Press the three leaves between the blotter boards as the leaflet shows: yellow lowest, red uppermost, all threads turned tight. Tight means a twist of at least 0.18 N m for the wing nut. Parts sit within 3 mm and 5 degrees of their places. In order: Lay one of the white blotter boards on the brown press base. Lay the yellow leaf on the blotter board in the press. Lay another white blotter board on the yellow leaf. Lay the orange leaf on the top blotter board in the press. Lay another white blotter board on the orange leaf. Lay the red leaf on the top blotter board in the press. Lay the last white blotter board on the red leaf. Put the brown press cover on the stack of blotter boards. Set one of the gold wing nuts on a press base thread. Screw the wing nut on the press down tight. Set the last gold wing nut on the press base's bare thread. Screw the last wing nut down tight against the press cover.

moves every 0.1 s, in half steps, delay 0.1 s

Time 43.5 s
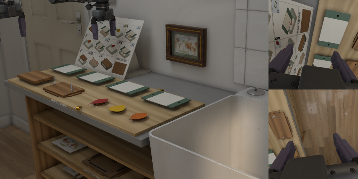C518 R378572634500600500426500433094e312474649 L460594727500600500426500433094e397545792

hold
B501499501
B502496504
B504491509
B507486514
B509482518
B512478522
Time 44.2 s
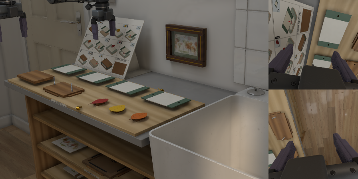C518 R380572632500600500428500431094e314474645 L460594727500600500428500431094e395546790

B514474527
B516471531
B518467534
B520463538
B522459542
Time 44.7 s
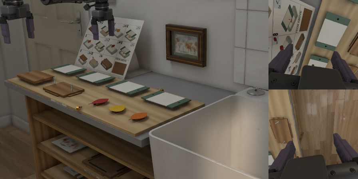C518 R390572623500600500436500424094e323474629 L460594726500600500436500424094e388546782

B524456545
B526453549
B528451552
B529448554
B530446557
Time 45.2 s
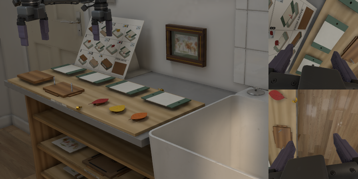C518 R409572609500600500450500413094e342474604 L459594724500600500450500413094e379546766

B532444559
B534442561
B534440563
B535438564
B536437565
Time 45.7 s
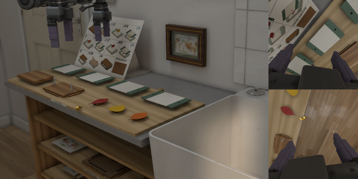C518 R436572598500600500471500404094e373474577 L459594721500600500472500404094e371546743

B536437566
B537437567
B537437567
B537436567
B536437566
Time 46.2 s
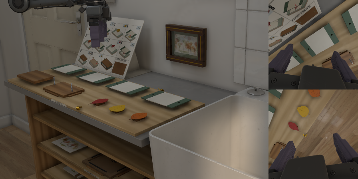C518 R469572593500600500497500400094e412474557 L459594718500600500497500400094e369546717

B536437565
B536438565
B535440564
B534441562
B532442560
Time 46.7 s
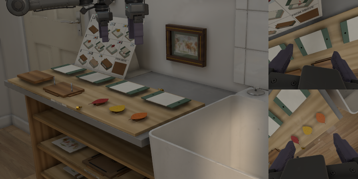C518 R501572596500600500522500402094e455474547 L461594714500600500522500402094e373546691

B531444558
B530447556
B529449553
B527452550
B525455547
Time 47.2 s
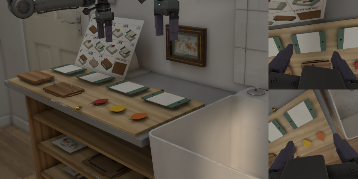C518 R528572606500600500543500410094e494474548 L462594712500600500543500410094e382546670

B523458544
B521461540
B519465537
B517468533
B515472529
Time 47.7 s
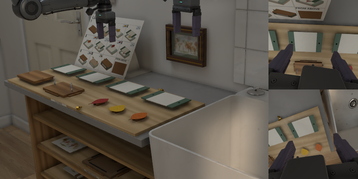C518 R546572617500600500557500418094e522474554 L464594711500600500557500418094e391546656

B513476524
B510480520
B508485516
B506489512
B504493507
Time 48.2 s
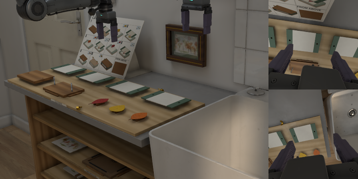C518 R555572624500600500564500423094e537474559 L465594710500600500564500423094e398545650

hold
hold
hold
hold
hold
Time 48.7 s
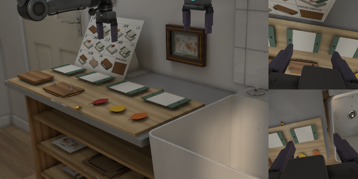C518 R556572625500600500565500424094e539474560 L465594710500600500565500424094e399545649

R500504500 L500504500
R500518500e500518500 L500518500e500518500
R500534500e500534500 L500534500e500536500
R499542498e500542500 L499540498e500544500
R500534500e500536500 L500534500e500538500
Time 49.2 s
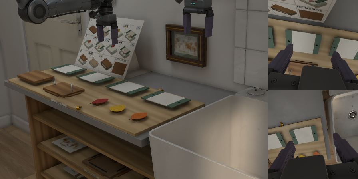C518 R556577625500600500565500424094e539478560 L465598710500600500565500424094e399549649

R500522500e500524500 L500522500e500524500
L500508500
R501500502
hold
hold
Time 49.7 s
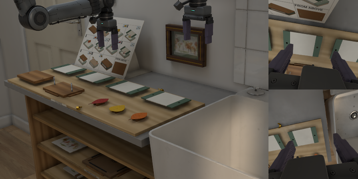C518 R556581625500600500565500424094e539483560 L465603710500600500565500424094e399555649

hold
R506504498505494494460 L502502496500502500460
R516512496513488483460 L506502491500506500460
R531522488521478470460 L512504479500514500460
R539526486526468457500 L517506473500520500462
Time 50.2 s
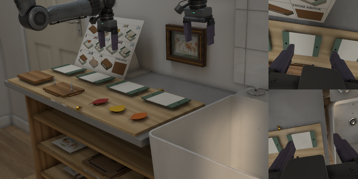C518 R559583624509599507570499429094e540484556 L466603709500600500562500422081e399555648

R540526484527464449460 L520508466500522500500
R538524485525464445500e504512420 L522508465500524500500
R531522485519468444500e500514438 L522508465499524498500
R525518487513474446500e498514457 L522508465499524498500
R517516486508478450500e495524469 L522508465500524500500
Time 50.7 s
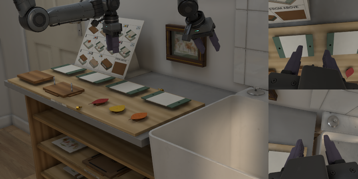C518 R569590621547581535583473451050e542487535 L472605700501600500544500410050e399556645

R512514486505480452500e494530477 L522508465500524500500
R504514485499482451500e491540491 L522508465500526500500
R497510485495484449500e491542511 L522508465500524500500
R486510488491488453500e490542527 L522508465499524498500
R477506489485492459500e489542540 L522508465499524498500
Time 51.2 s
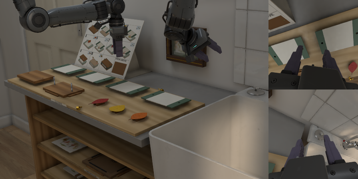C518 R570593617571554545570437465050e540495532 L478608690500600500521500402050e400555643

R459504490479496464500e488534555 L522508465500526500500
R441504490471500469500 L522508465500526500500
R418506492458506483500 L522506465500524500500
R403502496449510495500 L523506464499524498500
R409502497453508507500 L523508464499524498500
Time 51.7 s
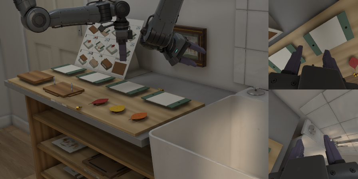C518 R554595614583546531552415488050e537503545 L484610680501600499498500400050e402555640

R427502498462506515500 L522510465500524500500
R443504496467506519500 L522508465500526500500
R450506499470506519500 L522508465499524498500
R454508501470504524500 L522508465499524498500
R460510499472500530500 L523508464500524500500
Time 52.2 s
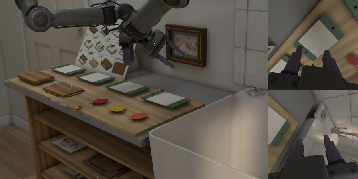C518 R535596613575566506564425514050e528522535 L490612670501600499474499403050e405555639

R468514496472498533500 L522508465500524500500
R474518494474494536500 L522506465500524500500
R482522496476490539500 L522508465502526499500
R493528493480486541500 L523508464500526497500
R506532491486482542500 L522508465499524498500
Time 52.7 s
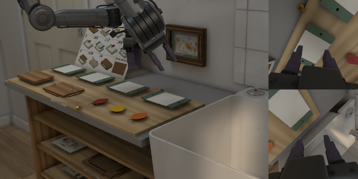C518 R527601612548587490584457534050e504545527 L496614660501600499452500412050e408553638

R516534488490478541500 L522506465499524498500
R529536489496474540500 L523508464500524500500
R536540489504472539500 L522508465500524500500
R542540487508470536500 L521506468499524498500
R542538487512470531500 L519506472499520498500
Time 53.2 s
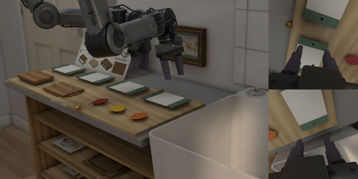C518 R533612608512599493583493555050e476558536 L502616650502600498433500426050e413551638

R536526492512478521500 L512504479500514500500
R525516497508486511500 L508502487500508500500
R512508499504494505500 L504502495500504500500
L502500499
hold
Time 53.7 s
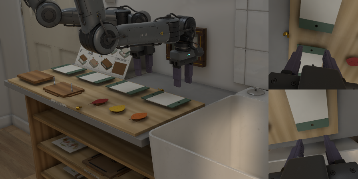C518 R540617607498600502574501567050e471558549 L504617646502600498426500433050e416550638

hold
R502516499 L504518495
R505536496502500499500 L509536489
R507552490 L509550486
R509558489 L509558486
R509554491 L507556490
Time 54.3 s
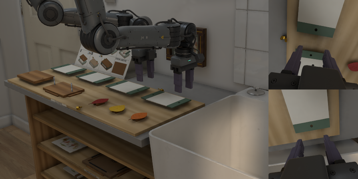C518 R541624606498600502574500567050e471557549 L506624644501600498426500433050e419549639

R505546494 L505546494
R503538498 L503538498
R500532500e503500508 L502532499
R498520501e499500508 L502520499
R495508503 L502508496
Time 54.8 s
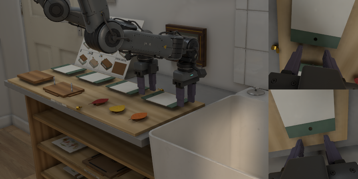C518 R542637604498600502574500567050e474557549 L507637642501600498426500433050e425545640

R496502505 L505502494
R495500506 L505500494
R493500507 L505500494
R491500509 L509500491e510492503
R490500510 Le510492503
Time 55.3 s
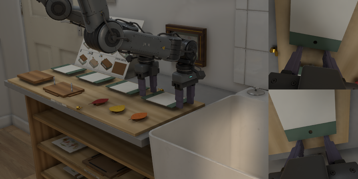C518 R541638605499600502574500567050e474557550 L508638642501600498426500433050e427543639

hold
L507498490
hold
hold
R490478510 L507476490
R487454509 L507452490
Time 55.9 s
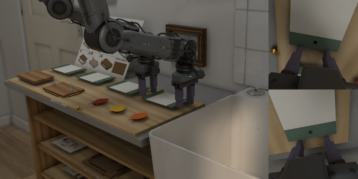C518 R541638605500600501574500567050e474557550 L508638642500600499426500433050e428543640

R481438511 L499434491
R467434512 L484430492
R433450516 L452446498
R402470518 L421466500
R384484520 L402480501
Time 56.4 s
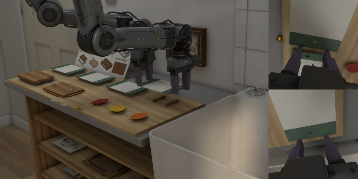C518 R535623606500600501574499567050e468559545 L502624642500600499426500433050e415551639

R382488521 L400486501
R385490521 L401488502
R383490522 L401490502498500497500
R382490521 L399490504
R382490521 L401490502
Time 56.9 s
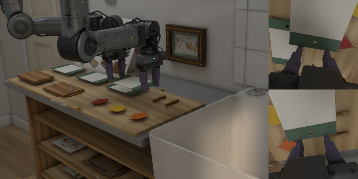C518 R506620609500600501575499567050e456560533 L473620645501600499426500433050e387559630

R382490521 L401490502
R382490521 L401490502
R384492520 L404494503
R391494519 L410496501
R412496519 L431496500
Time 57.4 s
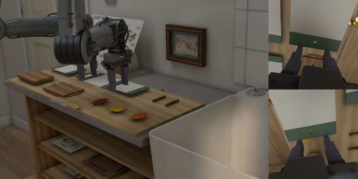C518 R477618612500600500575500566050e455559524 L444618648501600499426500433050e363558618

R437496516 L454498498
R465496513 L482498496
R483496510
hold
hold
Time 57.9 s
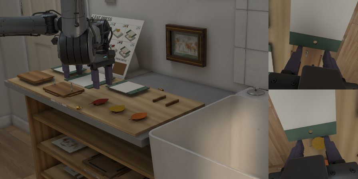C518 R465618613500600500575500567050e457559523 L431618650501600499426500433050e354555612

B500501500
B500508500
B501520500
B502533500
B502545500
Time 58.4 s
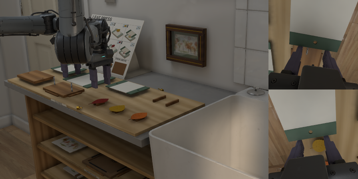C518 R461618617499600500575500567050e455559526 L428618654501600499426500433050e352555615

B503554499
B503559499
B503560500
B503558500
B503552500
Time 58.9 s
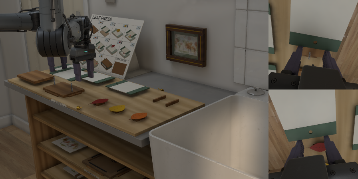C518 R442618642499600501575500566050e437559549 L409618679500600500425500433050e334555638

B502543500
L511500487 B501531500
B501518499
hold
hold
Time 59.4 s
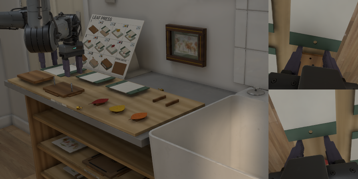C518 R431618657499600501575500566050e424559566 L398618693500600500425500433050e321555655

hold
hold
hold
hold
hold
R491512509 L507514490
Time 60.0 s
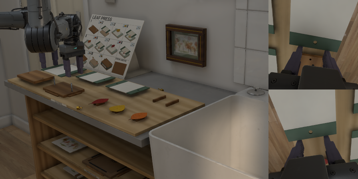C518 R432618656499600500575500566050e424559566 L399618693501600500425500433050e321555655

R489526508 L506528491
R489530508 L505534489496500498500
R490530507502498503500 L506532488
R493524507 L507526490
R491518509 L509520491
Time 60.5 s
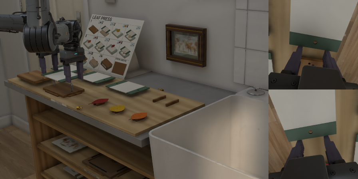C518 R431625656499600500574501567050e422559566 L398625692500600499426499433050e318555662

R491514509 L509516491498500497500
R491512509 L509514491
R491512509 L509514491
R490514510 L507516493
R490520510 L509520491
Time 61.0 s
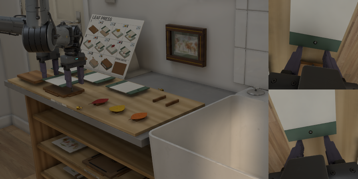C518 R431629656499600500574501567050e422559567 L398630692500600499426499433050e317555668

R491524509 L509524491
R491524509 L509524491
R491520509 L509522491
R491516509 L509518491
R491510509 L509512491
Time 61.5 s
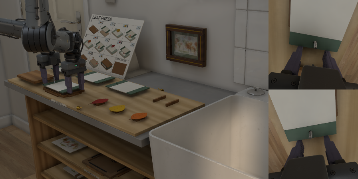C518 R431636656499600500574501567050e421559569 L398636692500600499426499433050e316555674

R491504509 L509506491
hold
hold
R493500507 L507502493
R495500506 L505502494
R495500504 L504502495
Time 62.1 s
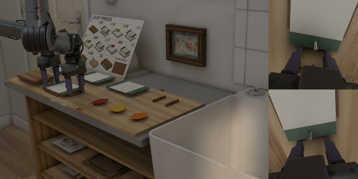C518 R431638656499600500574500567050e421559569 L398638692501600499426500433050e316555675

R497500502 L503502498
R498500501 L502502499
R500500500 L498502501
R502500496 L497502502
R504496495 L494500505
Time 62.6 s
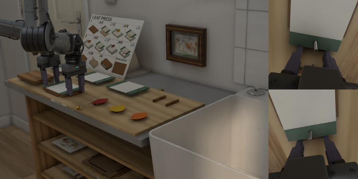C518 R431638656498600501574500567050e420559568 L398638692502600498426500433050e316555675

R504476495 L495490504
R503454498500500500533 L500480503
R507438493500506500500 L503472500
R516434481499514498500 L500464500
R535458460499534498500 L499458498
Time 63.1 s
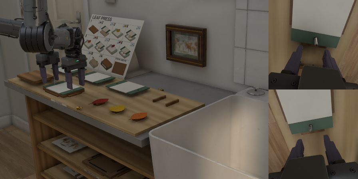C518 R432628654498600502575500566050e420559565 L397634693502600498426500433050e316555671

R551486441497554500500 L498456501
R560500429497562500500 L492462516
R560502429499562498500 L485472531
R561504431499562498500 L480486541
R561502431499562498500 L476498545501500502500
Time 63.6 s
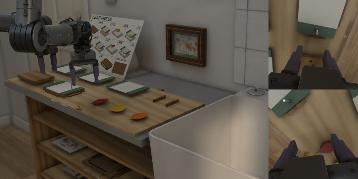C518 R446623639499600501597500524083e415556555 L396623696502600498426500433050e321555658

R561502431499562498500 L475502548
R561502431499562498500 L476502549503500500500
R561504431497562500500 L478502548
R558504433498560501500 L477502546501500502500
R558510436500546500500 L482502540501500502500
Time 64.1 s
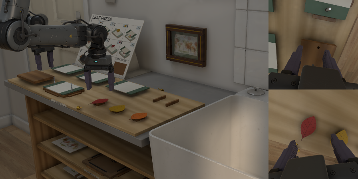C518 R463624619500600500594500465083e402553555 L389623709501600499426500433050e326556655

R556516437499528498500 L485502533
R545518450499512498500 L486500525
R531516465 L492500516501500502500
R517510483 L496500508
L498500504
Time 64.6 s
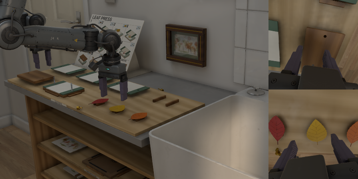C518 R476627604500600500582500443083e396554567 L385624717500600500426500433050e330557656

hold
R499500498
R499502498500502500489
R500516500500506500500
R502530499500510500500
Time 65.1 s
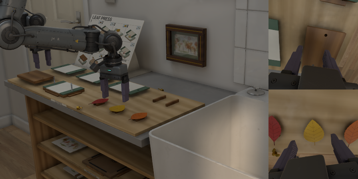C518 R476628604500600500582500443083e396554567 L385624718500600500426500433050e330557656

R502534499500512500500e498502531
R500534497500510500500
R500530500
R500524500500502500500
R500514500
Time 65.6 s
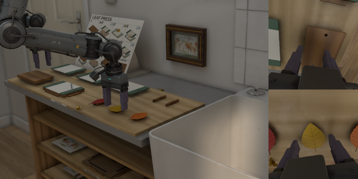C518 R476637603500600500577500437072e396555574 L385624718500600500426500433050e329557657

hold
hold
R502500499500500500488
hold
hold
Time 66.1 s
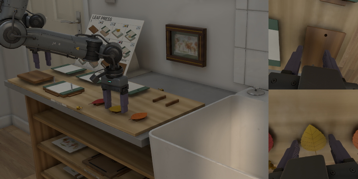C518 R477638603500600500577500436072e397555575 L385624718500600500426500433050e329557656

hold
hold
R500498500500500500497
hold
hold
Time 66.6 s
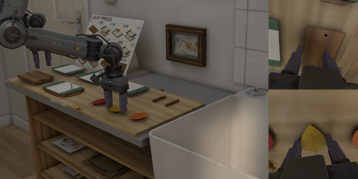C518 R477638603500600500577500436061e397555575 L385624718500600500426500433050e330557656

R500500500500500500496
R500500500500500500508
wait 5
R500474500
R497448502
R486438515
R469442535500502500500
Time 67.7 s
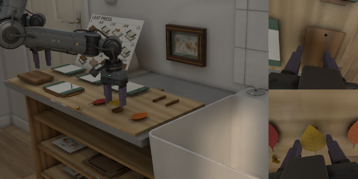C518 R476631604500600500577500436061e396554572 L385624718500600500426500433050e330557656

R449464556500504500500
R434488572500504500500
R427498580501504502500
R428500582501504502500
R430500580501504502500
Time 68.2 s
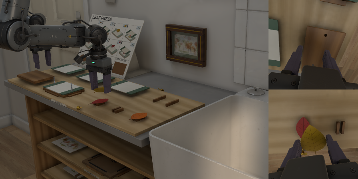C518 R460624621500600500575500433061e403554556 L385624718500600500426500433050e330557656

R430500580500504500500
R428500582500506500500
R429500579
R427500580501504502500
R428500582501504502500
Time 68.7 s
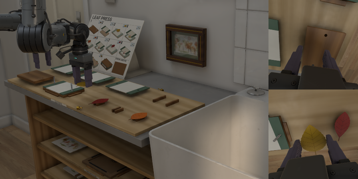C518 R440625643501600499572499430061e420557559 L385624718500600500426500433050e329557657

R428498582501504502500
R429498579501506502500
R429498579
R432498576500504500500
R446498561500504500500
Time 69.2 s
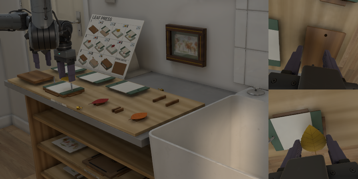C518 R420624665500600500568499427061e423560579 L385624718500600500426500433050e329557657

R462500543
R481500521
hold
R500500500
hold
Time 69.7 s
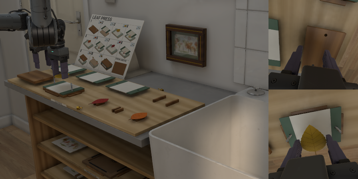C518 R413624673500600500567500426061e419559589 L385624718500600500426500433050e329557657

hold
hold
R502500499
hold
R502500499
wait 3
R500520500
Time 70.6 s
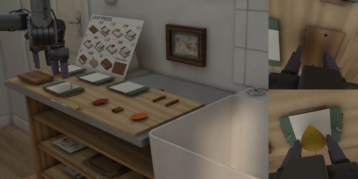C518 R414624673500600500567500426061e419559589 L385624718500600500426500433050e330557656

R498540501
R496544501
R498538501
R501530502
R501524502502500499511
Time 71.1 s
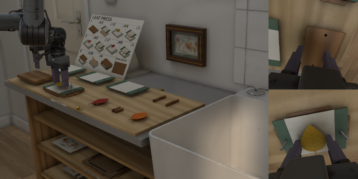C518 R413634673500600499567499426061e412558590 L385624718500600500426500433050e329557657

R500514500
hold
hold
hold
hold
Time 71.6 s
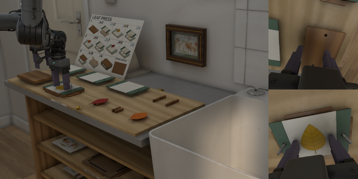C518 R413636673501600500567500426072e410558590 L385624718500600500426500433050e329557656

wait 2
R500472500 L520500493
R504446499500500500478 L541500485
R525440494500490500500 L562500477
R549446486498476501500 L576500472
R575466478498464501500 L585500468
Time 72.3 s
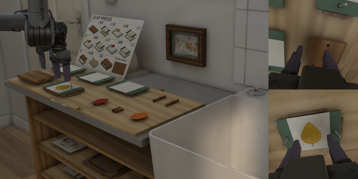C518 R417626672500600500571500430058e417559588 L395624714500600500426500433050e330557660

R594490474500454500500 L587500467499500498500
R601502469500450500500 L584500466
R601502469500448500500 L584498466
R602500471500448500500 L585498468
R602502471500450500500 L585500468499500498500
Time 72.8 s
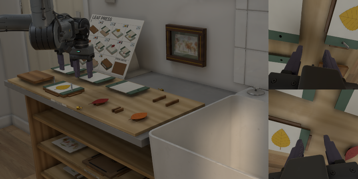C518 R443623664500600500595500468050e424560579 L419624705500600500426500433050e339559669

R602502471500450500500 L584500466
R602500471500450500500 L584498466
R602500471502450499500 L585498468499500498500
R602502471503448500500 L585500468
R601502469503448500500 L585500468
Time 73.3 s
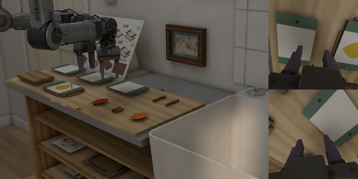C518 R471623656499600501599500516050e424560579 L442624696501600499426500433050e355559677

R602500471502450499500 L584500469
R602500471502450499500 L583498467499500498500
R598500471502452499500 L579498470
R578500478500462500500 L561498475
R555500485500472500500 L541500485
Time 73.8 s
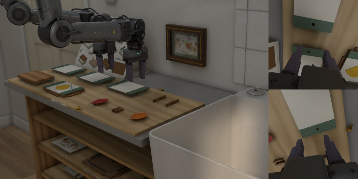C518 R498624648498600502580500559050e431559586 L465624687501600498426500433050e375553681

R527502493500484500500 L519502492
R508502497500496500500 L505500496
hold
hold
R497516502 L502518499
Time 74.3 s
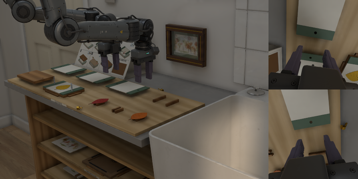C518 R504624646498600502574500567050e436558589 L468624686501600498426500433050e381551682

R495536504 L503536498499500498500
R495544504 L500546497
R500544503502500499500e503500500 L499546498
R498540501 L498540501
R497534500 L500532503
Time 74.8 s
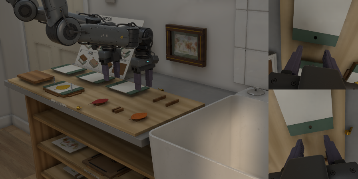C518 R503634647498600502574500567050e437558589 L469634685502600498426500433050e383550684

R500520503 L502520499
R500508503 L504508495
R496502505 L505502494
R495500506 L505500494
R493500507 L507498493
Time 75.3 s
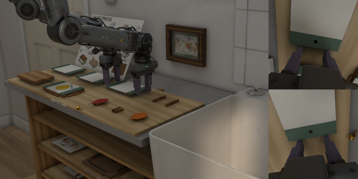C518 R503638648498600502574500567050e438558589 L469638684502600498426500433050e386548684

R491498509 L509498491
hold
R491500509 L507498490
R491502509501498502500
hold
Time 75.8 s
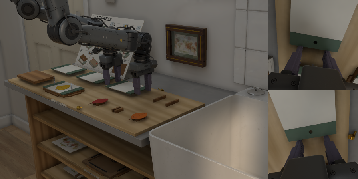C518 R502638648499600501575500567050e438558589 L469638685501600499426500433050e387548684

R491498509 L509496489
R491480509 L509478489
R489460508 L507456490
R478446511 L497442492
R462442513 L480440492
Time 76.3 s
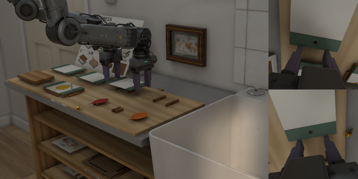C518 R502632648500600501574500567050e437558588 L469632685501600499426500433050e385549684

R433458516 L450454496
R405476519 L424472501
R391488520 L410484501
R391490520 L407490501
R392490519 L410490501
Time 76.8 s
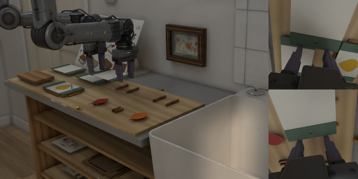C518 R483623650500600501575500567050e427560581 L449623687501600499426500433050e365557679

R391492520 L408490502
R389492521 L408490502
R389492521 L408492502
R391492520 L408492502
R391492520 L408492502
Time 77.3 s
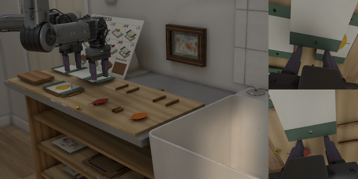C518 R456621653500600500575500567050e420559571 L422621690501600499426500433050e341560669

R394494520504500502500 L412496502
R402496519 L420498501
R422496519 L438498500
R445496515 L460498497
R469496512 L485498493
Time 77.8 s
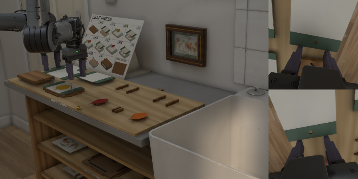C518 R433621655500600500575500566050e423559566 L400621692501600499426500433050e322556659

R484496509
L507500490
hold
R490498510 L506502491
R491510511504498502500 L506514491
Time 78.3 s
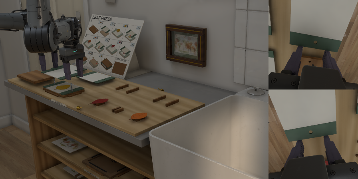C518 R431621655500600500575500566050e423559565 L398621692501600499426500433050e320555658

R491522511 L506526491496498498500
R491524511502498503500 L506528491
R491520509 L507524490495498496500
R491514509 L510518490
R491512509 L507514490498500497500
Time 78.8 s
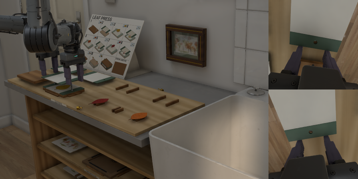C518 R431627656499600500574501567050e423559567 L398627692501600498427499432051e318555664

R490512510 L507512493
R490512510 L509514491
R491516509 L509520491
R491522509 L509522491
R491522511 L509524491
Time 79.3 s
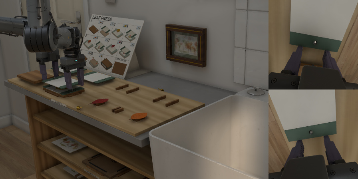C518 R431631656499600500574501567050e423559567 L398632692501600498426499432051e317555669

R490520510 L509524491
R491516509 L509518491
R491512509 L509512491
hold
hold
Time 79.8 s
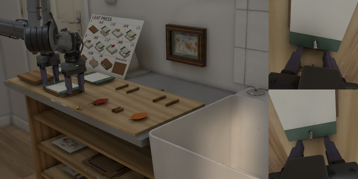C518 R431636656499600500574501567050e423559568 L398637692501600498426499432051e316555674

R493500507 L507502493
L505502494
R496500505 L504502495
L503502498
R498500501 L502502499
R500500500 L500502500
R503500498 L497502502
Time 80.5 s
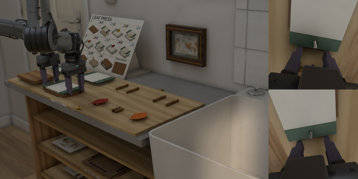C518 R431636656499600501574500567050e422559568 L398637692502600497426499432051e316555674

R504496495 L495500506
R502476496 L496494505
R502454496500500500524 L500486503
R512440486499508498500 L500480500
R526440474499520498500 L499474498
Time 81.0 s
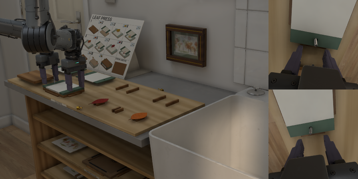C518 R432631655498600501574500567050e422559566 L397635693502600497426500432050e316555672

R545462453500534500500 L499468498
R561490434500544500500 L500466500
R567502425497550500500 L500464503
R568502426497552500500 L497466510
R567502429499552498500 L489476523
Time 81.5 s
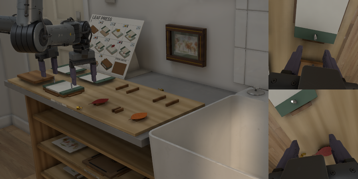C518 R445623641499600501592500539074e416556556 L397627693502600497426500432050e318555662

R567502429499552498500 L482488533
R567502429499550498500 L481496536501500502500
R567500429499550498500 L483500537
R567502429499552498500 L482502540503500500500
R567502429499552498500 L482502540503500500500
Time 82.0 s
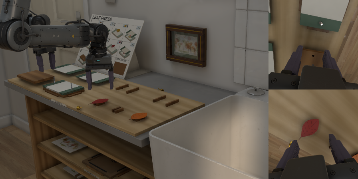C518 R463623621500600500600500491074e403554555 L393623701502600497426500432050e324555655

R567502429499550498500 L482500540
R569502428499550498500 L483500537501500502500
R568502426500552500500 L483502535
R567502429500550500500 L483502535501502502500
R567508432500538500500 L487500529
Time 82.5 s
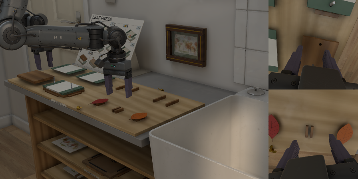C518 R482624600500600500583500444074e398555569 L388624712501600499426500432050e328556655

R565514436499526498500 L489500523503500500500
R550518449497514500500 L492500516
R533516464 L494500512
R519508482 L497500507
R506502495
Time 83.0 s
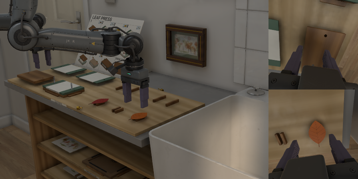C518 R496627585500600500569500428074e408558577 L385624718501600500426501433050e330557657

hold
hold
R502514499502502499488
R503530498e508502521
R502536499500502500500e511502522 L500500500
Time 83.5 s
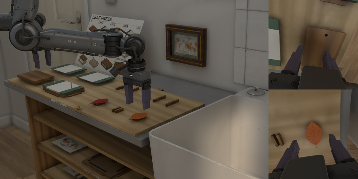C518 R497629584500600500569500427074e408558578 L385624718501600500426501433050e330557657

R502536499500504500500e509500516
R502532499e507500510
R500524500e506500508
R498512501
hold
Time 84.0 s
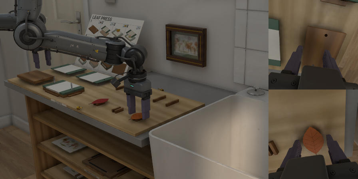C518 R498638584500600500567500426062e411558582 L385624718501600500426501433050e329557657

hold
R500500500500500500488
hold
hold
hold
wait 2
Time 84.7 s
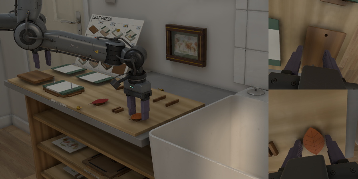C518 R497638584500600500567500426051e411558583 L385624718501600500426501433050e329557657

hold
hold
R502476499
R498450501
R488438511
R474442529
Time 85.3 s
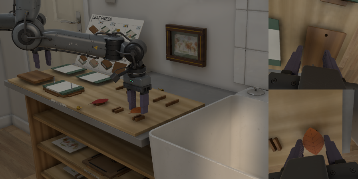C518 R497631584500600500567500426051e409558581 L385624718501600500426501433050e329557657

R453464551
R438486567
R431498575
R432500576
R433500575
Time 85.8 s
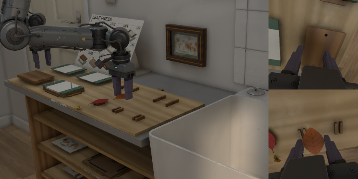C518 R482624601500600500567500426051e400556570 L385624718501600500426501433050e329557657

R433500575
R432500576
R432500576
R432500576
R433500578
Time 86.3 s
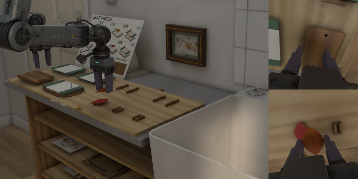C518 R463624621501600500567499426051e404554558 L385624718501600500426501433050e329557657

R432500576
R432500576
R433500575
R432498576
R432498576
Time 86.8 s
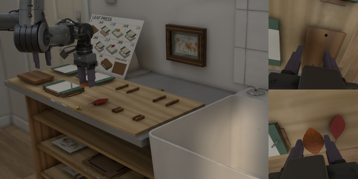C518 R445624642501600500567499426051e418557559 L385624718501600500426501433050e329557657

R432500576
R432500576
R432498576
R432498574
R436500571e482498577
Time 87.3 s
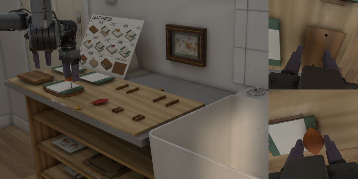C518 R426624663501600500567500426051e424560576 L385624718501600500426501433050e329557657

R448500558e478496565
R463498541
R482498520
hold
hold
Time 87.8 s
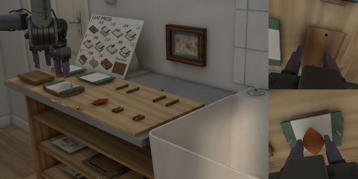C518 R415624675500600500567500426051e420559591 L385624718501600500426501433050e330557657

hold
R499520498
R499538498
R498540497
R499534498
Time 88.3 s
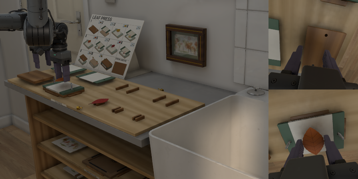C518 R415629674500600500567500426051e416559590 L385624718501600500426501433050e330557657

R500528500
R500522500500500500510
R500512500
hold
hold
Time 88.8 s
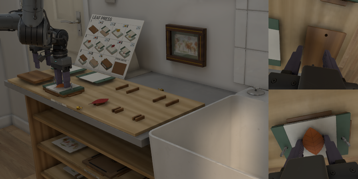C518 R415635674500600500567500426051e411558591 L385624718501600500426501433050e330557657

hold
hold
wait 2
R501478502 L515500504
R504454502500498500489 L532500507
R519444506500484500500 L551500512
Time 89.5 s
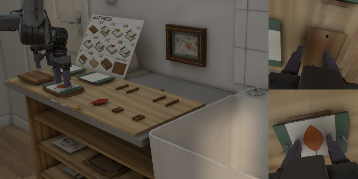C518 R415632674500600500567500426061e412558591 L387624718501600500426501433050e330557658

R537448510500468500500 L563500516
R563468519500444500500 L569500517499500498500
R585490525498426501500 L572498517
R593500526498418501500 L572498517
R594502528500416500500 L572500517499500498500
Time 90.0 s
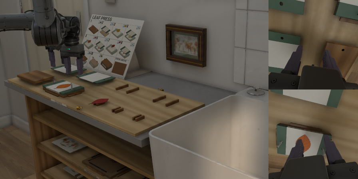C518 R431623679500600500594500466050e423559591 L405624723501600499426501433050e339560667

R593502526502416499500 L572500517
R593502526503416500500 L572500517
R592502528504418502500 L569498517499500498500
R587502528504422502500 L562498514
R570500521503436500500 L549500509
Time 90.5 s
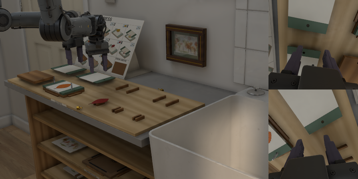C518 R457624686499600501590501543050e429557599 L424624727502600498426500433050e352559680

R549500514502454499500 L532500507
R524500505502478499500 L512500503
R506500501500494500500 L503500500
hold
hold
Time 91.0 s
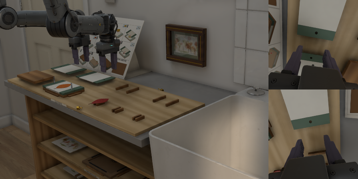C518 R465624689498600502574500567050e434555605 L430624728502600498426500433050e357558684

R498518504 L500518497
R495536506502500499500 L501538494498500501500
R495544504 L500546497
R497546500 L502544499
R499542498 L497540500
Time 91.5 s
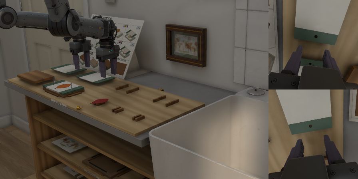C518 R465632690499600502574499567050e435555606 L430632728502600498426500433050e356558688

R498532501 L497532500
R498520504 L502520499
R498508504 L505508496
R495502504 L504502495
R494500505 L505500494
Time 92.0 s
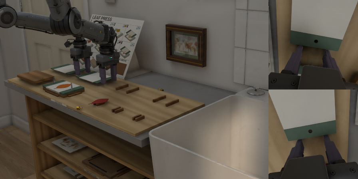C518 R464638690499600502574499567050e437554608 L431638727502600498426500433050e355557692

R493500507 L507500493
R493498510 L509500491
L510500490
hold
hold
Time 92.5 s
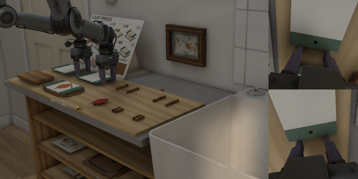C518 R464638690500600501574500567050e437553609 L431638727501600499426500433050e355557692

R493480510 L510480490
R490458510 L509460489
R484442502 L502446482
R474438492 L492440471
R454450471 L471454449
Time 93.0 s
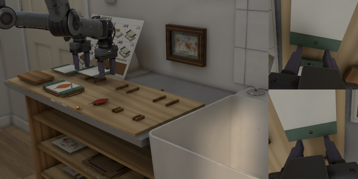C518 R463629689500600501574499567050e435555606 L430629726501600499426500433050e355558688

R438468451 L455470431
R424480439 L441482419
R423484437 L441486419
R425484441 L443488421
R425486441 L441490419
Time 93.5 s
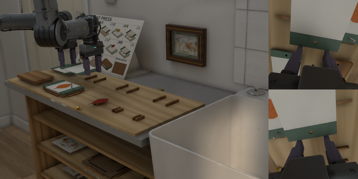C518 R447622673500600501574499567050e427559587 L414622710501600499426500433050e343560669

R427492440 L444494419
R431494446 L449498426
R446496463 L463498443
R462496478 L480498458
R478496494 L496500474
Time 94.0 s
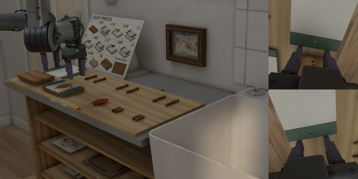C518 R432621657500600501574500567050e423559568 L399620694500600499426500433050e324556658

L504500485
R490498510
hold
L509502489
R491510509 L509516489
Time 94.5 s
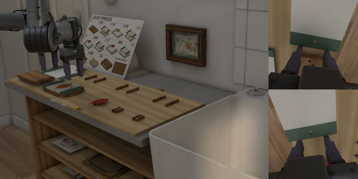C518 R431621656500600501574500567050e423559566 L398620692500600499426500433050e321555658

R491524509 L509528489
R490526510 L507528490
R490520510 L507522490
R491516509 L509518489
R491514509 L510516490
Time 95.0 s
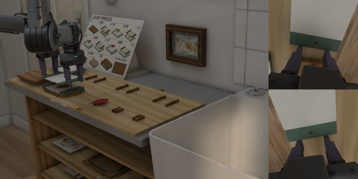C518 R431627656500600501574500567050e423559566 L398627692500600499426499433050e318555666

R491516509 L510518490
R491518509 L510520490
R491520511 L509522491
R491524511e487500509 L507526490
R493520510 L507522490
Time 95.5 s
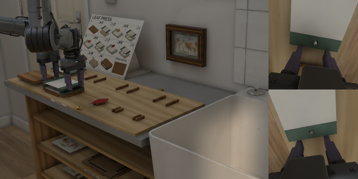C518 R431633656500600501574500567050e424559567 L398633692500600499426500433050e317555672

R491512509 L507514490e501500502
R491504509 L510506490e503500493
R491500509 Le503502493
hold
hold
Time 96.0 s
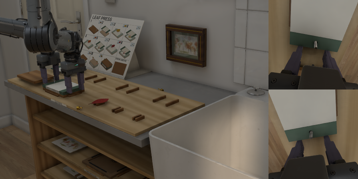C518 R431635656500600501574500567050e423559568 L398635692500600499426500433050e316555675

R493500507 L507502490
R495500506 L507502493
R496500505 L505502494
R497500502 L504502495
R498500501 L502502496
R500500500 L502500499
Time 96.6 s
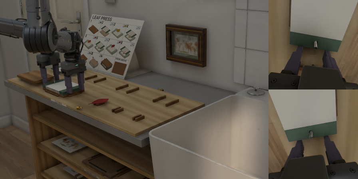C518 R431635656499600502574500567050e422559567 L398635692501600498426500433050e316555675

R503500498 L498500501
R505496494500500500500 L495500504
R504474495 L495494504
R504450495500502500517 L498488501
R520444480500516500500 L500480500
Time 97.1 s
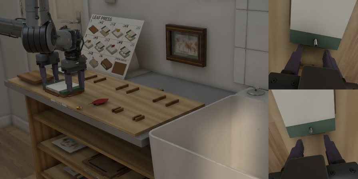C518 R432631655499600502574500567050e422559566 L397635693502600498426500433050e316555674

R541450458500534500500 L502472499
R559472438497550500500 L502468499
R569494428497558500500 L502466499
R574502424499562498500 L509466499
R574502424499564498500 L517470493
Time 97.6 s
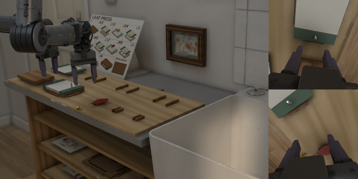C518 R446623640499600501595500532067e416556556 L398626693502600498426500433050e318555665

R575502423497564500500 L528482487
R575502423497562500500 L535494487501500502500
R577500425499562498500 L538500485
R577500425499564498500 L540502483503500500500
R575502423499564498500 L538502485503500500500
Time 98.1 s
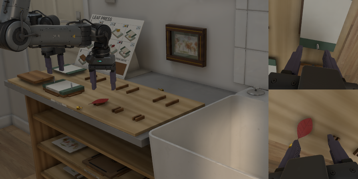C518 R467623619500600500596500472067e403554556 L406623689501600498426500433050e325557663

R575502423499562498500 L532502487501500502500
R575502423500562500500 L528502487
R572502428500560500500 L523502488
R558502443500550500500 L517500493
R542500460499534498500 L514500495501500502500
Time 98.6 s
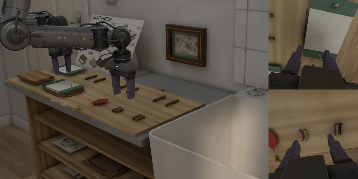C518 R486624598500600500564500424067e401556570 L414624686500600499426500433050e330558668

R522500479499518498500
hold
R500502503
hold
L502500499
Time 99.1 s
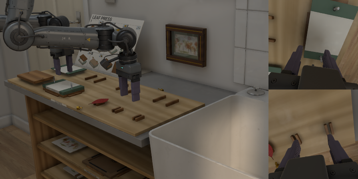C518 R490624594501600500555500416067e403557573 L415624685500600500426500433050e332559669

hold
R500500500 B500503500
B499514500
B499529500
B498543500
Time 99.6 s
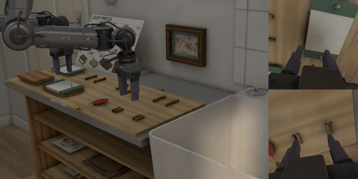C518 R488623596501600500555499416067e402557575 L414624687500600500426500433050e330559671

B498553500
B498557499
B498556499
B497551500
B498542500
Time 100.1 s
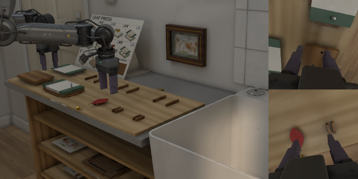C518 R468624619501600500555500416067e383557595 L393624710500600500426500433050e311559692

B499529500
B499514500
hold
hold
hold
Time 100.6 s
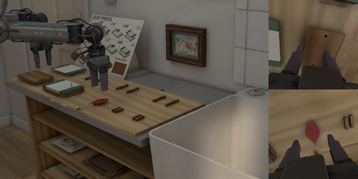C518 R460624626501600500555499416067e373557605 L386624717500600500426500433050e302559701

hold
hold
hold
R498520501500500500488
R498540504500498500500
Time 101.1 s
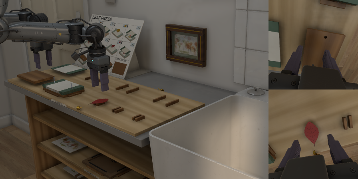C518 R461624626501600500555499416067e374557605 L386624717500600500426500433050e302559701

R497550507
R498550504500498500500
R500542503
R498532501
R500518500
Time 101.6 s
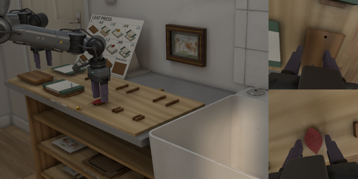C518 R460637627500600500556500417055e375557610 L386624717500600500426500433050e302559701

hold
hold
R500500500500500500488
hold
hold
hold
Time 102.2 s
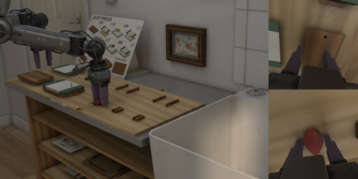C518 R460638627500600500556500417047e375558611 L386624717500600500426500433050e302559701

hold
hold
R500476500
R497450502
R488438511
R474440526500498500500
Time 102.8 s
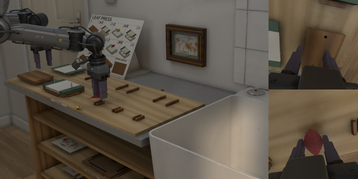C518 R459631628501600500556500417045e374557609 L386624717500600500426500433050e302559701

R455462550500494500500
R441486568501494502500
R434498575501494502500
R432500577500494500500
R432500574500494500500
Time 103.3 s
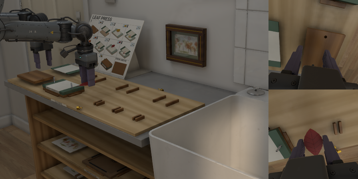C518 R445624644501600500560500420045e371555597 L386624717500600500426500433050e302559701

R432500574501494502500
R432500577501494502500
R434500575500494500500
R435500574500492500500
R437500570501494502500
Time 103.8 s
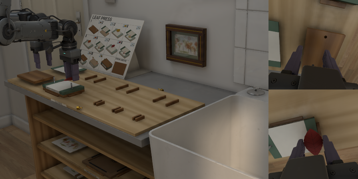C518 R426624664501600499565499424045e382556588 L386624717500600500426500433050e302559701

R448500558501496502500
R465500540500496500500
R482498520
hold
R498500501501500502500
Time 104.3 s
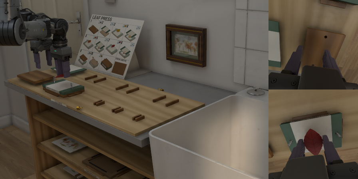C518 R416624675501600499567499426045e390558592 L386624717500600500426500433050e302559701

hold
R500500500
R502502499
R500518500
R500532500
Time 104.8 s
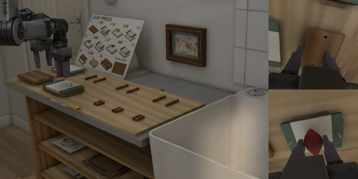C518 R416625675500600500567500426045e389558593 L386624717500600500426500433050e302559701

R500534500
R500530500
R500526500
R500520500500500500510
R500510500
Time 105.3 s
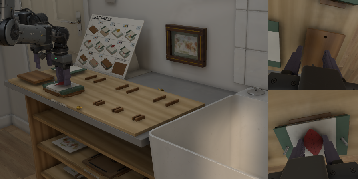C518 R416633675500600500567500426045e383558596 L386624717500600500426500433050e302559701

hold
hold
hold
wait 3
R502476499 L501500519
R502456499 L503500532
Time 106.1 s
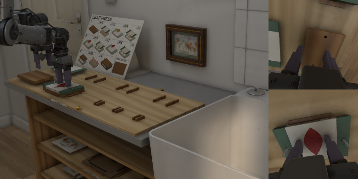C518 R416634675500600500567500426055e383558596 L386624717500600500426500433050e302559701

R503466500 L505500524
L501500509
Re503498490
R498500501500500500495
R505488516500486500500 L502500520
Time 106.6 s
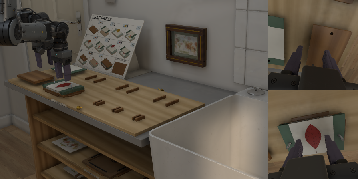C518 R416628675500600500567500426055e387558593 L386624722500600500426500433050e304559701

R508470546500466500500 L506500555
R514470574500446500500 L509500580499500498500
R519486590501430502500 L511498586
R519500598501422502500 L508500586
R518502600500420500500 L508500586500500500500
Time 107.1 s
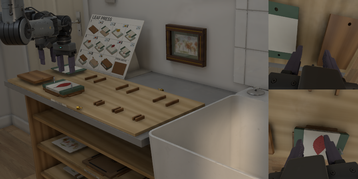C518 R419623689500600500590500457050e393559604 L388624736501600499426500433050e311560702

R521500601500420500500 L509498585
R521500601503420500500 L511498583499500498500
R518502600504420502500 L508500583
R517502599504422502500 L509500580
R515500585503434500500 L508498569
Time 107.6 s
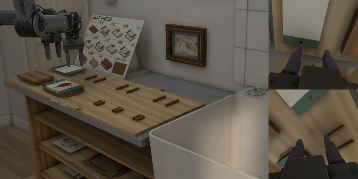C518 R424624717499600501595500532050e400557630 L390624760501600498426499433050e322559711

R513498565503450500500e535472566 L505498548
R507500534501470502500e527480540 L502502526
R503500510501488502500 L500502510
hold
hold
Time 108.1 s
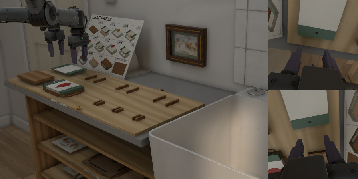C518 R427624732498600502574500567050e408551646 L392624772501600498426500433050e326558719

hold
R501500502
R498504501 L500504497
R497520502 L501520494499500498500
R495538504 L500536493
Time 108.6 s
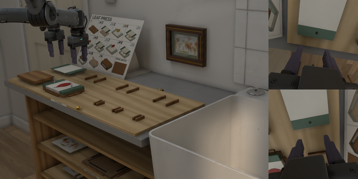C518 R427624732498600502574500567050e408551645 L392624771501600498426500433050e326558719

R495546504500500497500 L499544496
R498544501 L499544498
R499540498 L498540501
R500532500 L500532500
R500518503 L502518499
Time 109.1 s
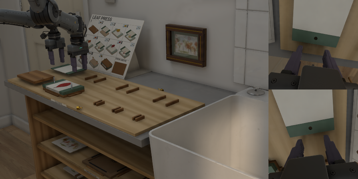C518 R426635732499600502574499567050e410549649 L391635770502600498426500433050e322557725

R497508502 L502508496
R494502505 L505502494
R493500507 L505500494
R494498509e505492511 L507500493
R491498511e507492513 L509500491
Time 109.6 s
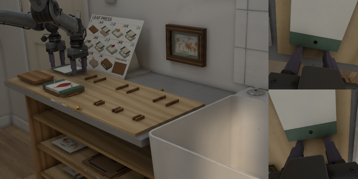C518 R425638733499600502574500567050e410548651 L392638770502600498426500433050e322557726

R491498511501500502500 L510500490
hold
R490498510
hold
R490492510 L509496489
R490474510 L509476489
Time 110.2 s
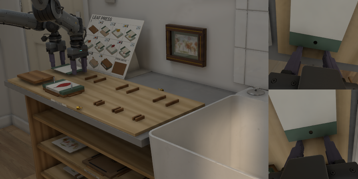C518 R425638733500600500574500567050e411547652 L392638770501600499426500433050e322557727

R490452507 L509454486
R493438493 L512442472
R494440472 L514444451
R497458441 L515462418
R498476415 L515480395
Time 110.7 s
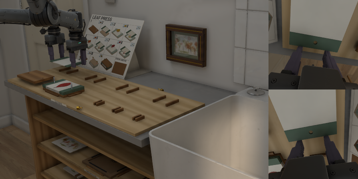C518 R426627729500600500574500567050e409552644 L392626766501600499426500433050e323558718

R498486402 L516490382
R500490404 L519492383
R500490404 L520492384
R500490404 L519492383
R498492402 L518490381
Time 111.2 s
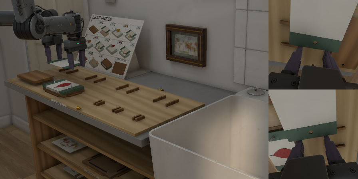C518 R428623702500600501574500567050e399559619 L395623738500600499426500433050e316560705

R500492401 L518490381
R501492403 L519492383
R500492404 L517492384
R499496407 L517494387
R498498415 L517494394
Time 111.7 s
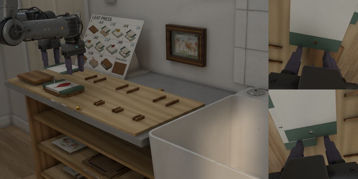C518 R430621673500600501574499567050e384558599 L397621709500600499426499433050e311560701

R497498435 L515496415
R496498461 L514496441
R493500487 L511496467
R492500503 L510496483
hold
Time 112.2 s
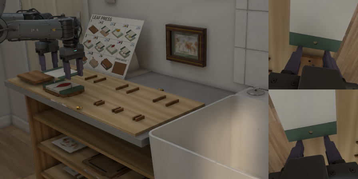C518 R431620656500600501574500567050e374555592 L398621692500600499426499433050e311560702

hold
R491514509 L509510489
R491528509504500505500 L509522489498500497500
R491530509 L511524487
R491526509 L509520489
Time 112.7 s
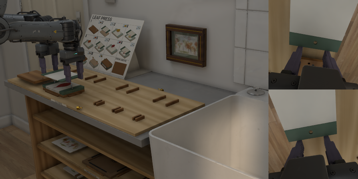C518 R431624656499600501574500567050e377555590 L398624692499600499426499433050e312560704

R491520509 L509516489
R491516509 L509512489
R493514510 L510512490
R493516510 L510514490
R491522511 L510516490
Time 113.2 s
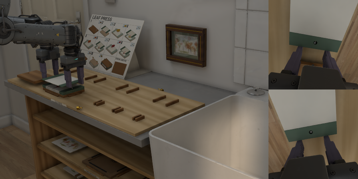C518 R431629656499600501574500567050e382555587 L398630692499600499426499433050e313560708

R491524511 L509520489
R493520510 L510518490
R493514510 L510512490
R491508509
hold
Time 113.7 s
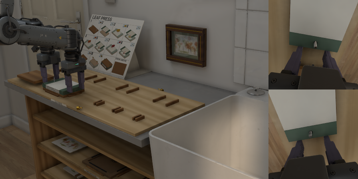C518 R431635656499600501574500567050e386555585 L398634692500600499426499433050e314560711

hold
L507500490
R492502506 L506500491
R494502505 L505500494
R495502504 L504500495
R497502502 L502500496
R499502498 L499500498
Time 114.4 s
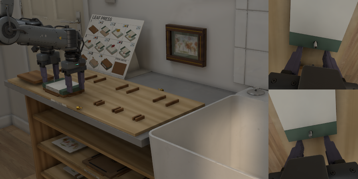C518 R431635656498600502574500567050e386555585 L398634692500600499426499433050e314560711

R500502497 L498500501
R504496495 L495496504
R505472496 L496472505
R497450502 L495450506
R479448522 L478448524
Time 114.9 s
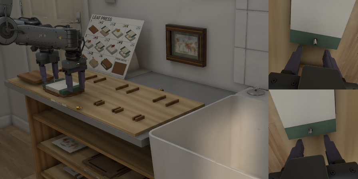C518 R432632655498600502574500567050e383556587 L397632693501600498426500433050e312560710

R460456544 L456458549
R442474567 L439478569
R432494577 L430496578
R430502578 L430502580
R430502578 L428502582
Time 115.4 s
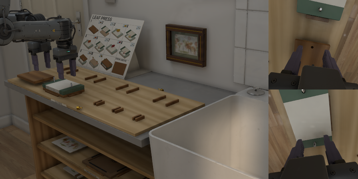C518 R420623668498600502574500567050e382556591 L385623706502600498426500433050e299558701

R429502579 L428502582500500500500
R429502579500500500500 L430502580
R430502578 L430502580
R432502577 L433502578
R444500563 L444502563
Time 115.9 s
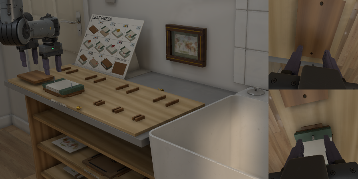C518 R401624690498600502574500567050e393559601 L365623729502600497426500433050e292555689

R463500544 L458500545
R481500521 L479500522
hold
hold
hold
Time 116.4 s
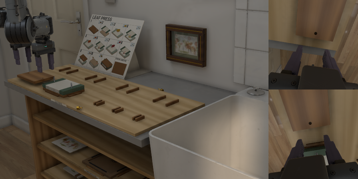C518 R392624700498600502574500567050e394560611 L356624739502600497426500433050e295555685

R497518502 L503516500
R494536502 L505536496502500499500
R496542501 L500544497
R498544501 L496544498
R502540499 L500540497
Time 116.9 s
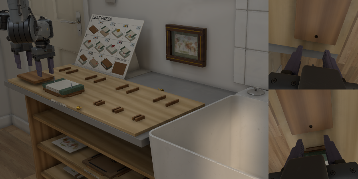C518 R391630701498600502574500567050e397560612 L356630739502600499426500433050e287554695

R502532499 L502532499
R498518501 L502518499
R497508502 L503508498
R495502504 L504502495
R495502506 L505500494
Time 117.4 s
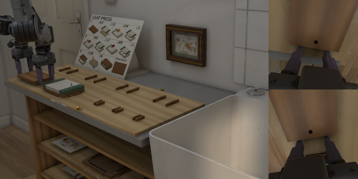C518 R390637701498600502574500567050e400560614 L357637738502600498426500433050e283553703

R493500507 L507500493
R493498510502500499500 L509500491
R491496511
hold
hold
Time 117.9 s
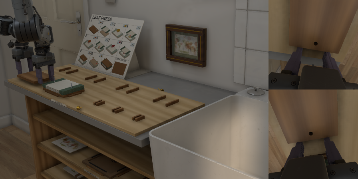C518 R390638701500600501574500567050e401559615 L357637738501600499426500433050e282553704

R491476509 L510480490
R493454507 L511458487
R500442500 L519444479
R511438487 L528442467
R531452465 L550456446
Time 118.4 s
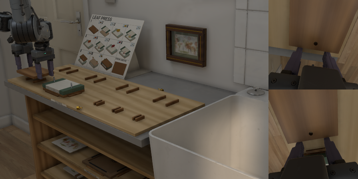C518 R391630700500600501574500567050e398560612 L358630737501600500426500433050e286554697

R548470448 L566474427
R557482439 L576484418
R559486435 L577488415
R559488435 L577488415
R561488434 L578488414
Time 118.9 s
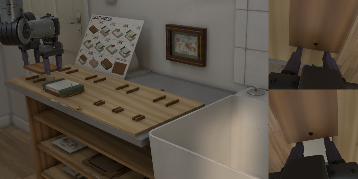C518 R405623684500600501574500567050e391559597 L372622721500600500426500433050e291556696

R561488434 L578490414
R559490435 L577490415
R557494439 L575492419
R552496442 L571494424
R538498457 L557494436
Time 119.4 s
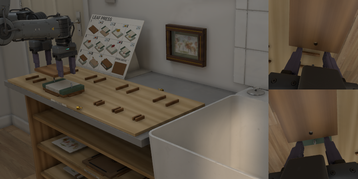C518 R424620664499600501574500567050e379556590 L390621701500600500426500433050e304559702

R523500474 L540496453
R509500491 L526496471
R498498504
hold
hold
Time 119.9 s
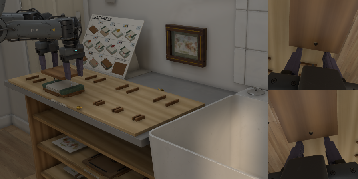C518 R431620656500600501574500567050e374555592 L398621693500600500426500433050e311560703

hold
R493512510 L509508489
R491524509504498505500 L509520489
R493526507 L509522489496498498500
R493522510 L509516489
R493518510 L510512490
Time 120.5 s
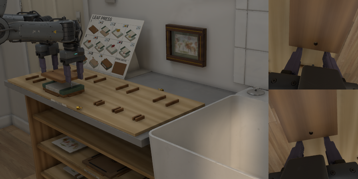C518 R431624656499600501574500567050e377555590 L398625692500600500426500432051e312560705

R491514509 L510510490
R491512509 L509510489
R491514509 L510510490
R493518510 L510514490
R493520510 L510518490
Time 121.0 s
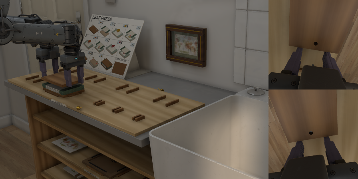C518 R431629656499600501574500567050e381555587 L398629692500600499426499432050e313560708

R493518510 L510514490
R491514509 L510510490
hold
R491502509
hold
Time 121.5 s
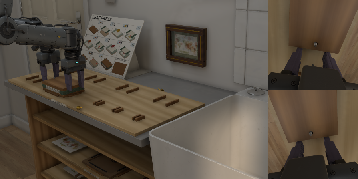C518 R431633656499600501574500567050e385555585 L398633692500600499426499432050e314560710

hold
L509496491
R495500506 L507496493
L505496494
R495500504 L504496495
R498500501 L503498498
R500500500 L502498499
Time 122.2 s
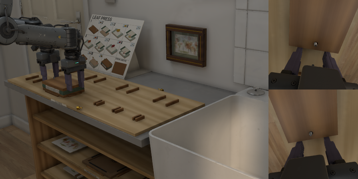C518 R431633656498600501574500568050e384555586 L398633692500600499426500432050e313560710

R503500498 L498498501
R504496495 L496498505
R502476496 L496498505
R502456496500504500496 L498494501
R503454488499526498500 L498492501
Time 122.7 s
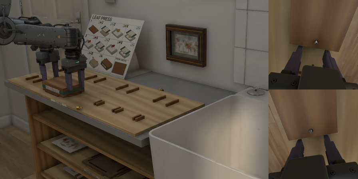C518 R432631655498600502574500568050e381555587 L398632693501600498426500432050e312560710

R507466475497552500500 L500492500
R510482466497572500500 L500490497
R509494461496584498500 L502486499
R511500460496588498500 L500486500
R511502460499588498500 L500484500
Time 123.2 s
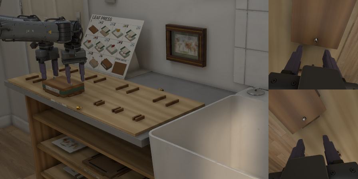C518 R434623648499600501598500522046e370553589 L397630693501600498427500432050e311560708

R509502461499588498500 L498482501
R507500463497580500500 L498484501
R505500476500550500500 L500490500
L501496502
Re515506497
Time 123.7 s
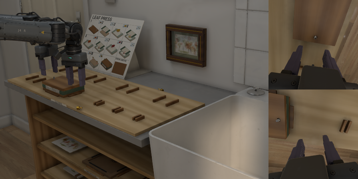C518 R436623638500600500587500451046e363551589 L397626693501600498426500432050e310560706

hold
Re520508500
hold
Re520508503
Re524510505
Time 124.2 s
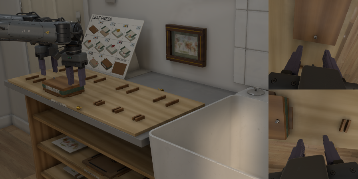C518 R436623638501600500587499451046e367552588 L397625693501600498427500432050e310560706

Re525510504 L500500500500500500460
R502500489498524501500 L498496501500500500460
R506502474498560501500 L497488502500500500460
R506502464500582500500 L495486504
R509500459502588499500 L495490506501502502460
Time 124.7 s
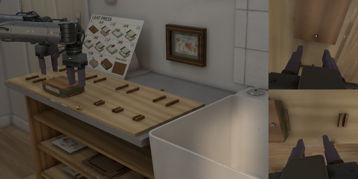C518 R437623636500600499574500433046e369553589 L397624693501600498427500432042e310560705

R511502460500588500500 L493494507503502500472
R509504461500588500500e477494519 L491496509503500500500
R510512453500574500500 L493500510
R514522441499552498500 L495500506
R513528443499528498500 L496500505
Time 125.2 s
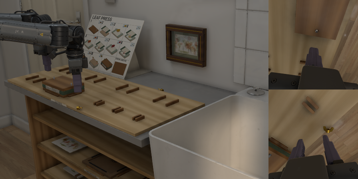C518 R439625624500600500503500400046e360551595 L395623695501600499426500433000e308559704

R512526452500510500500 L496500505501500502500
R509518471
R503508490
hold
hold
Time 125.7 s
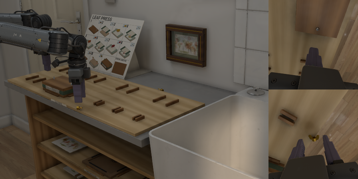C518 R442631614500600500490500401046e361551595 L394623696500600500426500433000e308559704

L500500500
hold
R500504500500500500496
R502518499500504500500
R502530499498506501500
R501532502500506500500
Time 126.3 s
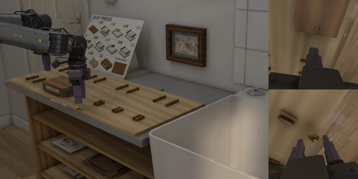C518 R442632614500600500489500401042e361551593 L394623696500600500426500433000e308559704

R501530502499504498500
R500526500
R500522500500500500500
R500512500
hold
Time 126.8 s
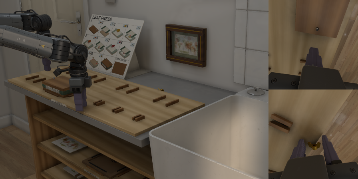C518 R442640614500600499486499401042e365551587 L394623696500600500426500433000e308559704

R500500500
R500500500500500500485
hold
hold
hold
hold
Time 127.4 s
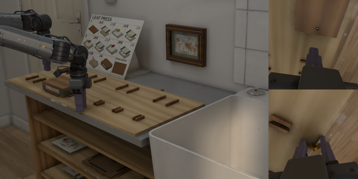C518 R442640614500600499486499401031e365551587 L394623696500600500426500433000e308559704

hold
hold
R500500500500500500494
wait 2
Re504500495
Re515498477
Re527496458
Re533494454
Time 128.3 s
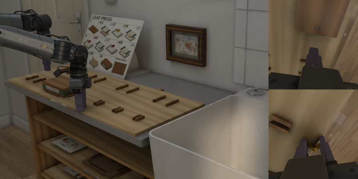C518 R442640614500600499486499401031e367551585 L394623696500600500426500433000e308559704

R500500500e538492453
Re542490452
Re546488452
Re549486452
Re555482453
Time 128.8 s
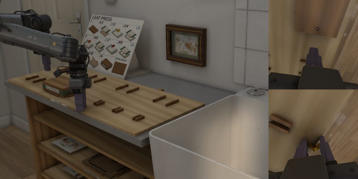C518 R442640614500600499486499401031e378548571 L394623696500600500426500433000e308559704

R501500502e559480455
Re563478457
Re567474459
Re567472463
R500498500e567470469
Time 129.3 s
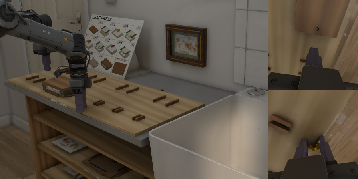C518 R442640614500600499486499401031e395542559 L394623696500600500426500433000e308559704

R500476500e547472473
R500450500e525476477
R498432501e510484483
R496424505500494500500e509488489
R492444513500464500500
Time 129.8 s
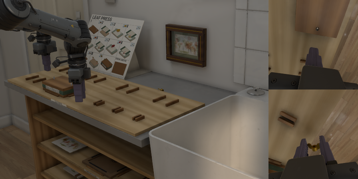C518 R442629614500600500487500401031e405535552 L394623696500600500426500433000e308559704

R488472524498428501500
R485490531498410501500
R482498533500406500500
R481500531501406502500
R481500531501406502500
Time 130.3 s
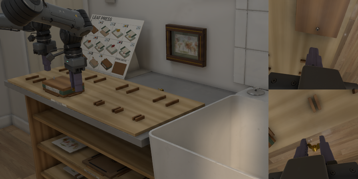C518 R438623621501600499556499417031e415532551 L394623696500600500426500433000e308560704

R482500533500406500500
R482500533500406500500
R482500533500408500500
R482500533503408500500
R480500537512408503500
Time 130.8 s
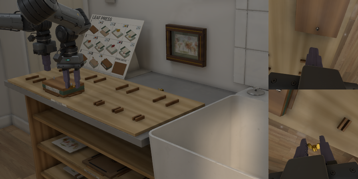C518 R433623630501600500600499492031e426533556 L394623696500600500426500433000e308559704

R476500542525414507500
R467500556545434517500
R456498572562460527500
R454492583573494533500
R456488586577522535500
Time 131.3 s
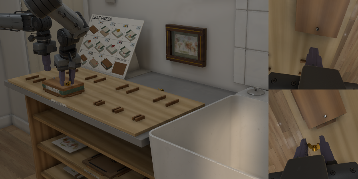C518 R423623646480592534587500549031e430528554 L395623696500600500426500433000e308560704

R465486582576544529500e404522476
R476486572571560523500
R485490558564568513500
R495494541552568504500
R498514521531546502500
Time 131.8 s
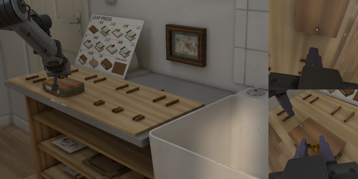C518 R416620666497546589600499504031e404534551 L394623696500600500426500433000e308559704

R499534508513520501500
R504532505
R501522502498500501516
R499512498498500501500
hold
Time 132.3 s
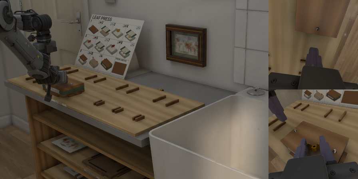C518 R416626668509537592600500490031e392540557 L394623696500600500426500433000e308559704

hold
hold
hold
R500500500498500501500
R499502498480500502500
R500504497456500505500
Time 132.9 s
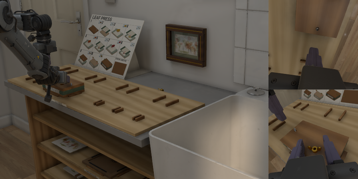C518 R416626668510538592599500490047e392541557 L394623696500600500426500433000e308559704

R501504494442500505500
R498502494436500507500
R498504494431500508500
R500506493430500506500
R500506493430500506500
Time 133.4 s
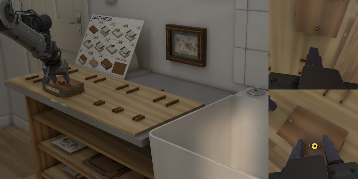C518 R416627666506580560599500490047e394540556 L394623696500600500426500433000e308559704

R498506494431500508500
R500506497437500506500
R500504497446500504500
R499502498466500505500
hold
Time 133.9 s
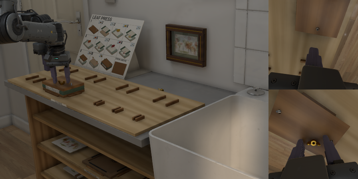C518 R416628665502600506599499490047e391553579 L394623696500600500426500433000e308559705

hold
hold
R498500501
hold
R499502498500514500495
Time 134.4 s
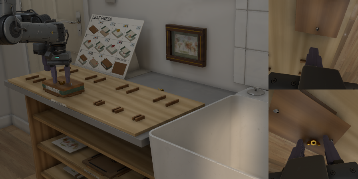C518 R416628665500600500599500490047e389555582 L394623696500600500426500433000e308559704

R499504498500542500500
R499504498498550501479
R499502498500528500500
R502500499500508500500
hold
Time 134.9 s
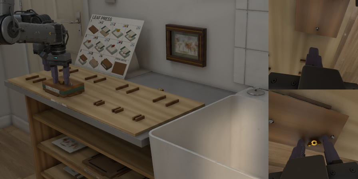C518 R415629665500600500593500464037e388554582 L394623696500600500426500433000e308559704

hold
hold
hold
R500500500500500500490
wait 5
R503478500 L514502485
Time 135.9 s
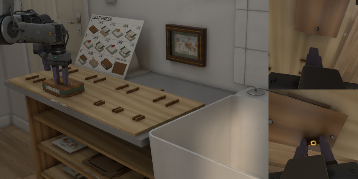C518 R416629664500600500593500463031e387554582 L394623696500600500426500433000e308559704

R506458498500494500500 L529506469
R514464495500468500500 L536510461
R518482494499440498500 L531514465
R521492495499424498500 L516520478
R524494495500420500500 L504524492
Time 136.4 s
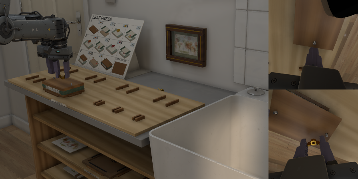C518 R418622664500600500599500487031e382554584 L401625689500600500426500433000e315560706

R524496495501422502500 L497524500
R524498495500424500500 L494520502
R524498492499430498500 L494520502
R520498493500444500500
R508500497498468501500
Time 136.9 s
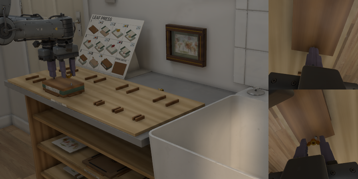C518 R425621662501600500583499556031e381556591 L402628688501600500426500433000e316559708

hold
hold
hold
R503512498
R504524495
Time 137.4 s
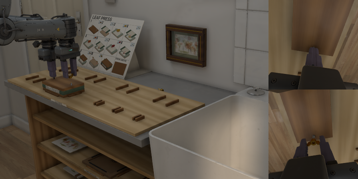C518 R426621662500600500574500568031e380557593 L402628688501600499426500433000e316560708

R504522495
R500514497
R500510500
R502508499
R502508499
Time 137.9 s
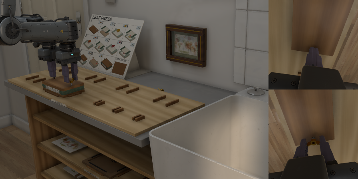C518 R426626661500600500574500567031e388556589 L402628688501600499426500433000e316560708

R499510498
R499510498
hold
hold
R502500499502546499500
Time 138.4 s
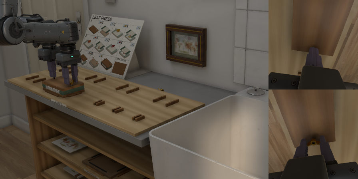C518 R426628661500600500574500567031e390556587 L402628688501600499426500433000e316560708

R502500499502592499500
R502500499500608500500
R502500499500602500511
R502500499500564500500
R500500497500522500500
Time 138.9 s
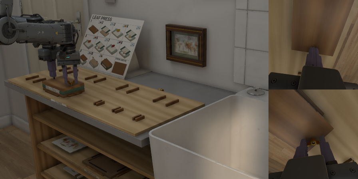C518 R426628661500600500600500500031e384555586 L402628688501600499426500433000e316560708

hold
hold
hold
R501500504
R501502519
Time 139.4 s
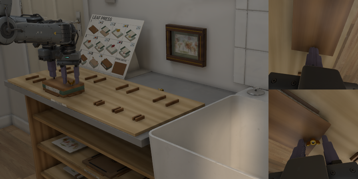C518 R427628661500600500600500491042e384555586 L402628688501600499426500433000e316560708

R505504531
R517502527
R527500517
R538500505
R541500495
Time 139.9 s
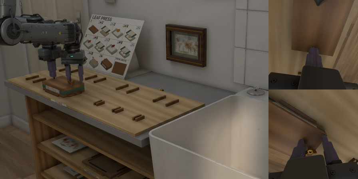C518 R431628667500600500600500491042e387557591 L402628688501600499426500433000e316560708

R532500489
R519500479
R505500452
R495500432
R488500439
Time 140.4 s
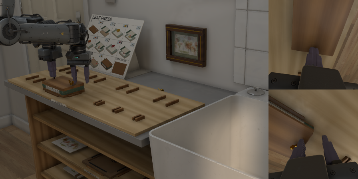C518 R437628660500600500600500491042e385557593 L402628688501600499426500433000e316560708

R482500471
R470500492
R460502499
R464502509
R478500521
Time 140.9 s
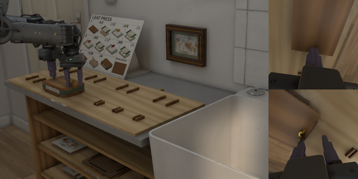C518 R430628654500600500600500491042e380554584 L402628688501600499426500433000e316560708

R494500549
R503500569
R511498559
R518498529
R529500506
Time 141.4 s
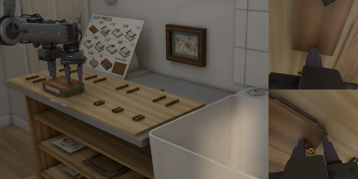C518 R430628666500600500600500491042e386557590 L402628688501600499426500433000e316560708

R539500496
R533500488
R525500480
R508500453
R494500430
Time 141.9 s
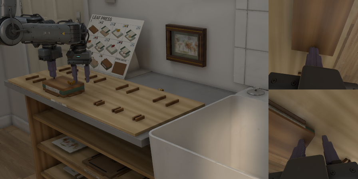C518 R438628663500600500600500491042e386558594 L402628688501600499426500433000e316560708

R488500439
R482500471
R470500492
R458500501
R463500507
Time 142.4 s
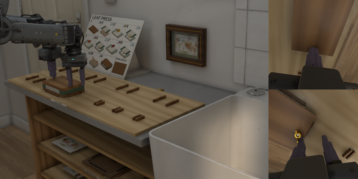C518 R432628654501600500600499491042e380555586 L402628688501600499426500433000e316560708

R477502519
R494502546
R504500571
R512498561
R518500529
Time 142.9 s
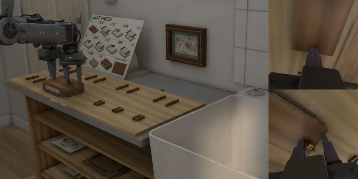C518 R429628665500600500600500491042e385556588 L402628688501600500426501433000e316560708

R530500503
R539500496
R533500488
R522500479
R508500453
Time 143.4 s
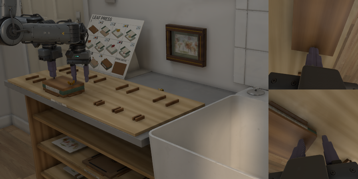C518 R437628665500600500600500491042e386558594 L402628688501600499426500433000e316560708

R496500429
R488500439
R482500471
R470500492
R458500501
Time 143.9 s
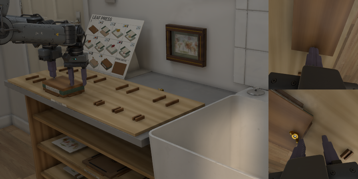C518 R435628654500600500600500491042e380555587 L402628688501600499426500433000e316560708

R464502509
R477502519
R494500546
R502500570
R512498561
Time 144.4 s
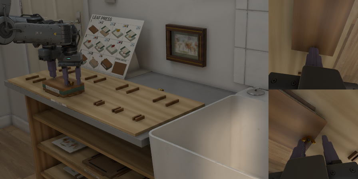C518 R429628660500600500600500491042e383555585 L402628688501600500426501433000e316560708

R518500529
R529500506
R538500497
R533500488
R522500479
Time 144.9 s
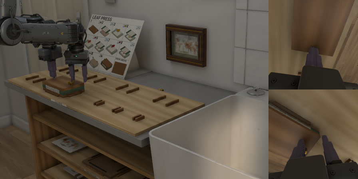C518 R435628666500600500600500491043e386558594 L402628688501600499426501433000e316560708

R506500454
R497500431
R488500439
R480500470
R470500492
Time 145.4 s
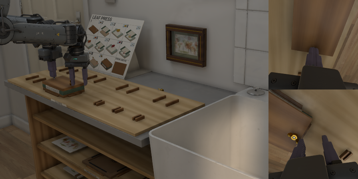C518 R436628654500600500600500491042e380555589 L402628688501600500426501433000e316560708

R458502501
R464502509
R476500515
R492500526
R497500534500494500500
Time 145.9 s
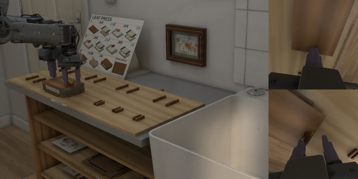C518 R428628656501600500600499491042e381554583 L402628688501600500426501433000e316560708

R497500530500458500500
R491500519501420502500
R492500506501402502500
R493500500500406500500
R496500498500444500500
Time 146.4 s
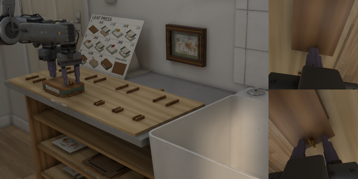C518 R427628661500600500587500549042e387556586 L402628688501600499426501433000e316560708

R496502498500482500500
hold
hold
R502494499501486502482
R500490497500472503500
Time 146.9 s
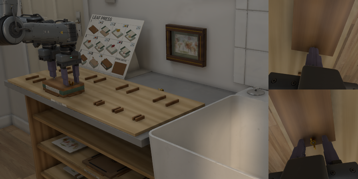C518 R427628661501600500577499564042e390556586 L402628688501600499426501433000e316560708

R499492498498480501500
R498498501500492500500
hold
R499500498500500500472
hold
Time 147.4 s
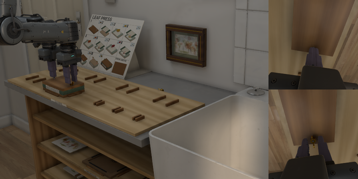C518 R427627661500600500568500573017e388556588 L402628688501600500426501433000e316560708

hold
hold
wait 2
R500500500500546500500
R500500500500592500500
R500500500500606500500
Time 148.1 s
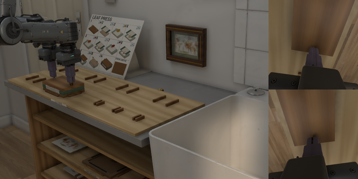C518 R427627661500600500578500563002e387556588 L402628688501600500426501433000e316560708

R500500500500606500500
R500500500500606500500
R500500500500604500500
R500500500500606500500
R500500500500606500500
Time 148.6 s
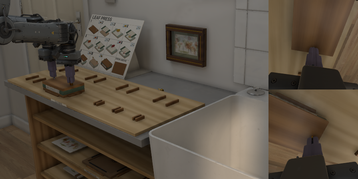C518 R426627661500600500594500467002e381555585 L402628688501600500426501433000e316560708

R500500500500606500500
R500500500500604500500
R502500499500596500500
R502500499500584500500
R502500499500564500500
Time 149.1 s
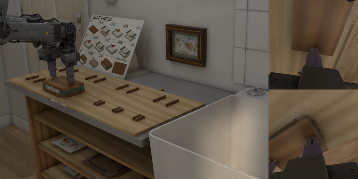C518 R426627661500600500526500403002e379554585 L402628688501600499426501433000e316560708

R502500499500544500500
R502500499500524500500
hold
hold
R502500499500504500522
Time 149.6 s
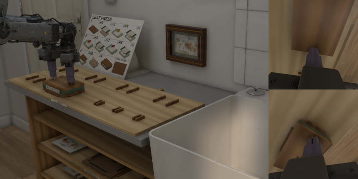C518 R426627661500600500493500400002e379554586 L402628688501600499426501433000e316560708

hold
R502500499500502500500
hold
hold
hold
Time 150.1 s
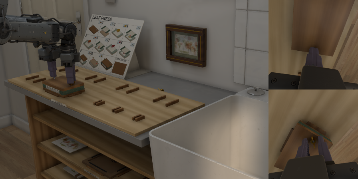C518 R427627661500600500491500400024e379555586 L402628688501600500426501433000e316560708

R498496501500500500506 L491516501
R504478502500498500500 L491494501
R516462505500496500500 L487470507501494502540
R549470519500484500500 L478458528500466500540
R583488533500472500500 L460470554501436502540
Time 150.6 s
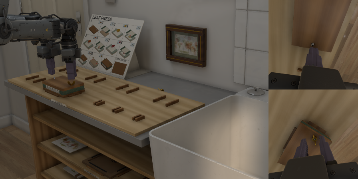C518 R430622662500600500494500400030e380555586 L400624689501600500430500429000e315560706

R595498542500468500500 L444488573501416502540
R595502540500466500500 L440498578500408500540
R597502536500466500500 L439502576500406500530
R597502538500468500500 L440502578500406500500
R597502538500468500500 L440502578501406502500
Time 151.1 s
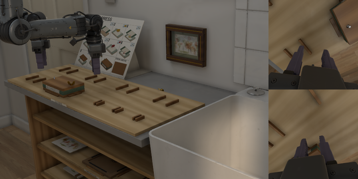C518 R456621672500600500525500403030e391559606 L385621709500600500505500400046e297558702

R597500538500468500500 L440502578501406502500
R597500538502468499500 L440502578502404499500
R597502538502468499500 L440502578502406499500
R596502537499468498500 L440502578501406502500
R593500536499470498500 L444504573501410502500
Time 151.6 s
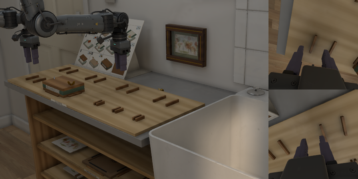C518 R482622683500600500554500416030e411557624 L368621731500600500582500443046e288554692

R577500528502476499500 L455502560500428500500
R553500518502484499500 L466502542500448500500
R526502508500492500500 L484502522501472502500
hold
hold
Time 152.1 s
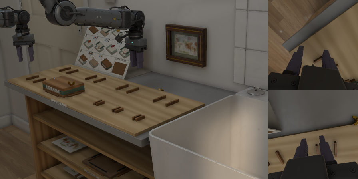C518 R498622689500600500567500426030e428549633 L359622743500600500600500491046e291554684

hold
hold
L500500500
B500496500
B502484500
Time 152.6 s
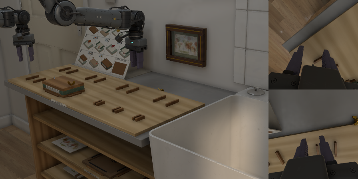C518 R498622689500600500567500426030e428549633 L359622743499600500600501490046e291554685

B504469500
R508496494 B505456500
B505448500
B505447500
B505452501
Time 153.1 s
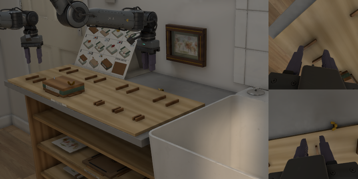C518 R513621674500600500567500426030e441549621 L374622728500600500599500490046e304554672

B505462501
B503477500
hold
hold
hold
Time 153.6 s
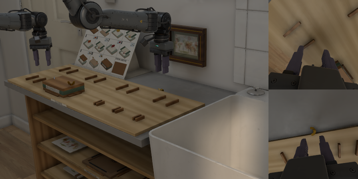C518 R524621664500600500567500426030e454549609 L385622718499600500600501490046e317554660

hold
hold
hold
hold
hold
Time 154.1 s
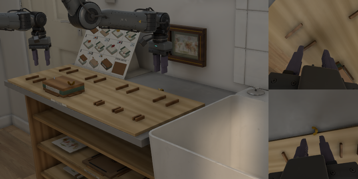C518 R523622665500600500567500426030e454549609 L384622719499600500600501490046e316554661

R502520499
R503542498
R505556496
R505560496
R506554498
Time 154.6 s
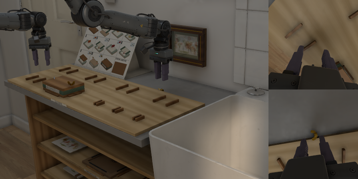C518 R524631664500600500567500426030e456548610 L384622719499600500600501490046e316554660

R504544499
R502536499
R500528500
R499520498
R498514497
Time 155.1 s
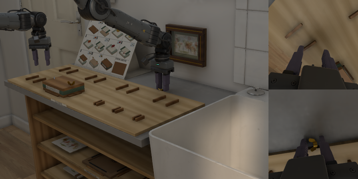C518 R524642664500600500567500426030e462543614 L384622719499600500600501490046e316554660

R496508498
hold
hold
R500500500500500500484
hold
R500500500
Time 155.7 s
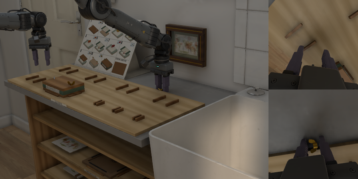C518 R524643663500600500567500426030e463543615 L384622719499600500600501490046e316554660

hold
hold
R500500500500500500495
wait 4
R500500503
hold
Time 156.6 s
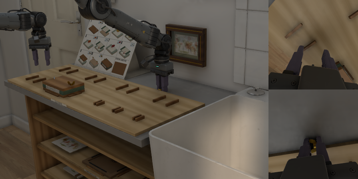C518 R524643663500600500567500426017e463543615 L384622719499600500600501490046e316554660

hold
hold
R500482500
R499466498
R489470488
R478480479
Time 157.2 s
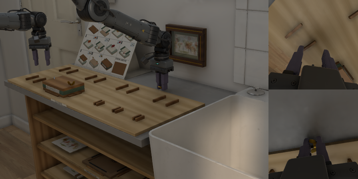C518 R524639664500600500567500426017e460545613 L384622719499600500600501490046e316554660

R466492470
R460500465
R465506469
R475510476
R489512488
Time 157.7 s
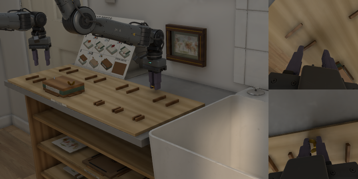C518 R515637656500600500567500426017e448553603 L384622718499600500600501490046e316554660

R496514495500500500535
R500510500
hold
hold
hold
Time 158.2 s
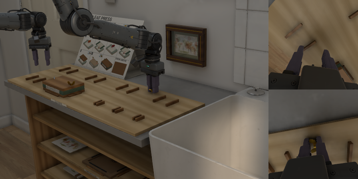C518 R514640654500600500567500426018e447554602 L384622719499600500600501490046e316554660

hold
hold
hold
R500500500500494500500
R498500501500470500500
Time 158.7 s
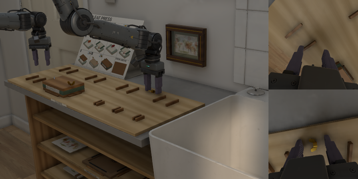C518 R514640654500600500567500426052e447554602 L384622719499600500600501490046e316554660

R496500501500444500500
R496500501500426500500
R496502501500416500500
R496500501500414500500
R496500501500414500500
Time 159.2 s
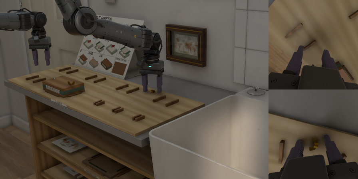C518 R513640655500600500596500471052e451553599 L384622719499600500600501490046e316554660

R496500501500414500500
R494500502500416500500
R493500500500424503500
R497500500500436503500
R500500500500462500500
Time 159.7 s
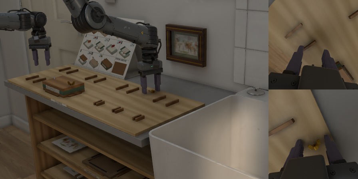C518 R511640655500600500587500549052e460549596 L384622719499600500600501490046e316554660

hold
hold
hold
R501500502500498500490
R500502503500496500475
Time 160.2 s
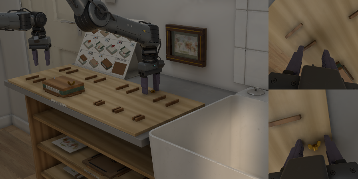C518 R511640655500600500578500563052e462548596 L384622719499600500600501490046e316554660

hold
R501500502
hold
hold
R500500500500498500494
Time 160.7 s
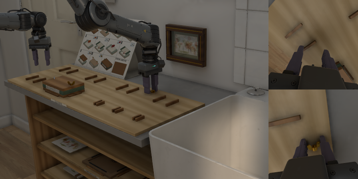C518 R511640655500600500577500564031e462548596 L384622719499600500600501490046e316554660

hold
R500500500
hold
hold
R500476500
R500450500
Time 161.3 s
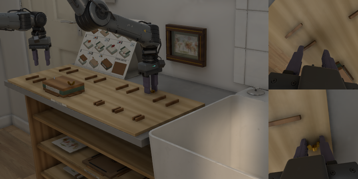C518 R511640655500600500576500565031e462548596 L384622719499600500600501490046e316554660

R498430501
R492424503501504502500
R466438505501518502500
R436458507498534501500
R411482510498544501500
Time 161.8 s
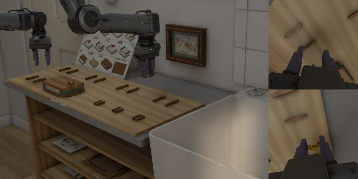C518 R507622656500600501582499557031e455552596 L384622719500600500600500490046e316554660

R402496514501548502500
R397502518508550504500
R396502521516546505500
R398500522529526509500
R398500522539504509500
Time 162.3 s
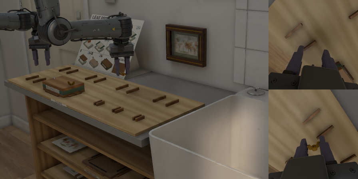C518 R479621661498600510598500518031e429559594 L384622719499600500600501490046e316554660

R396498523543494508500e420500437
R394498525543492508500e426494435
R396498526544494510500e429488436
R397496525544498510500e427482440
R399494524544502510500e420474447
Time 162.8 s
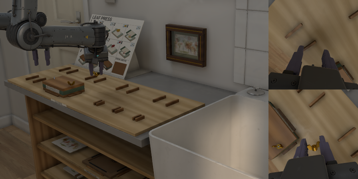C518 R451620667489587548598500522031e407558578 L384622719499600500600501490046e316554660

R399494524543508508500
R399494524545514507500
R400492523544518506500
R405492522544524503500
R409494521544528503500e431456483
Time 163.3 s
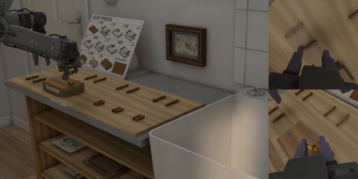C518 R423618674492560580599500510031e384549567 L384622718499600500600501490046e316554660

R423504516537528500500e466474477
R443516509527524500500e487488489
R471528504514514499500
R490534503
R501530502
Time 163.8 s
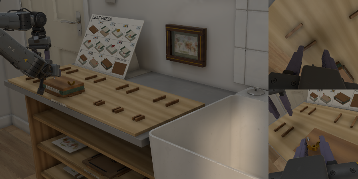C518 R407622677509538592600500490031e374543565 L384622719499600500600501490046e316554660

R503522500500500500516
hold
hold
hold
hold
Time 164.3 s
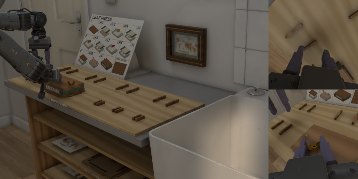C518 R407626677509537592600500490039e377545567 L384622719499600500600501490046e316554660

hold
R500498497496500501500
R499486486477500502500e475478479
R499472471454500504460e461462464 L500500497
R509472461437500506460e471466467 L507500485
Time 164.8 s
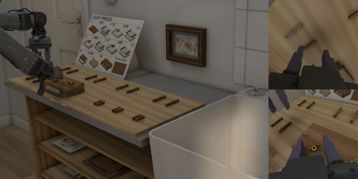C518 R407624675508549587600500490047e374543565 L384622719500600500600501490046e316554660

R525478460433500506460e481484491 L516500471
R540488463435500505500e510512510 L523498461
R545498467437502506467e534534527 L525498452
R545502470443502507500e563552533 L525498452
R537502476452500505500e608568526 L524500458
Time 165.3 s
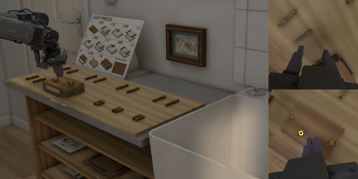C518 R416620665505590544599500490000e374542563 L389622708499600500600501490046e312553664

R535502477456498504500e648574526 L523500461
R538502475456498504500e681568539 L522500459
R543502474461480501500e684546540 L525500450
R548504470466458497500e653520527 L533498439
R548504470478434496500 L536498430
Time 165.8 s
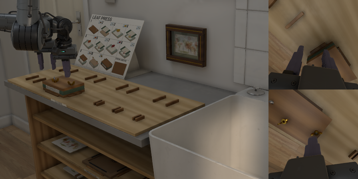C518 R425620658500600508600500500000e412558571 L396622696499600501600501490046e310554673

R544504476490416497500 L536500427
R531506478497416500500 L531500431
R529504482500426500500 L530498436
R520502490500452500500 L528498450
L520500463
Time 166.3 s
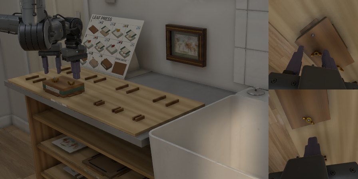C518 R435621652500600500576500564000e419557567 L405621678499600501600501490046e316556683

L510500480
hold
hold
L499500498500472500496
L499504498500446500500
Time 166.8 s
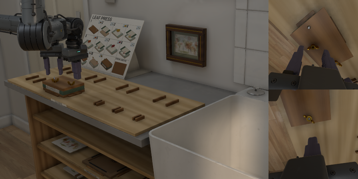C518 R435621652500600500574500567000e418557566 L407621674499600500600501493046e319557684

L500516500499456498500
L500530500499478498500
L499534498500492500500
L500528500500498500483
R500500500 L500516500
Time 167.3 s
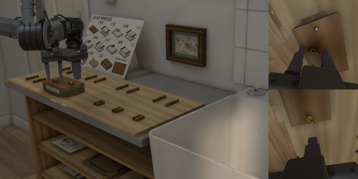C518 R435621652500600500574500567000e418557566 L407627674500600500598501521035e320557680

L500506500
hold
hold
L500506500502500499490
hold
hold
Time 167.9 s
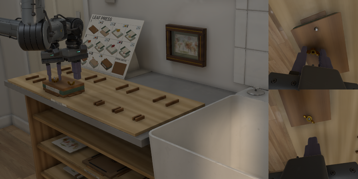C518 R435621652500600500574500567000e418557566 L407628674500600500598500521031e320557679

R486502515 L498482504
R472506530500498500500 L497462512500504500500
R465510540 L490464537500516500500
R469514535 L484478556500530500500
R480520520 L484488556500532500500
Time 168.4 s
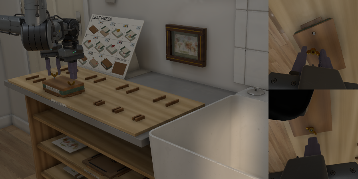C518 R429622658500600500574500568000e420558571 L405622679500600500599500513031e318557682

R492524503 L488494548501526502500
R499524496 L493498527501514502500
R499520496 L497500510
R499520496
hold
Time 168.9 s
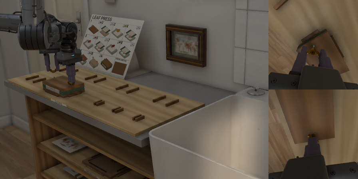C518 R428626659500600501574500568000e416558573 L403621687500600500600500497031e315555679

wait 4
L498498501
hold
hold
L497500500
hold
L499506498
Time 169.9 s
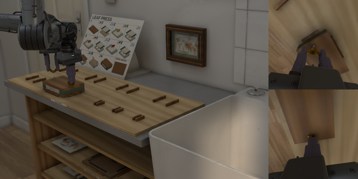C518 R428626659500600501574500568000e416558573 L403621688500600500600500497031e315555679

L500518497
L499522496
L499514498
L500510500
L500510500
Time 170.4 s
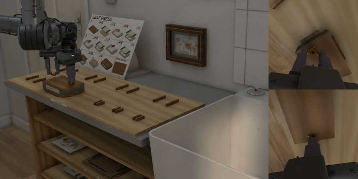C518 R428626659500600501574500568000e416558573 L403625687500600500600500497031e315556678

L497510500
L497510500
hold
L498504501
hold
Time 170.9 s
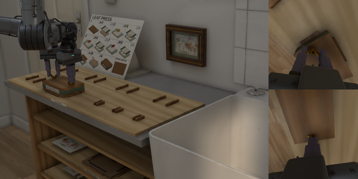C518 R428626660500600501574500568000e416558573 L403627687500600500600500497031e316556677

hold
L498500501500546500500
L498500501500594500500
L498500501500608500500
L498500501500602500511
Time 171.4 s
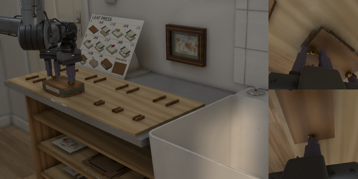C518 R428626660500600501574499568000e416558573 L403627687500600500589500454031e315556677

L498500501500564500500
L498500501500522500500
hold
hold
hold
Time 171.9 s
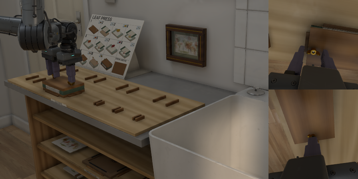C518 R428626660500600501574499568000e416558573 L403627687500600500565500424042e314555678

L496502498
L483506487
L469510481
L463508490
L466502507
L468500523
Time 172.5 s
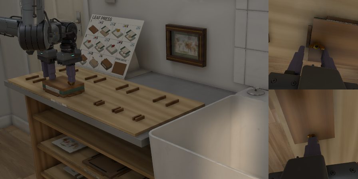C518 R428626660500600501574499568000e416558573 L398628684500600500565500424042e310554678

L471502531
L484500529
L500500527
L527500537
L550500545
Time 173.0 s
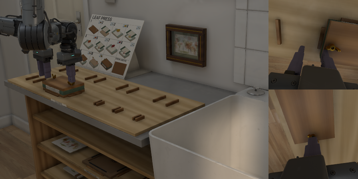C518 R428626660500600501574499568000e416558573 L393628692500600500565500424042e306552673

L549498534
L534498510
L523500484
L526500471
L517500468
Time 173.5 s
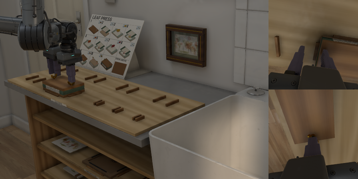C518 R428626660500600501574499568000e416558573 L403628697499600500565500424042e317556675

L501500470
L470500462
L448500452
L447502464
L465502493
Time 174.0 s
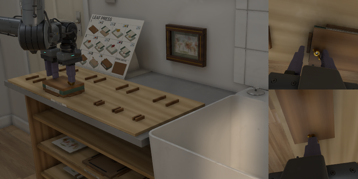C518 R428626660500600501574500568000e416558573 L400628687500600500565500424042e311554677

L473500517
L469500529
L482500530
L500500527
L530500538
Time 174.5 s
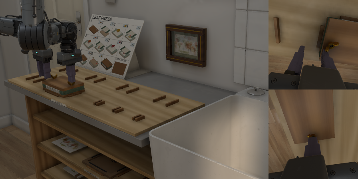C518 R428626660500600501574499568000e416558573 L392628690500600500565500424042e306552674

L552500548
L552500534
L533500508
L524500482
L528500470
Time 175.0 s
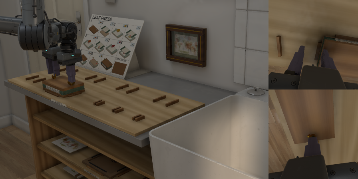C518 R428626660500600501574499568000e416558573 L401629698499600500565500424042e316556674

L517500468
L501500470
L470500462
L448500452
L447500464
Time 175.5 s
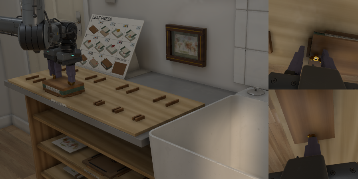C518 R428626660500600501574500568000e416558573 L403628690500600501565500424042e315556677

L467500492
L475500516
R500518493 L469502529
L479502532500500500500
L498500528
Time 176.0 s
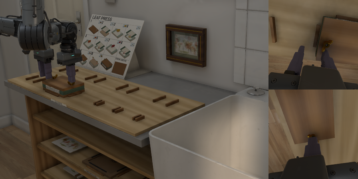C518 R428626660500600501574499568000e416558573 L393628689500600500565500424043e306552675

L529500536
L551500547
L552498531
L535498507
L525502484
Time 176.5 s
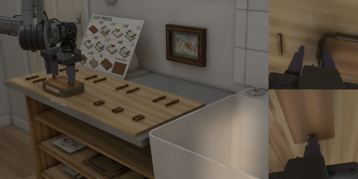C518 R428626660500600501574499568000e416558573 L400628698500600500565500424042e315555673

L526500471
L518500470
L501500470
L470502462
L448502452
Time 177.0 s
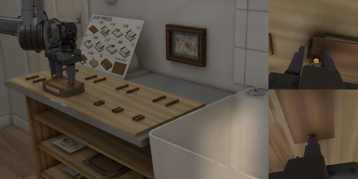C518 R428626660500600501574499568000e416558573 L405628692500600500565500424042e317556677

L449502463
L464500491
L472500516
L471500528
L482500530
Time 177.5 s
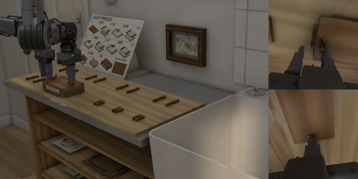C518 R428626660500600501574499568000e416558573 L394628687500600500565500424043e307552676

L498500528
L529500536
L551500547
L551500532
L533500508
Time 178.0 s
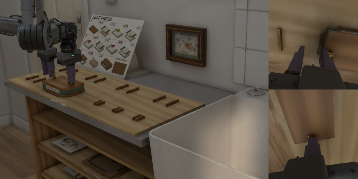C518 R428626660500600501574499568000e416558573 L398628697500600500565500424042e313554672

L524500482
L528500470
L517500468
L503500470
L486500473
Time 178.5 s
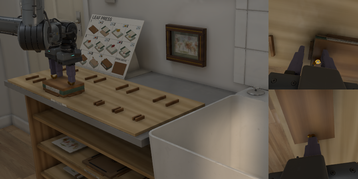C518 R428626660500600501574499568000e416558573 L405628693500600500565500424042e318556676

L477500475500494500500
L482502478498458501500
L494502482498420501500
L503500488500404500500
L505500496500406500500
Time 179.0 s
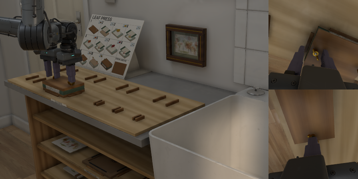C518 R428626660500600501574499568000e416558573 L402629688500600500585500448042e314555676

L503500498500442500500
L500500497500482500500
hold
hold
L500500500500500500500
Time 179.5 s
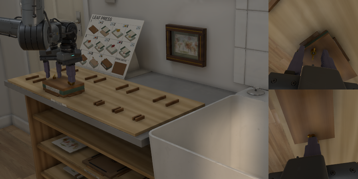C518 R428626660500600501574499568000e416558573 L403628687500600500600500490042e316556675

hold
L499498498500498500482
L499492498500496500500
L500492500500494500460
L500496500500496500460
L499498498500500500460
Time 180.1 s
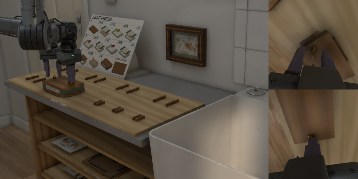C518 R428626660500600501574499568000e416558573 L403627687500600500600500493040e316556675

L499500498
hold
hold
hold
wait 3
L500502500500542500500
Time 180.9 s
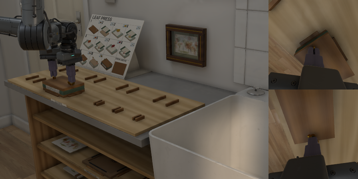C518 R428626660500600501574499568000e416558573 L403627687500600500600500493002e316556676

L500502500500586500500
L500502500500602500500
L500502500500602500500
L498500501500602500500
L498500501500602500500
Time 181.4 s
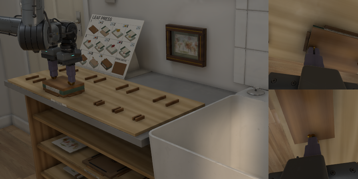C518 R428626660500600501574499568000e416558573 L403627687500600500565500424002e315555677

L498500501500602500500
L498500501500602500500
L498500501500602500500
L498500501502602499500
L498500501502592499500e514504522
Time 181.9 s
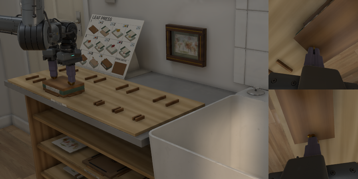C518 R428626660500600501574499568000e416558573 L403627687500600499475499403002e316556678

L498500501500580500500
L498500501500562500500
L498500501500544500500
L498500501500526500500
hold
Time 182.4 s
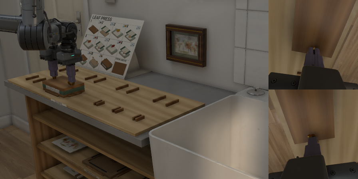C518 R428626660500600501574499568000e416558573 L403627687500600500427499432002e319557681

hold
L498500501500504500522
hold
hold
hold
hold
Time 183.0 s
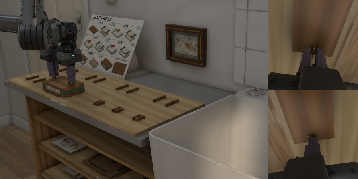C518 R428626660500600501574499568000e416558573 L403627687500600500425499433021e319557681

hold
R500514493 L499498498
R501498494 L499480498
R501480494 L500462497
R499480496 L500472497
R500490500 Le485494496
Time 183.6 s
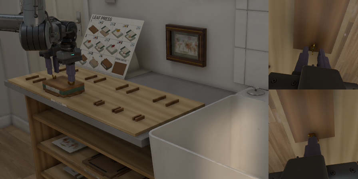C518 R427624659500600500574500568000e419559572 L403623687500600500425500434024e319557676

hold
hold
Le486498508
R505492494500500500540 L495492504502500499526
R513470481500500500540 L477470516
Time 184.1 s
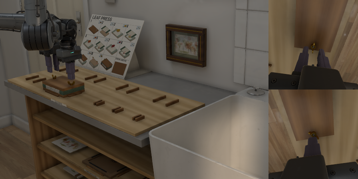C518 R428623659500600500574500568000e419558572 L403621687500600500425500434024e317556675

R529452464500500500540e540494466 L464454536
R545454446500500500540e530490453 L448458548e477484430
R550462436500500500540e511484443 L437468556e483480428
R549468435500500500529 L433472558e497480428
R548470440 L439474556e512482432
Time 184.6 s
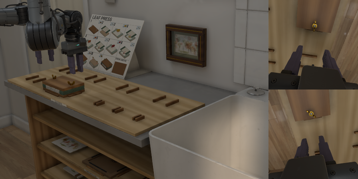C518 R436612648500600501574500568035e425556562 L392612697500600500425500434050e311552661

R539476455 L453480544e520488449
R525486470 L469488529e515494469
R512496486 L486494515e506498491
hold
hold
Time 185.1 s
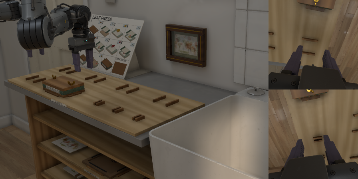C518 R445607637500600501574500568049e423553553 L381607707500600500425500434050e315549648

L500502500
R500500500
hold
hold
L502502499
hold
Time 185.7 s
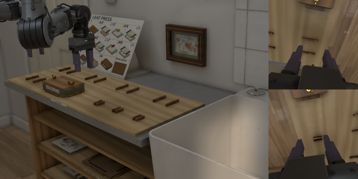C518 R445607637500600500574500568049e423553553 L381607707500600500425500434050e315549648

hold
hold
hold
hold
hold
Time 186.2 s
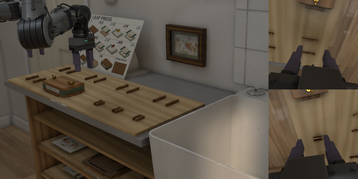C518 R445607637500600500574500568049e423553553 L381607707500600500425500434050e315549648

hold
hold
hold
hold
hold
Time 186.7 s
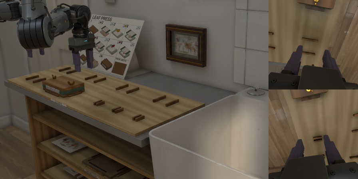C518 R445607637500600500574500568049e423553553 L381607707500600500425500434050e315549648

done
